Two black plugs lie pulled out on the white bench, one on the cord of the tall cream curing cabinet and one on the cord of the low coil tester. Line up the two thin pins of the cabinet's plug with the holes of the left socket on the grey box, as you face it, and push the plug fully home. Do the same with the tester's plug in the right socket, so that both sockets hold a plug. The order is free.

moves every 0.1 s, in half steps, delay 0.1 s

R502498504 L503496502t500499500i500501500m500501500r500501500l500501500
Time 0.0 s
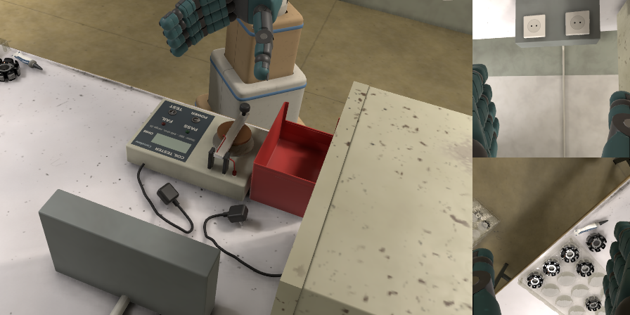C545 R365646601500600500541500409156t500404681i543593684m514593684r486593684l457593684e431609642 L502634455455542421587501451157t500597680i543407683m514407683r486407683l457407683e612599489

L503496499501500498500t500494500i500506500m500506500r500506500l500506500
L502498497500500496500t500488500i500512500m500512500r500512500l500512500
L503504488503498495500t500488500i500512500m500512500r500512500l500512500
L502516478508492495500t500490500i500511500m500511500r500511500l500511500
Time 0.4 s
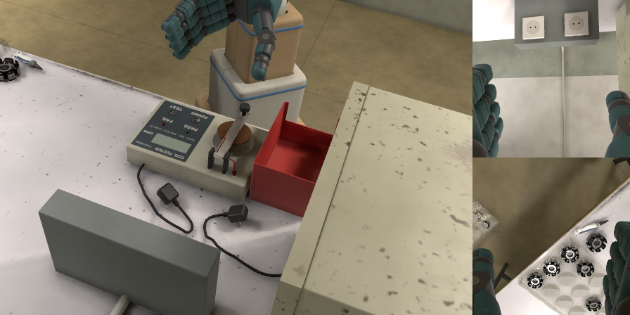C545 R365646601500600500541500409156t500404681i543593684m514593684r486593684l457593684e431609642 L502635454456544421587500451149t500589681i543415684m514415684r486415684l457415684e612598488

L503524472513488498500t500490499i500511500m500511500r500511500l500511500
L502530473516488500500t500490500i500511500m500511500r500511500l500511500
R502496504 L500530472516488500500t500490500i500511500m500511500r500511500l500511500
L498532476515486502500t500490500i500511500m500511500r500511500l500511500
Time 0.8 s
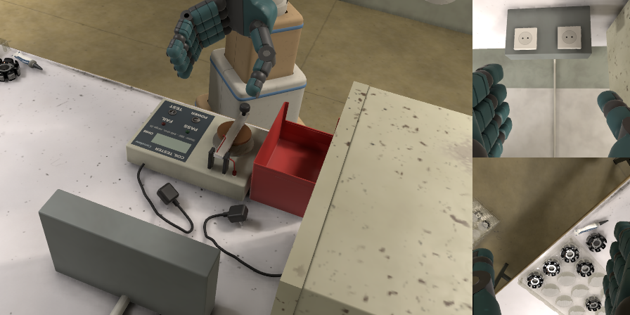C545 R365646601500600500541500409156t500404681i543593684m514593684r486593684l457593684e431609642 L502642447463552423591503459124t500578681i543429684m514429684r486429684l457429684e609600487

L499532478517486503500t500490500i500511500m500511500r500511500l500511500
L500532481520486502500t500490500i500511500m500511500r500511500l500511500
L498534480520486502500t500490500i500511500m500511500r500511500l500511500
L497536482520486502500t500490500i500511500m500511500r500511500l500511500
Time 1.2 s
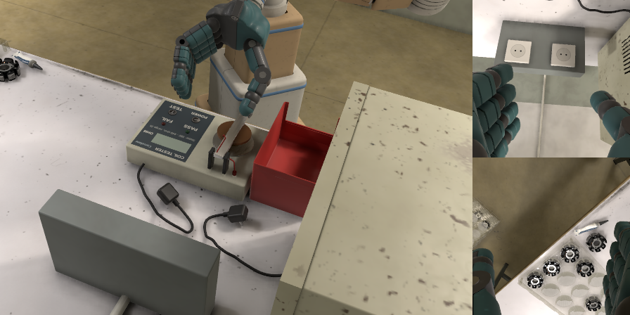C545 R365646601500600500541500409156t500404681i543593684m514593684r486593684l457593684e431609642 L501650442471562427595509470100t500567681i543442684m514442684r486442684l457442684e604607487

L496536484520486502500t500490500i500511500m500511500r500511500l500511500
L495536485520488502500t500490500i500512500m500512500r500512500l500512500
L494538487520488502500t500490500i500511500m500511500r500511500l500511500
L493536489521486503500t500489500i500505500m500505500r500505500l500505500
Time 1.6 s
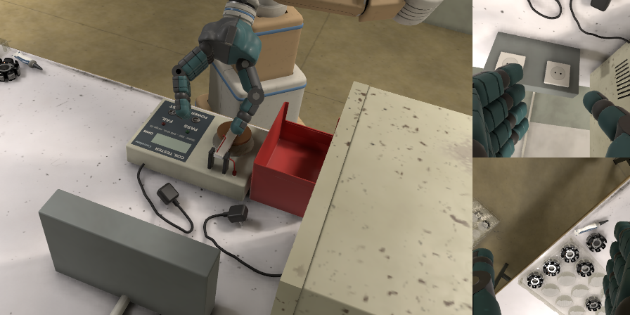C545 R365646601500600500541500409156t500404681i543593684m514593684r486593684l457593684e431609642 L500660437477572434597514482077t500557681i543455684m514455684r486455684l457455684e599613488

L491536492521486503500t500489500i500504500m500504500r500504500l500504500
L490538494521488503500t500489499
L489538496521488503500t500491498i500507499m500507499r500507499l500507499
L488536497523486505500t500498499i500501499m500501499r500501499l500501499
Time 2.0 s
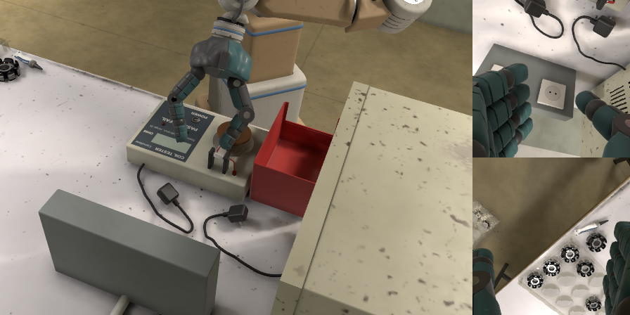C545 R365646601500600500541500409156t500404681i543593684m514593684r486593684l457593684e431609642 L498669435482581445598518495061t500546681i543460684m514460684r486460684l457460684e592619488

L488534497523486505500t500497500i500501500m500501500r500501500l500501500
L487534499523488505500i500498500m500498500r500498500l500498500
L486534501521488503500
L483532501521488503500
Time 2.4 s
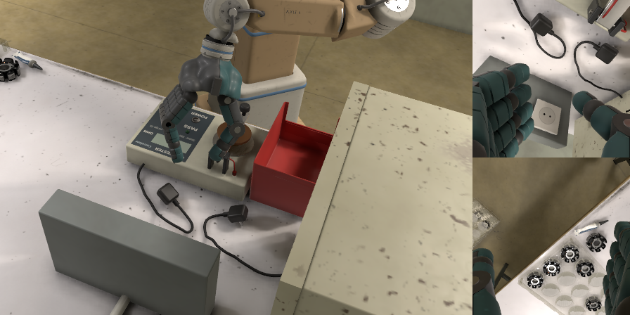C545 R365646601500600500541500409156t500404681i543593684m514593684r486593684l457593684e431609642 L494678434485590458598521508056t500543680i543462683m514462683r486462683l457462683e584623488

L481530505523488505500
L482528506523488505500
L483530509523488505500
L483528509521488503500
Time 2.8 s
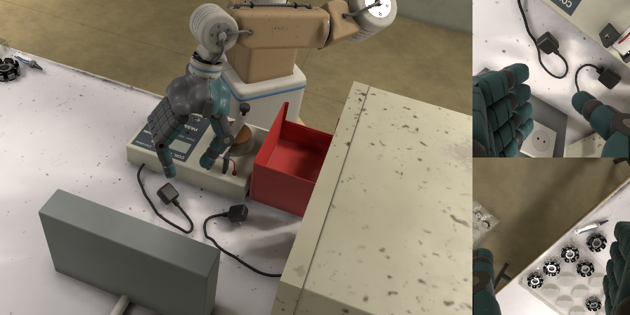C545 R365646601500600500541500409156t500404681i543593684m514593684r486593684l457593684e431609642 L490686435486595474596520521056t500542680i543461683m514461683r486461683l457461683e576626487

L481526508521488503500
L481524508521488503500
L483522509521486503500
L482522510521486503500
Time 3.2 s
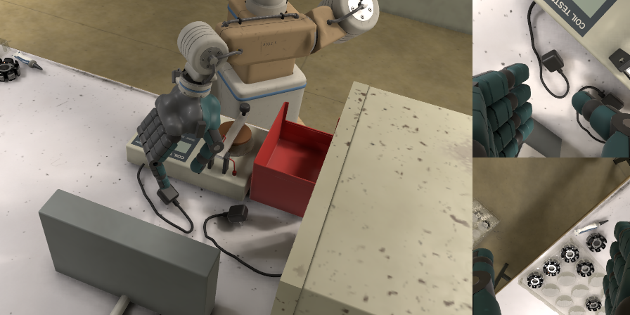C545 R365646601500600500541500409156t500404681i543593684m514593684r486593684l457593684e431609643 L486694436486598489593517534056t500542680i543461683m514461683r486461683l457461683e567627487

L484520511520488502500
L484518511520488502500
L487516511518488501500
L489512510515490502500
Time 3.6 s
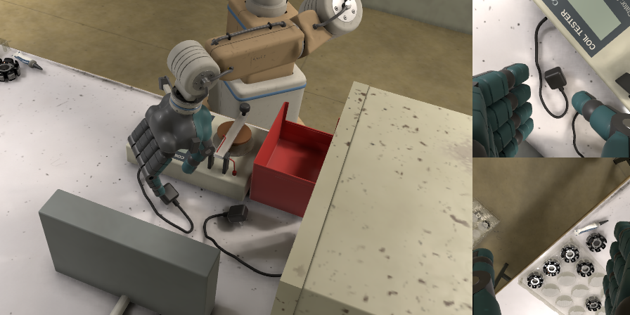C545 R365646601500600500541500409156t500404681i543593684m514593684r486593684l457593684e431609643 L481699438484599503588512545056t500542680i543461683m514461683r486461683l457461683e559628487

L492506509511492502500
L495502509506494501500
L499498506503498502500
hold
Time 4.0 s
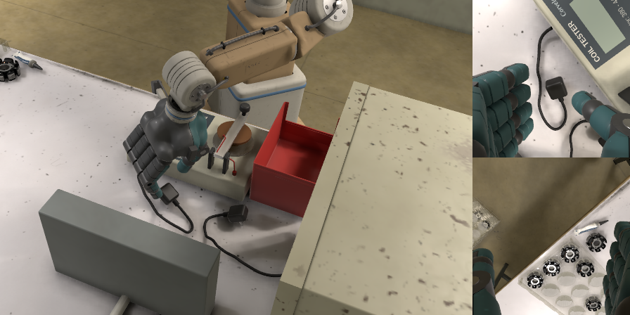C545 R365646601500600500541500409156t500404681i543593684m514593684r486593684l457593684e431609643 L480701440483598510586509551056t500542680i543461683m514461683r486461683l457461683e554627487

L503496502500500500500
hold
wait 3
L503492507
L503490507
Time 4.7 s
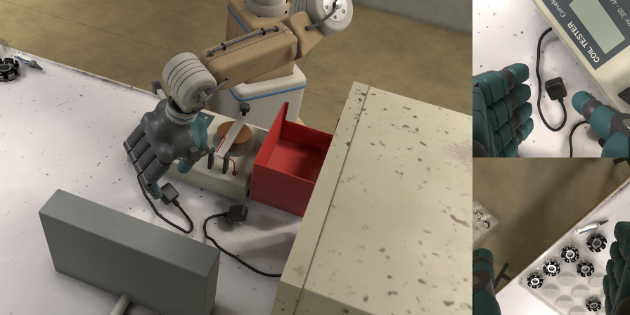C545 R365646601500600500541500409156t500404681i543593684m514593684r486593684l457593684e431609643 L480702440483598511586509551056t500542680i543461683m514461683r486461683l457461683e554627487

hold
hold
L502498501
L501506503
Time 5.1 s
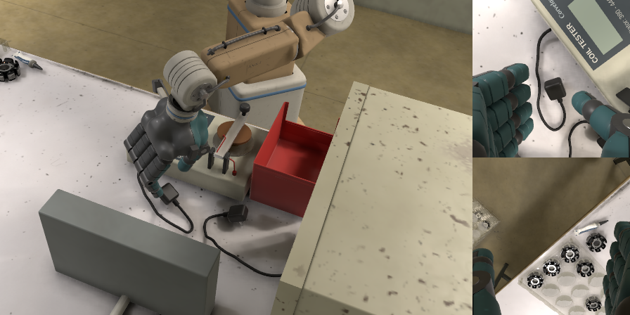C545 R365646601500600500541500409156t500404681i543593684m514593684r486593684l457593684e431609643 L480701440483598511586509551056t500542680i543461683m514461683r486461683l457461683e555627487

L502516504497502501500
L502528504496504500500
L503536502493504500500
L502538501
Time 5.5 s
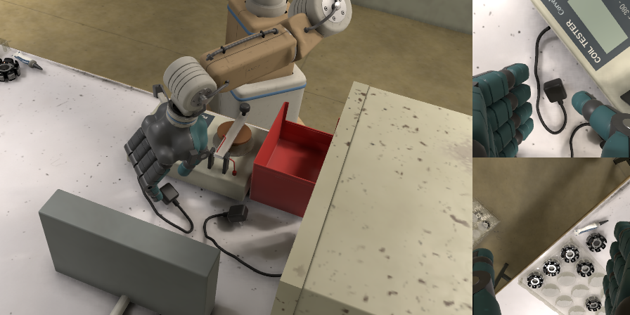C545 R365646601500600500541500409156t500404681i543593684m514593684r486593684l457593684e431609643 L480705440484598510587510549056t500542680i543461683m514461683r486461683l457461683e554629488

L503536502
L501528503
L502522504
L502512504
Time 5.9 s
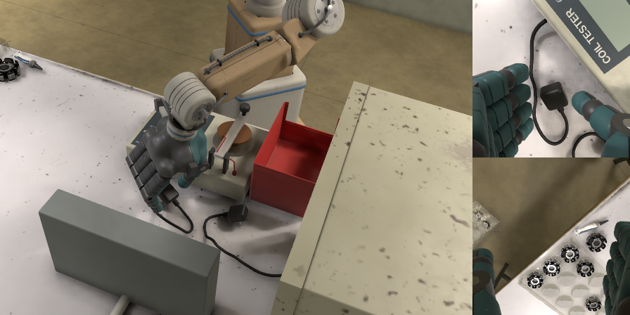C545 R365646601500600500541500409156t500404681i543593684m514593684r486593684l457593684e431609643 L480714440483598508587511548056t500542680i543461683m514461683r486461683l457461683e551631490

L501504503
hold
hold
hold
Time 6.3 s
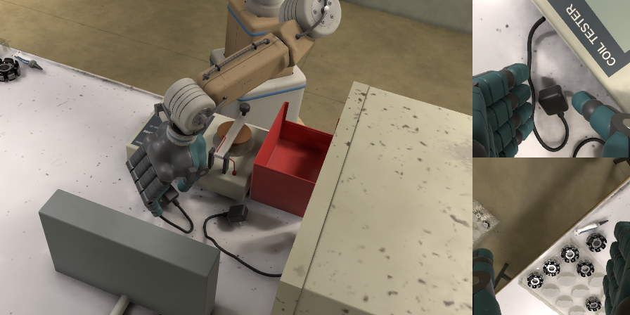C545 R365646601500600500541500409156t500404681i543593684m514593684r486593684l457593684e431609643 L480717440483598508587511548056t500542680i543461683m514461683r486461683l457461683e550631491

L503496502t500494500i500505500m500505500r500505500l500505500
Lt500489500i500511500m500511500r500511500l500511500
Lt500488500i500512500m500512500r500512500l500512500
Lt500488500i500512500m500512500r500512500l500512500
Lt500497499i500501500m500501500r500501500l500501500
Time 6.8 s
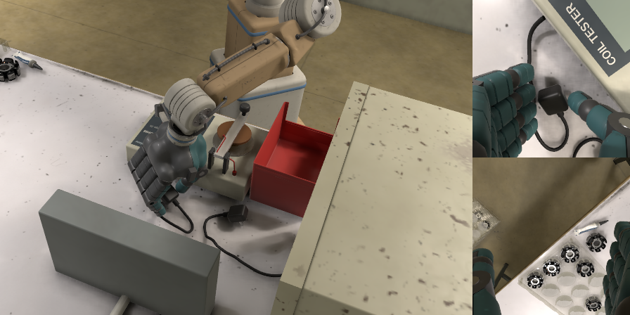C545 R365646601500600500541500409156t500404681i543593684m514593684r486593684l457593684e431609643 L480717440483598508587511548040t500535680i543470683m514470683r486470683l457470683e550631491

Lt500485495i500506498m500506498r500506498l500506498
Lt500474491i500511497m500511497r500511497l500511497
Lt500471489i500513496m500513496r500513496l500513496
Lt500475491
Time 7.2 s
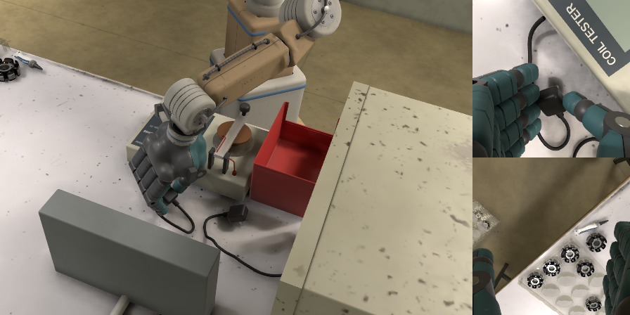C545 R365646601500600500541500409156t500404681i543593684m514593684r486593684l457593684e431609643 L480717440483598508587511548030t500529679i543474683m514474683r486474683l457474683e550631491

hold
hold
L501484503498496503500
L501470503495488509500
L499458497490474520500
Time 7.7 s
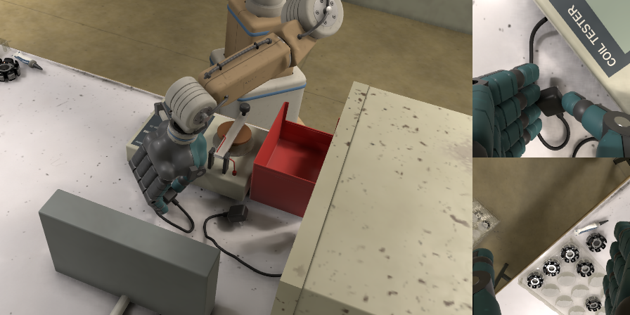C545 R365646601500600500541500409156t500404681i543593684m514593684r486593684l457593684e431609643 L480715440481598506586513550029t500528679i543474683m514474683r486474683l457474683e551632491

L496450495489462531500t500474490i500512497m500512497r500512497l500512497
L491452495488454535500t500471488i500513496m500513496r500514496l500513496
L486460492487452537500t500468485i500515495m500515495r500515495l500515495
L483468490487454537500t500466484i500516495m500516495r500516495l500516495
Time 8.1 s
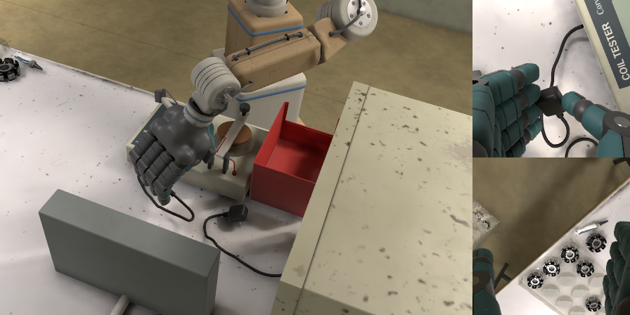C545 R365646601500600500541500409156t500404681i543593684m514593684r486593684l457593684e431609643 L478706438461591489562535570028t500528679i543474683m514474683r486474683l457474683e569632492

L481472489487454537500
L481476489486452536500
L479478488486452536500
L479478488486454536500
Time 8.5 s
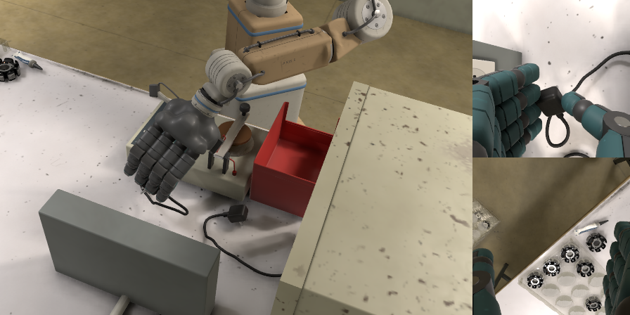C545 R365646601500600500541500409156t500404681i543593684m514593684r486593684l457593684e431609642 L473700434447576464522554581028t500527679i543474683m514474683r486474683l457474683e580636498

L480482486487456534500
L480484486488458532500
L480486486487458529500
L480488486485460528500
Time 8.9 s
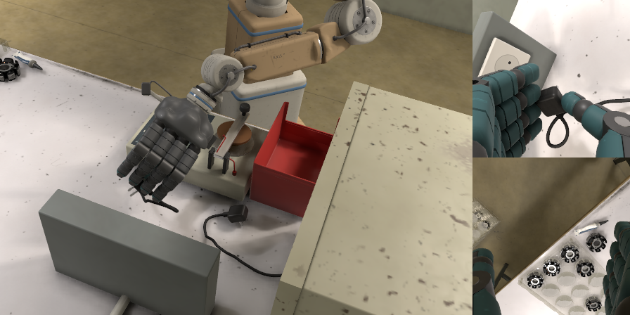C545 R365646601500600500541500409156t500404681i543593684m514593684r486593684l457593684e431609642 L469697430445559440481561577028t500527679i543474683m514474683r486474683l457474683e578644508

L480488486485462528500
L482490484487460529500
L480490483487458529500
L477490479487456529500
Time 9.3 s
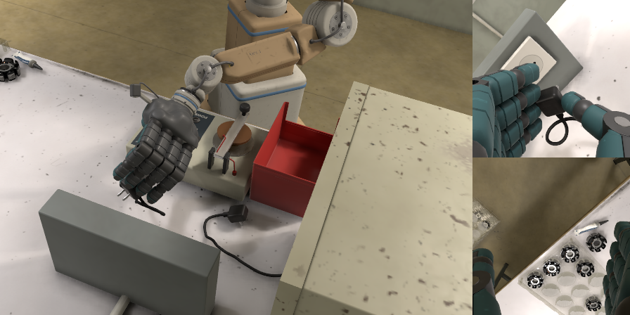C545 R365646601500600500541500409156t500404681i543593684m514593684r486593684l457593684e431609642 L464695425457539419443558558028t500527679i543474683m514474683r486474683l457474683e564652519

L474488477487456529500
L477488477487460529500
L481490477488468523500
L488492481492476516500
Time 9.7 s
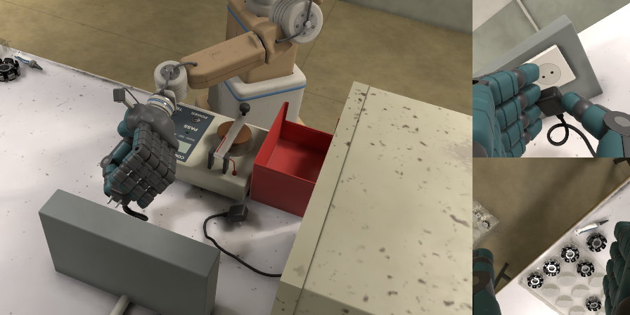C545 R365646601500600500541500409156t500404681i543593684m514593684r486593684l457593684e432609642 L460694420473526407421548537028t500527679i543474683m514474683r486474683l457474683e549652521

L495492490496486511500
L499492497
L502492501497498501500
hold
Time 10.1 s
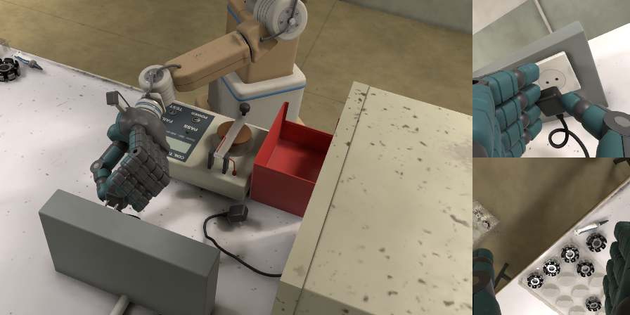C545 R365646601500600500541500409156t500404681i543593684m514593684r486593684l457593684e432609642 L458694418480522405415544528028t500527679i543474683m514474683r486474683l457474683e539650520

hold
hold
L502494501500500500500
L499494497
L500496493
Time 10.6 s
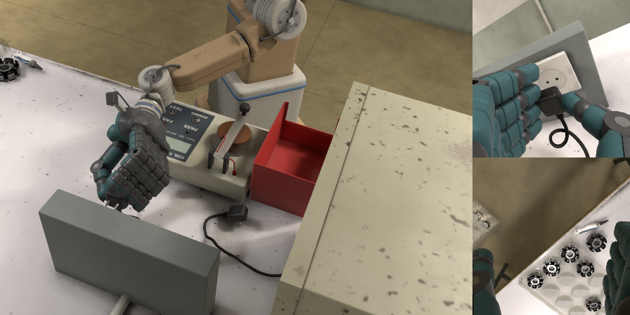C545 R365646601500600500541500409156t500404681i543593684m514593684r486593684l457593684e432609642 L458694418480522405415544528028t500527679i543474683m514474683r486474683l457474683e539650520

L501496491
L501494491500502500500
L498494492
L498494492
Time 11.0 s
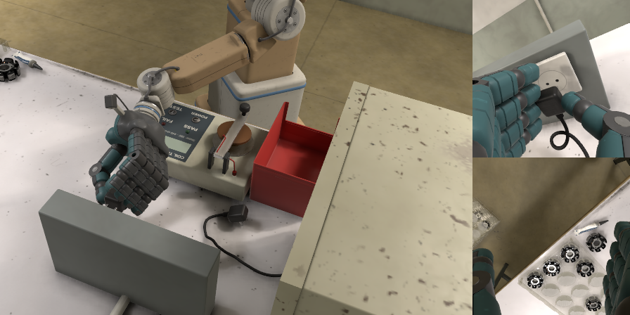C545 R365646601500600500541500409156t500404681i543593684m514593684r486593684l457593684e432609642 L457694415479523405415544529028t500527679i543474683m514474683r486474683l457474683e538649518

L498494492
L498494492
L498494492
L498494492
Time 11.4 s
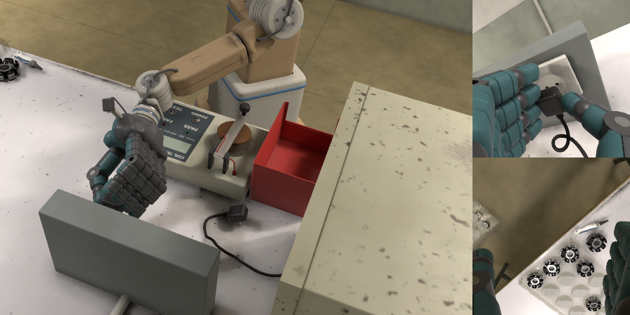C545 R365646601500600500541500409156t500404681i543593684m514593684r486593684l457593684e432609642 L457695413480523405415544529028t500527679i543474683m514474683r486474683l457474683e536648517

L498494492
L498494492
L497496489
L497494489
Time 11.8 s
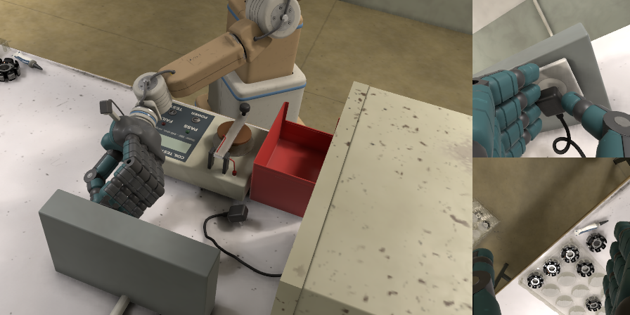C545 R365646601500600500541500409156t500404681i543593684m514593684r486593684l457593684e432609642 L456694411480523405415544529028t500527678i543474683m514474683r486474683l457474683e534646516

L497494489
L497494486
L497494486
L497494486
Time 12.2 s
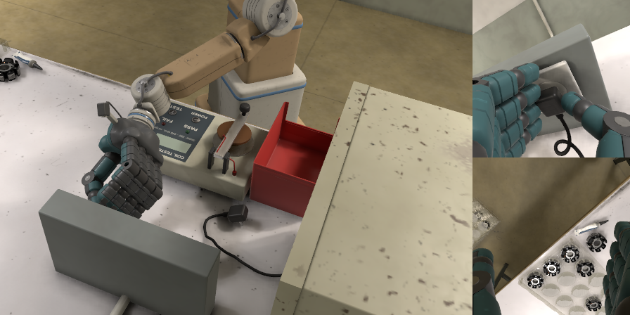C545 R365646601500600500541500409156t500404681i543593684m514593684r486593684l457593684e431609642 L455695409480523405415544529027t500527678i543474683m514474683r486474683l457474683e532645514

L496494484
L494494480
L493494477
L503496499
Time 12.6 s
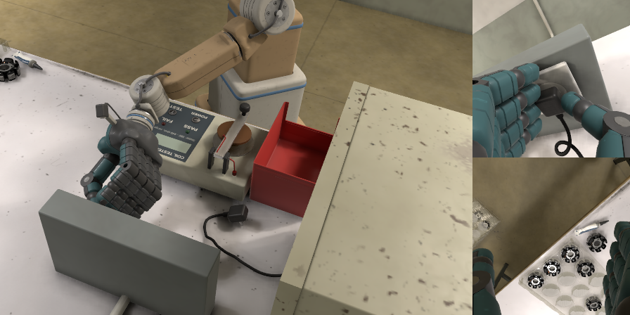C545 R365646602500600500541500409156t500404681i543593684m514593684r486593684l457593684e431609642 L455695409480523405415544528027t500527678i543474683m514474683r486474683l457474683e530644514

hold
L503496502
hold
hold
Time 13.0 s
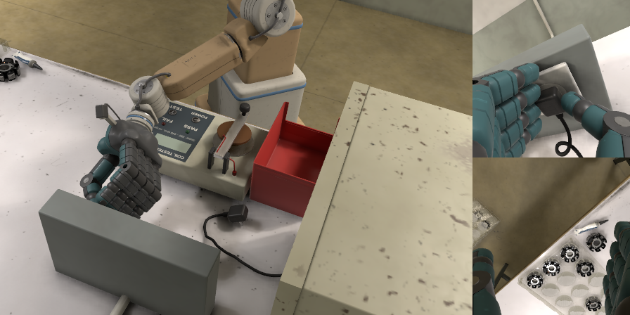C545 R365646600500600500541500409156t500404681i543593684m514593684r486593684l457593684e431609642 L455695409480523405415544528027t500527678i543474683m514474683r486474683l457474683e531644514

hold
L502494501
Lt500475490i500512496m500512496r500512496l500512496
Lt500491497i500504499m500504499r500504499l500504499
Lt500501500i500499500m500499500r500499500l500499500
Lt500501500i500499500m500499500r500499500l500499500
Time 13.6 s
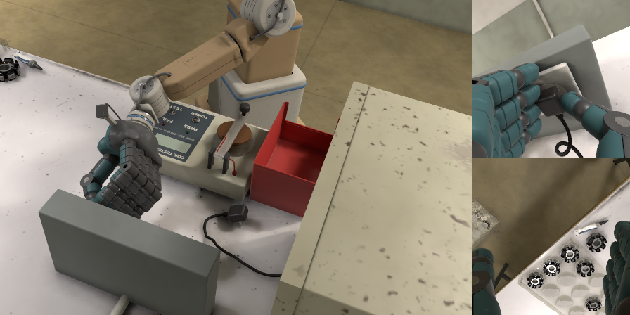C545 R365646601500600500541500409156t500404681i543593684m514593684r486593684l457593684e432609642 L455695409480523405415544529030t500528678i543473684m514473683r486473684l457473684e531644514

Lt500501500i500498500m500498500r500498500l500498500
Lt500502500i500498500m500498500r500498500l500498500
Lt500504500i500496500m500496500r500496500l500496500
Lt500504500m500496500r500496500
Lm500496500r500496500
Lt500501500r500496500
L505494503t500499500m500497500r500498500
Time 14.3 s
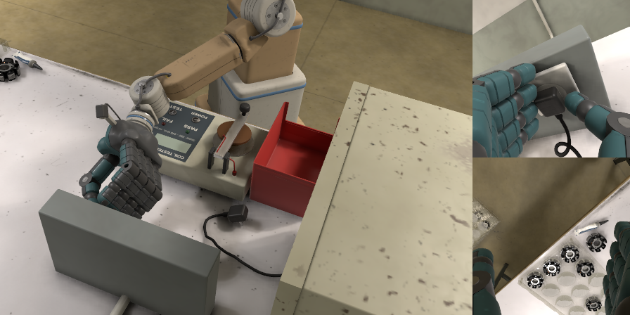C545 R365646601500600500541500409156t500404681i543593684m514593684r486593684l457593684e432609642 L454695408480523405415544529039t500533679i543469683m514469683r486469683l457469683e531644514

L510494515503500499500r500499500
L513494529504500498500
L516494535507502497500t500501501i500499500r500499500l500499500
L520492533507502497500t500503501m500499500
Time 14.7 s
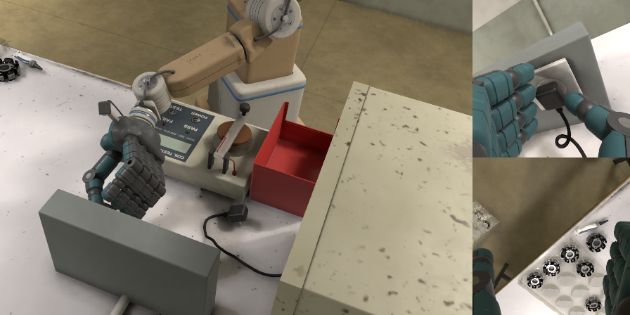C545 R365646600500600500541500409156t500404681i543593684m514593684r486593684l457593684e432609642 L456695412480525405415544530039t500532679i543468683m514468683r486468683l457468683e535646515

L525490520507500497500
L529488506507500497500t500503501
L531484491
L531484488
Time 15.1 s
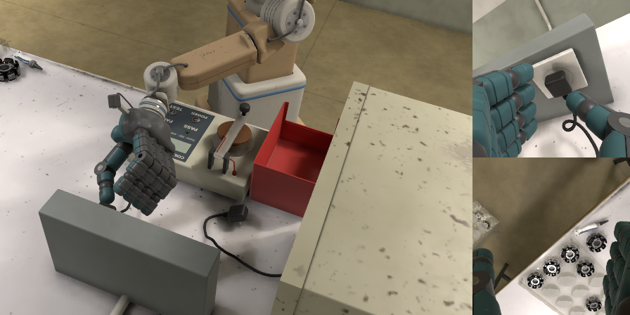C545 R365646601500600500541500409156t500404681i543593684m514593684r486593684l457593684e432609642 L461693415480530407417544533042t500535680i543467683m514467683r486467683l457467683e543649517

L525486489
L517488491500500500500
L508492491
L499494490
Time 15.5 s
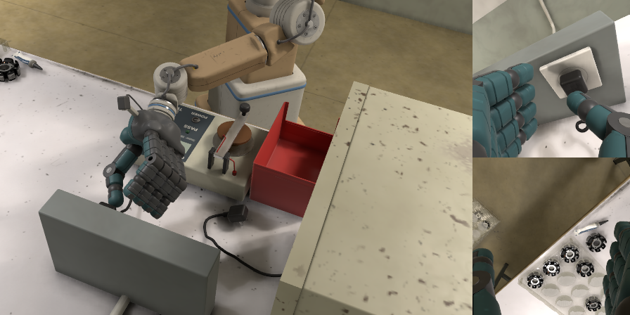C545 R365646601500600500541500409156t500404681i543593684m514593684r486593684l457593684e432609642 L466691412480531407417544533043t500535680i543467683m514467683r486467683l457467683e548649515

L496494491
L497494489500498500500
L496494484t500502501
L494492480t500503501
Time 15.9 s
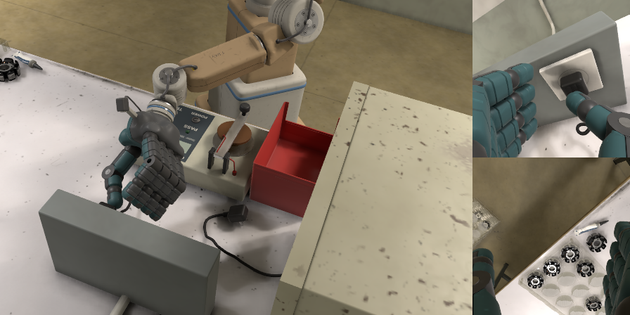C545 R365646601500600500541500409156t500404681i543593684m514593684r486593684l457593684e432609642 L465691411479531407417544533042t500534679i543467683m514467683r486467683l457467683e547648514

L494492475t500504502
L493492473
L493492473t500505502
Lt500506503
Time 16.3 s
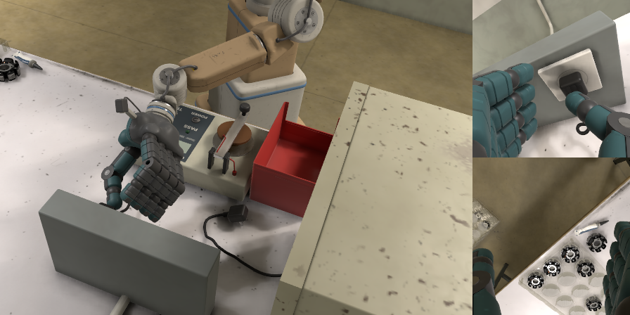C545 R365646602500600500541500409156t500404681i543593684m514593684r486593684l457593684e431608642 L465692410478532408417544535041t500533679i543467683m514467683r486467683l457467683e547648513

Lt500507503
Lt500508503
L497490477496496500500t500512503i500497500m500497500r500497500l500497500
L505490496499504495500t500514503i500496500m500496500r500496500l500496500
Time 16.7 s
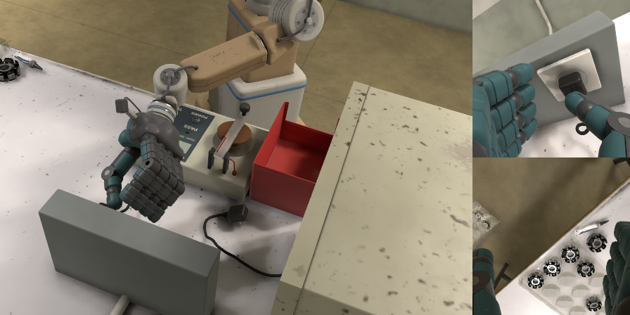C545 R365646601500600500541500409156t500404681i543593684m514593684r486593684l457593684e431608642 L465692410478533408418544536041t500533679i543467683m514467683r486467683l457467683e547648513

L515488518502514489500t500515503
L530490535503526479500t500513502
L545484541505536468500t500501500
L548482536506542464500t500496499
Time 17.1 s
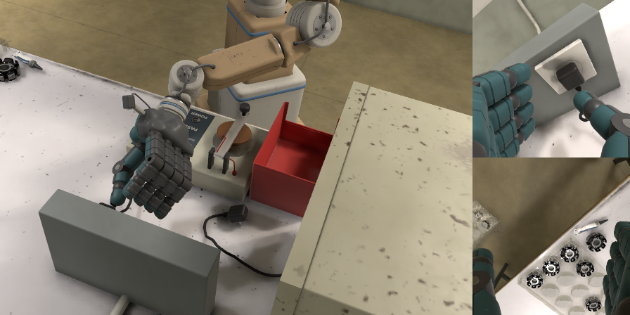C545 R364646600500600500541500409156t500404681i543593684m514593684r486593684l457593684e431609642 L469691414468539413431553549057t500546682i543463683m514463683r486463683l457463683e558649513

R503496507 L547486531507544462500t500494499
L546492525508546460500t500495499
R500498500 L544494520509548461500
L544494517509548461500
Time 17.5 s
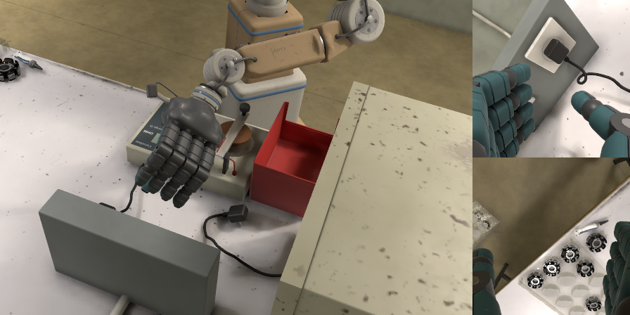C545 R365646601500600500541500409156t500404681i543593684m514593684r486593684l457593684e431609642 L480689420454556431474566571053t500541681i543463683m514463683r486463683l457463683e583640504

L545494518509548461500
L547494519508548460500
L546494516508546460500
L545496515509546461500
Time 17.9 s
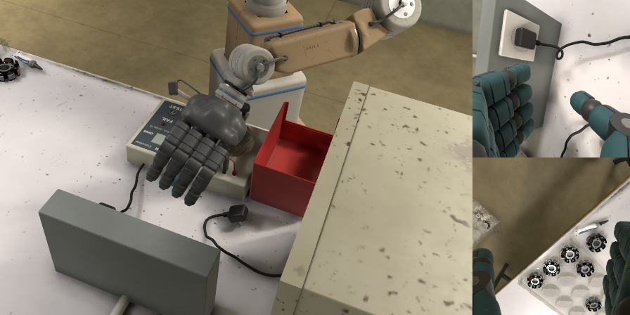C545 R365646601500600500541500409156t500404681i543593684m514593684r486593684l457593684e431609642 L488689423452571449513564576052t500540681i543463683m514463683r486463683l457463683e592629496

L543496514510548460500
L544498512510548460500
L542498511509546461500
L544500512508546460500
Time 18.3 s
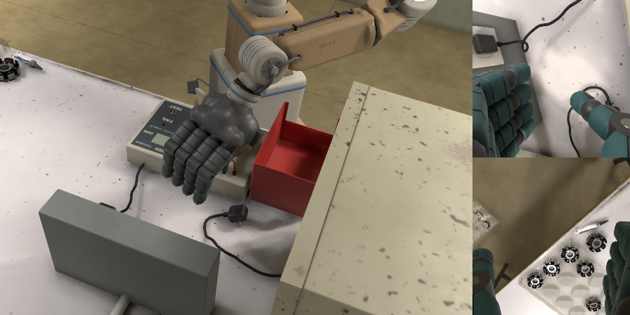C545 R365646601500600500541500409156t500404681i543593684m514593684r486593684l457593684e431609642 L499690426463588471561546565052t500540681i543463683m514463683r486463683l457463683e594616487

L542500511508546460500
L540502510509546459500
L538504511509546459500
L535506512509544461500
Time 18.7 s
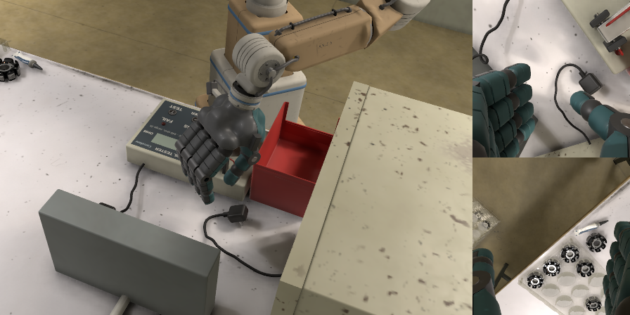C545 R365646601500600500541500409156t500404681i543593684m514593684r486593684l457593684e431609643 L506692427481597485587524543052t500540681i543463683m514463683r486463683l457463683e589614484

L536508510508544460500
L534512509508544460500
L530514509507544462500
L523516509506540464500
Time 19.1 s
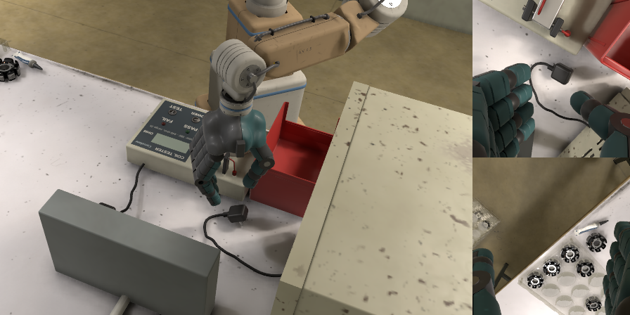C545 R365646601500600500541500409156t500404681i543593684m514593684r486593684l457593684e431609643 L514695429506600493599495511052t500540681i543463683m514463683r486463683l457463683e578619483

L516516508504532470500
L510512506503522479500
L507508504501514487500
L502504504500508493500
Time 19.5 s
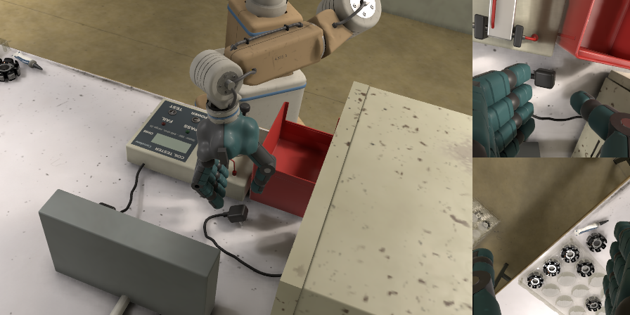C545 R365646601500600500541500409156t500404681i543593684m514593684r486593684l457593684e431609643 L517699430524597494596476489052t500540681i543463683m514463683r486463683l457463683e568625485

L502498504
hold
hold
L502508504
L502520504498498499500
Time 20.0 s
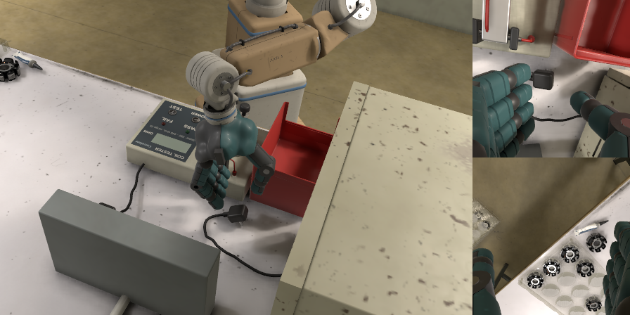C545 R365646601500600500541500409156t500404681i543593684m514593684r486593684l457593684e431609643 L517699430525596493596474486052t500540681i543463683m514463683r486463683l457463683e566626486

L500534504499494497500
L498542503499494495500
L499546506499496495500
L501542505
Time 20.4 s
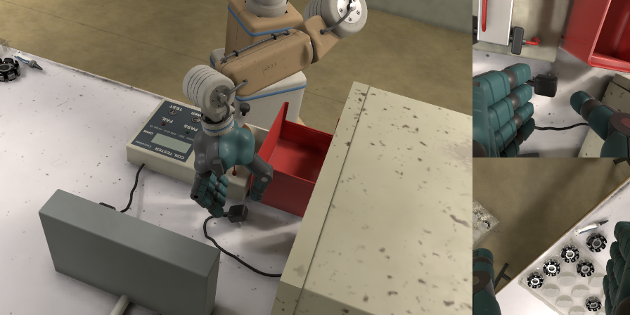C545 R365646601500600500541500409156t500404681i543593684m514593684r486593684l457593684e431609643 L517707430528596494595471490052t500540681i543463683m514463683r486463683l457463683e561629488

L502532504498498499500
L502526504
L501516503
L501508503
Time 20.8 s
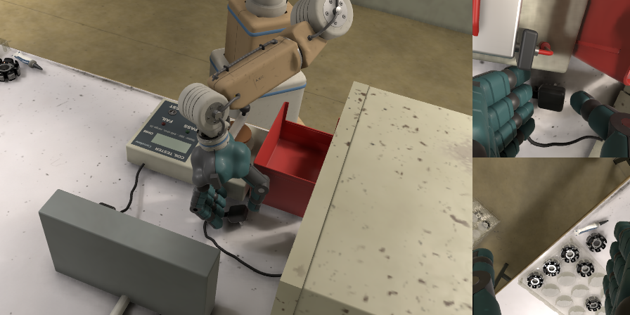C545 R365646601500600500541500409156t500404681i543593684m514593684r486593684l457593684e431609643 L518716430530595494595469491052t500540681i543463683m514463683r486463683l457463683e556632491

hold
hold
hold
L503496502500502507500
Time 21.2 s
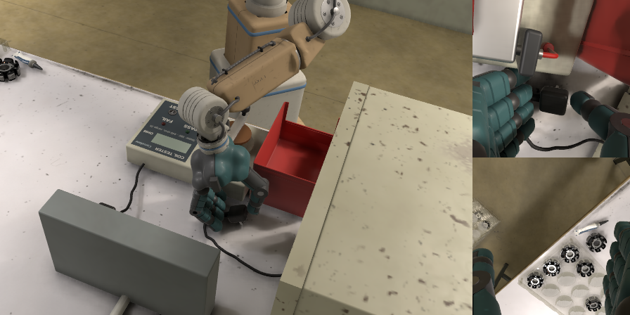C545 R365646601500600500541500409156t500404681i543593684m514593684r486593684l457593684e431609643 L517718430530595494595470491052t500540681i543463683m514463683r486463683l457463683e555632491

L505498503501502514500
L508498502501500514500
L506496501502500513500
hold
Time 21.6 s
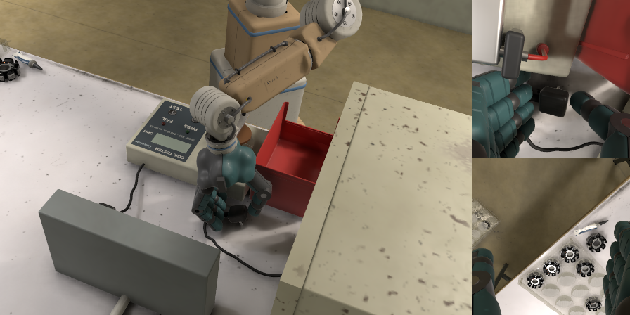C545 R365646601500600500541500409156t500404681i543593684m514593684r486593684l457593684e431609643 L518718430522597494597478490052t500540681i543463683m514463683r486463683l457463683e561632491

hold
hold
Lt500497500i500503500m500503500r500503500l500503500
Lt500491500i500508500m500508500r500508500l500508500
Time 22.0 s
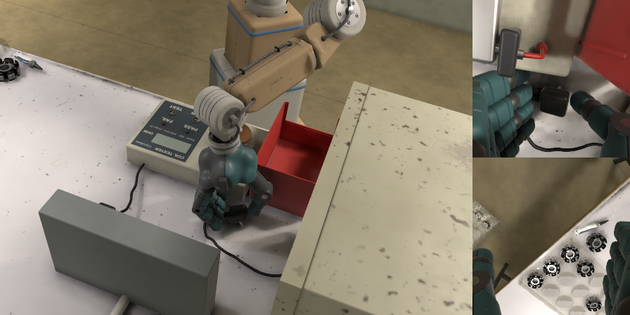C545 R365646601500600500541500409156t500404681i543593684m514593684r486593684l457593684e431609643 L518718430520598495597480490052t500540681i543463683m514463683r486463683l457463683e562631490

Lt500488500i500512500m500512500r500512500l500512500
Lt500487500i500512500m500512500r500512500l500512500
Lt500494498i500501499m500501499r500501499l500501499
Lt500479492i500505497m500504497r500504497l500505497
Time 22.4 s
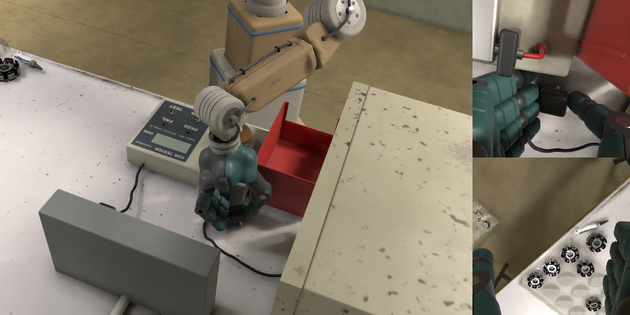C545 R365646601500600500541500409156t500404681i543593684m514593684r486593684l457593684e431609643 L518718430520598495597480490038t500535682i543472684m514472684r486472684l457472684e562631490

Lt500466484i500511495m500510495r500510495l500511495
Lt500464483i500514495m500514495r500514495l500514495
Lt500465484i500516495m500517495r500517495l500516495
Lt500466485
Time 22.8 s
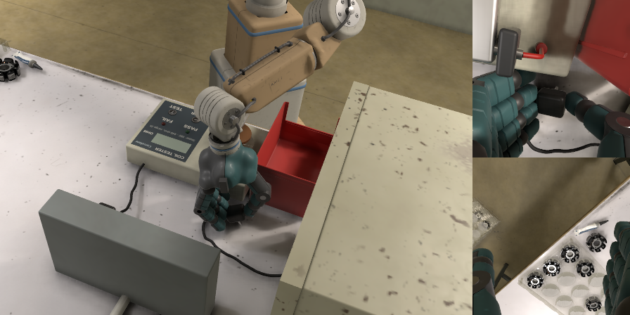C545 R365646601500600500541500409156t500404681i543593684m514593684r486593684l457593684e431609643 L518718430520598495597480490035t500531679i543470683m514470683r486470683l457470683e562631490

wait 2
L501476503
L497452501498502499500
L492426493490514494500
L489410491481530489500
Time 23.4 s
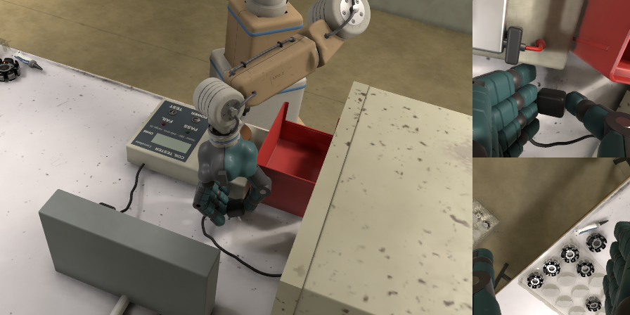C545 R365646601500600500541500409156t500404681i543593684m514593684r486593684l457593684e431609643 L517712430520598493597479488035t500531679i543470683m514470683r486470683l457470683e564630489

L484410488473542483500
L482424487470546480500
L480442486468548479500
L479450485468550479500
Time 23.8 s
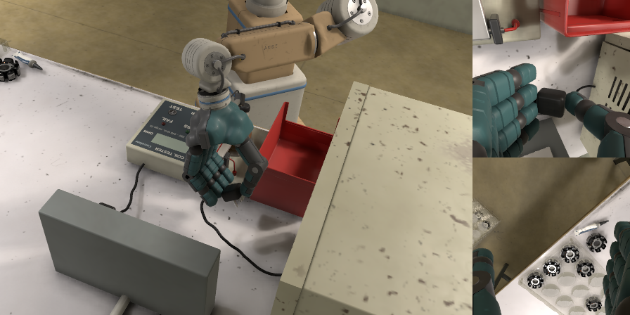C545 R365646601500600500541500409156t500404681i543593684m514593684r486593684l457593684e431609643 L514694426525591466586463465035t500531679i543470683m514470683r486470683l457470683e568630490

L482462484468550479500
L483468482467550480500
L484476484466550482500
L483482482465550481500
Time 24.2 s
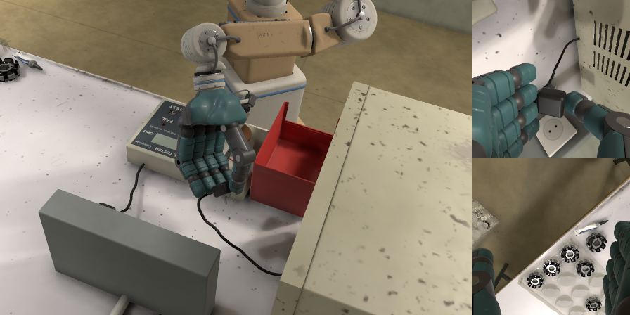C545 R365646601500600500541500409156t500404681i543593684m514593684r486593684l457593684e431609643 L509687421520575437561441448035t500531679i543470683m514470683r486470683l457470683e571636497

L483490482466550479500
L482496480467550480500
L483504478467550480500
L483510474466550482500
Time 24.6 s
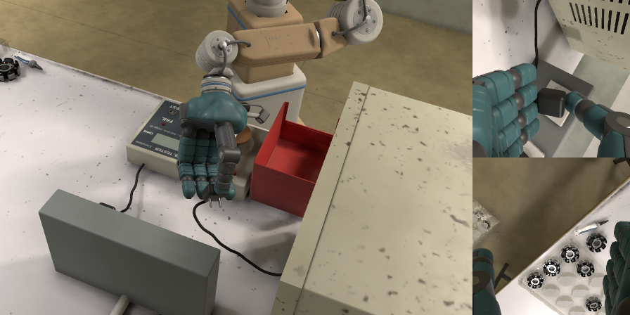C545 R365646601500600500541500409156t500404681i543593684m514593684r486593684l457593684e431609642 L505685416502555417530420448035t500531679i543470683m514470683r486470683l457470683e577642505

L482518473466552482500
L481522470469550481500
L484526469473544483500
L485526470478538487500
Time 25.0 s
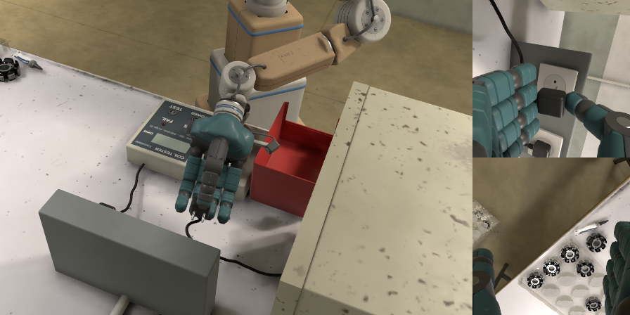C545 R365646601500600500541500409156t500404681i543593684m514593684r486593684l457593684e431609642 L500690408477536410500407463035t500531679i543470683m514470683r486470683l457470683e583644511

L487520476488524493500
L491510480
L495502490500502500500
hold
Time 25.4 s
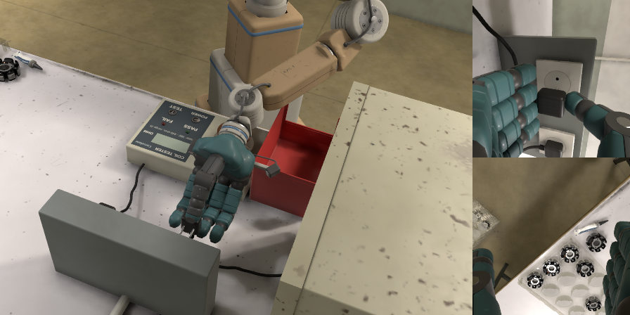C545 R365646601500600500541500409156t500404681i543593684m514593684r486593684l457593684e431609642 L497694403466530411491405471035t500531679i543470683m514470683r486470683l457470683e582644509

hold
L503494502
hold
L502496497499502502500
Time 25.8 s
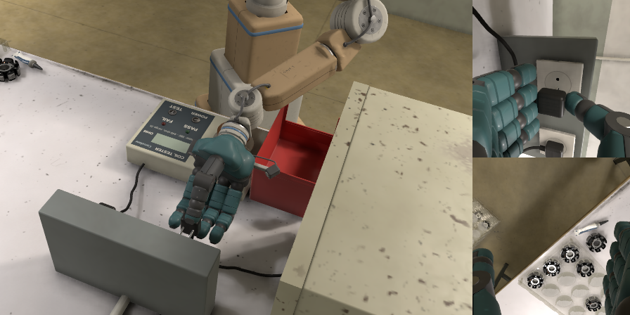C545 R365646601500600500541500409156t500404681i543593684m514593684r486593684l457593684e431609643 L497694403465530411491405471035t500531679i543470683m514470683r486470683l457470683e581643509

L500500493
L501500491497502501500
L500500493
L501498494
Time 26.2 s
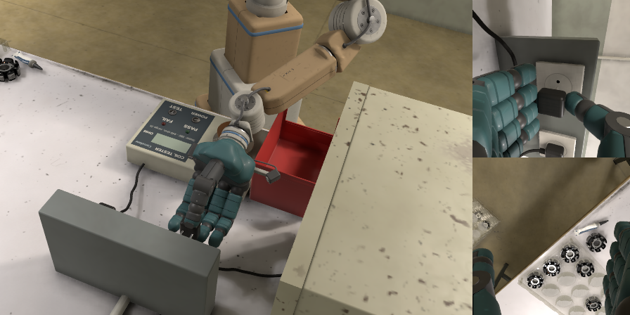C545 R365646601500600500541500409156t500404681i543593684m514593684r486593684l457593684e431609642 L497695401464529411491404472035t500531679i543470683m514470683r486470683l457470683e580643508

L500496493499502502500
L498496492
L498496492
L498496492
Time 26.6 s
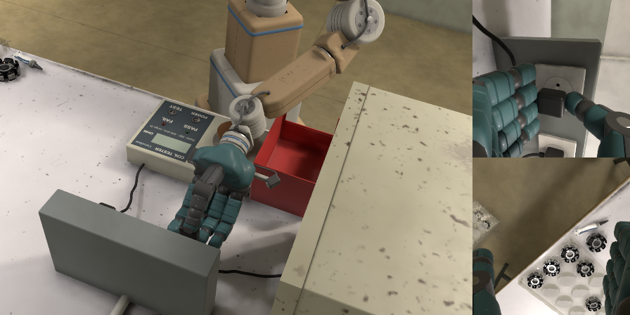C545 R365646601500600500541500409156t500404681i543593684m514593684r486593684l457593684e431609642 L496696398463529412491404473035t500531679i543470683m514470683r486470683l457470683e578643507

L498496492497500501500
L497494493496500502500
L496496495493500503500t500467486m500518495r500518495
L499496495492500502500
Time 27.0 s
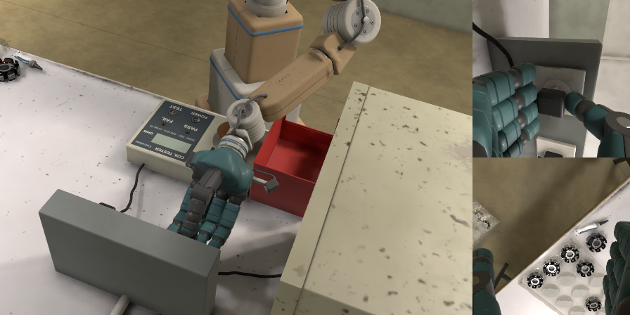C545 R365646601500600500541500409156t500404681i543593684m514593684r486593684l457593684e431609643 L496696396463526411492403475035t500531679i543470683m514470683r486470683l457470683e576643506

L497496493493500503500
L496494491496500502500
L496494488497500501500
L495494485
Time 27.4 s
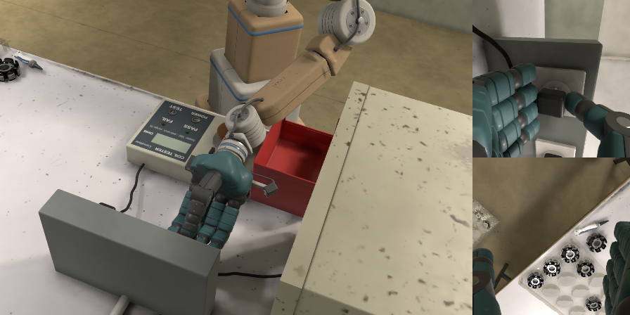C545 R365646601500600500541500409156t500404681i543593684m514593684r486593684l457593684e431609642 L495696395463523410494403478035t500531679i543470683m514470683r486470683l457470683e574644506

L493492484
L493492484
L495494485
L494494487t500465485m500516496r500516496
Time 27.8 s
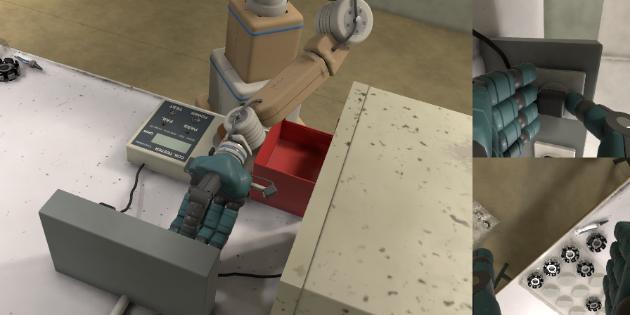C545 R365646601500600500541500409156t500404681i543593684m514593684r486593684l457593684e431608642 L495696394462523410494403478034t500531679i543471683m514471683r486471683l457471683e572643505

L502496501
hold
L500496500
hold
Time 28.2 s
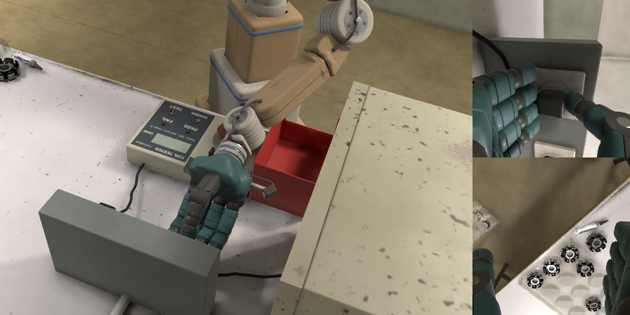C545 R365646601500600500541500409156t500404681i543593684m514593684r486593684l457593684e431608642 L495696394463523410493403478035t500531679i543471683m514471683r486471683l457471683e572643506

hold
hold
L500494500
Lt500466485i500516496l500516496
Lt500475490i500510497m500510497r500511497l500510497
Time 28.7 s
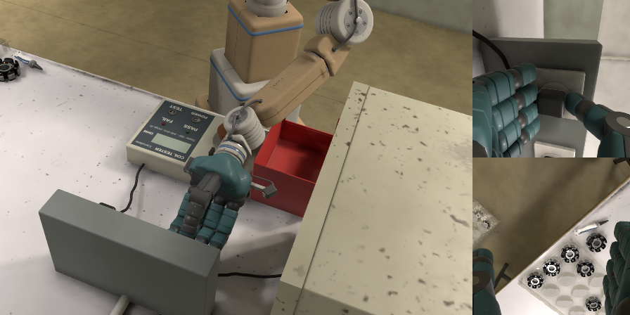C545 R365646601500600500541500409156t500404681i543593684m514593684r486593684l457593684e431609642 L495696394463523410493403478035t500531679i543471683m514471683r486471683l457471683e572643506

Lt500494498i500501500m500501500r500501500l500501500
Lt500507501i500494500m500494500r500494500l500494500
Lt500509502i500493501m500493501r500493501l500493501
Lt500509502m500493501r500493501
Lt500510502m500497501
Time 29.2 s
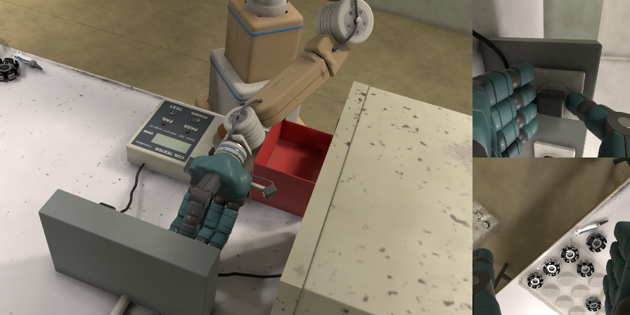C545 R365646601500600500541500409156t500404681i543593684m514593684r486593684l457593684e431609642 L495696394463523410494403478041t500533679i543466683m514466683r486466683l457466683e572643506

L499494497t500510501i500499500m500499500r500499500l500499500
L500492500t500510502
L507490516503500499500t500510502
L514490532507500497500
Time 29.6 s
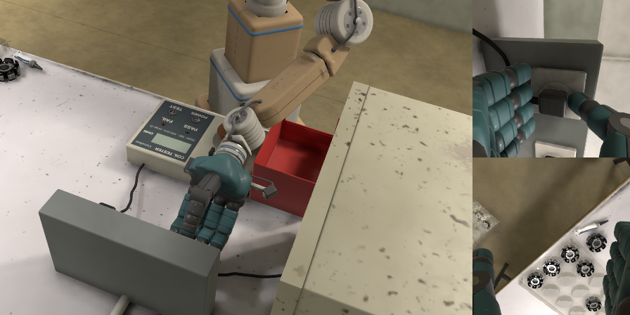C545 R365646601500600500541500409156t500404681i543593684m514593684r486593684l457593684e431609642 L495697394463522410494403478048t500537680i543464684m514464684r486464684l457464684e572644506

L522496546510500495500t500502500
L519498549512500496500t500497499
L515506537512500496500t500496499
L506516520512502496500
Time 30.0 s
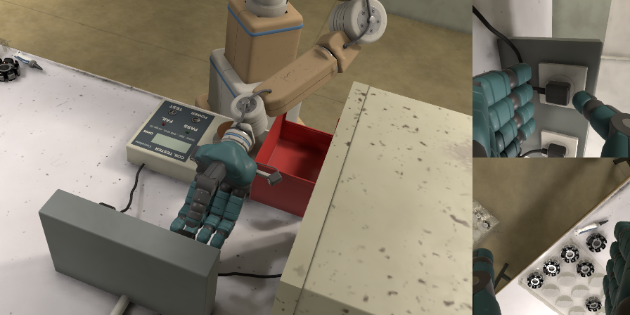C545 R365646601500600500541500409156t500404681i543593684m514593684r486593684l457593684e431609643 L498696403464530412491405471054t500543681i543464684m514464684r486464684l457464684e582644509

L502522508509500496500
L499522502507500497500t500498500
L498518499
L499510497
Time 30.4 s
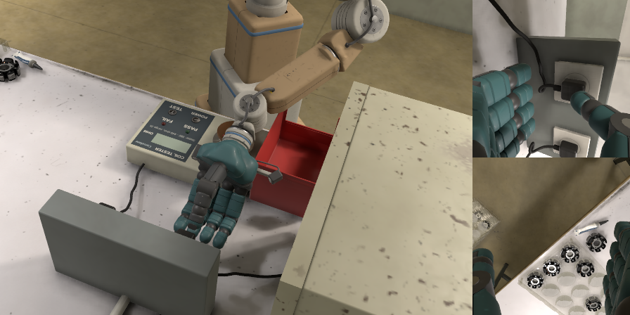C545 R365646601500600500541500409156t500404681i543593684m514593684r486593684l457593684e431609642 L499701405464537414488407465052t500541680i543464684m514464684r486464684l457464684e582644510

L500504496
L498498492
L496494491
L495494490
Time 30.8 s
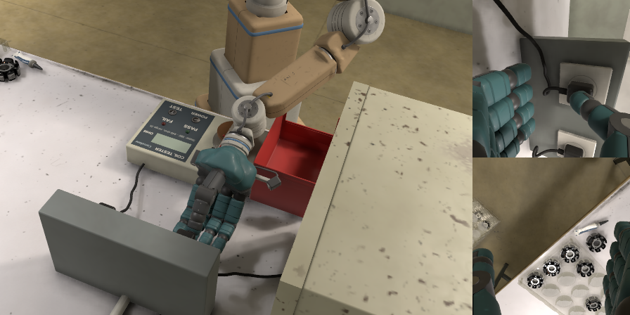C545 R365646601500600500541500409156t500404681i543593684m514593684r486593684l457593684e431609642 L498704403464537414488407464050t500539680i543464684m514464684r486464684l457464684e580644509

L492496486
L491496483t500503501
L490498478
L489498475t500506502
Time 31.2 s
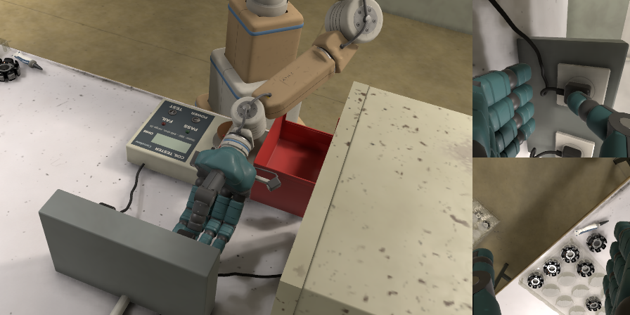C545 R365646601500600500541500409156t500404681i543593684m514593684r486593684l457593684e431608642 L498703402464536414489407465046t500535679i543464684m514464684r486464684l457464684e578644508

L489500472t500507502
L487502471t500509503
L487502471t500511503
Lt500512503
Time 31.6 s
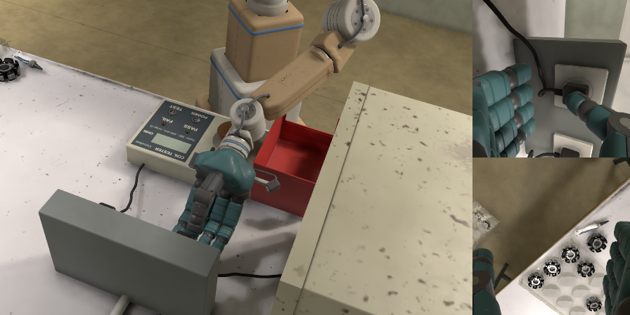C545 R365646602500600500541500409156t500404681i543593684m514593684r486593684l457593684e431608642 L497703400464535414489406467045t500534678i543464684m514464684r486464684l457464684e576644507

Lt500513504
Lt500514504
L492500481t500517504i500498500m500498500r500498500l500498500
L499492502503500499500t500524503i500493500m500493500r500493500l500493500
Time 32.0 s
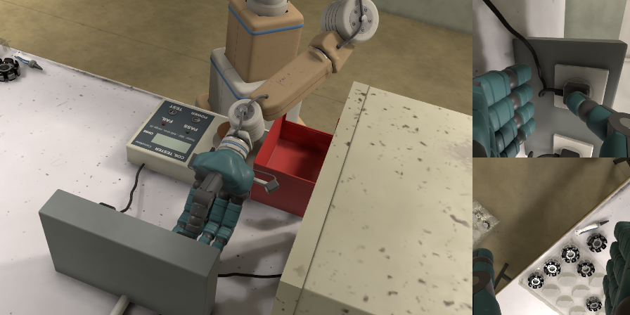C545 R365646602500600500541500409156t500404681i543593684m514593684r486593684l457593684e431608642 L497703401465535413489406467046t500535679i543464684m514464684r486464684l457464684e575644507

L505480526500500500500t500533502i500487500m500487500r500487500l500487500
L506456548t500535500i500487500m500487500r500487500l500487500
L508436561t500523499
L502418562t500500499
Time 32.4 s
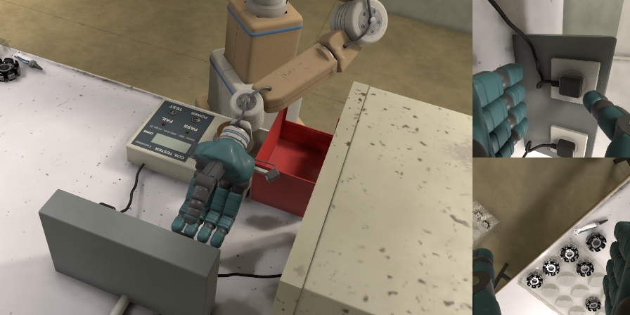C545 R365646600500600500541500409156t500404681i543593684m514593684r486593684l457593684e431608642 L498698407465535413489406467086t500563682i543451684m514451684r486451684l457451684e582644510

R502496508 L498412555t500490499
L494420541t500488499
L491434530
R503498499 L493450519
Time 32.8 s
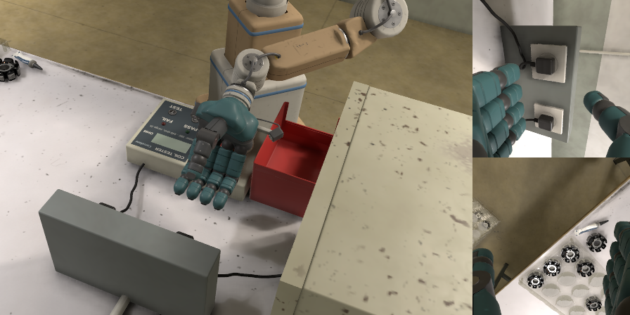C545 R365646601500600500541500409156t500404681i543593684m514593684r486593684l457593684e431609642 L497681417465535413489407466084t500558680i543449684m514449684r486449684l457449684e592641512

L497466512
L499480509
hold
hold
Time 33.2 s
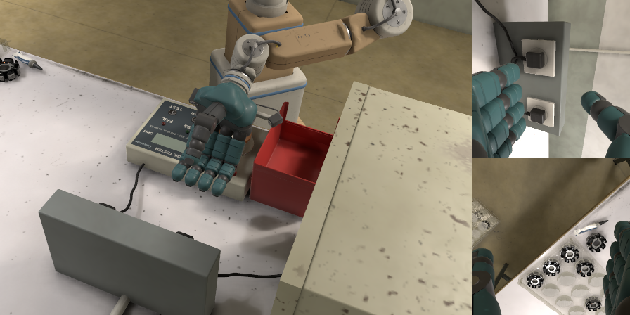C545 R365646601500600500541500409156t500404681i543593684m514593684r486593684l457593684e431609642 L496675419465535413489406466081t500555680i543449684m514449684r486449684l457449684e594639510

hold
hold
hold
hold
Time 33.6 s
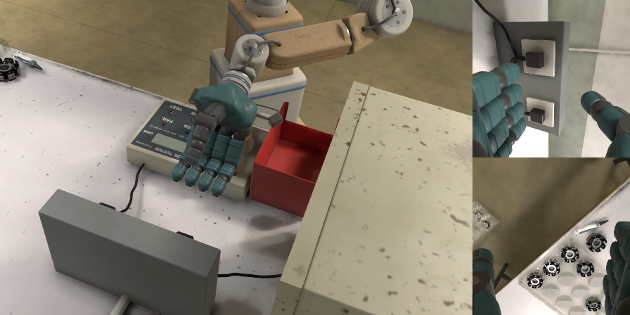C545 R365646601500600500541500409156t500404681i543593684m514593684r486593684l457593684e431609642 L496675419465535413489406467081t500555680i543449684m514449684r486449684l457449684e594640511

hold
hold
hold
hold
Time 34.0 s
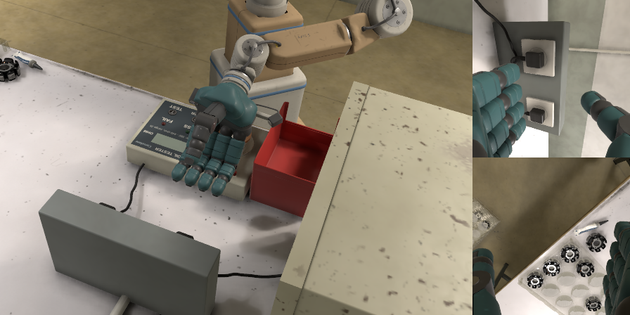C545 R365646601500600500541500409156t500404681i543593684m514593684r486593684l457593684e431609642 L496675419465535413489406467081t500555680i543449684m514449684r486449684l457449684e594640511

done
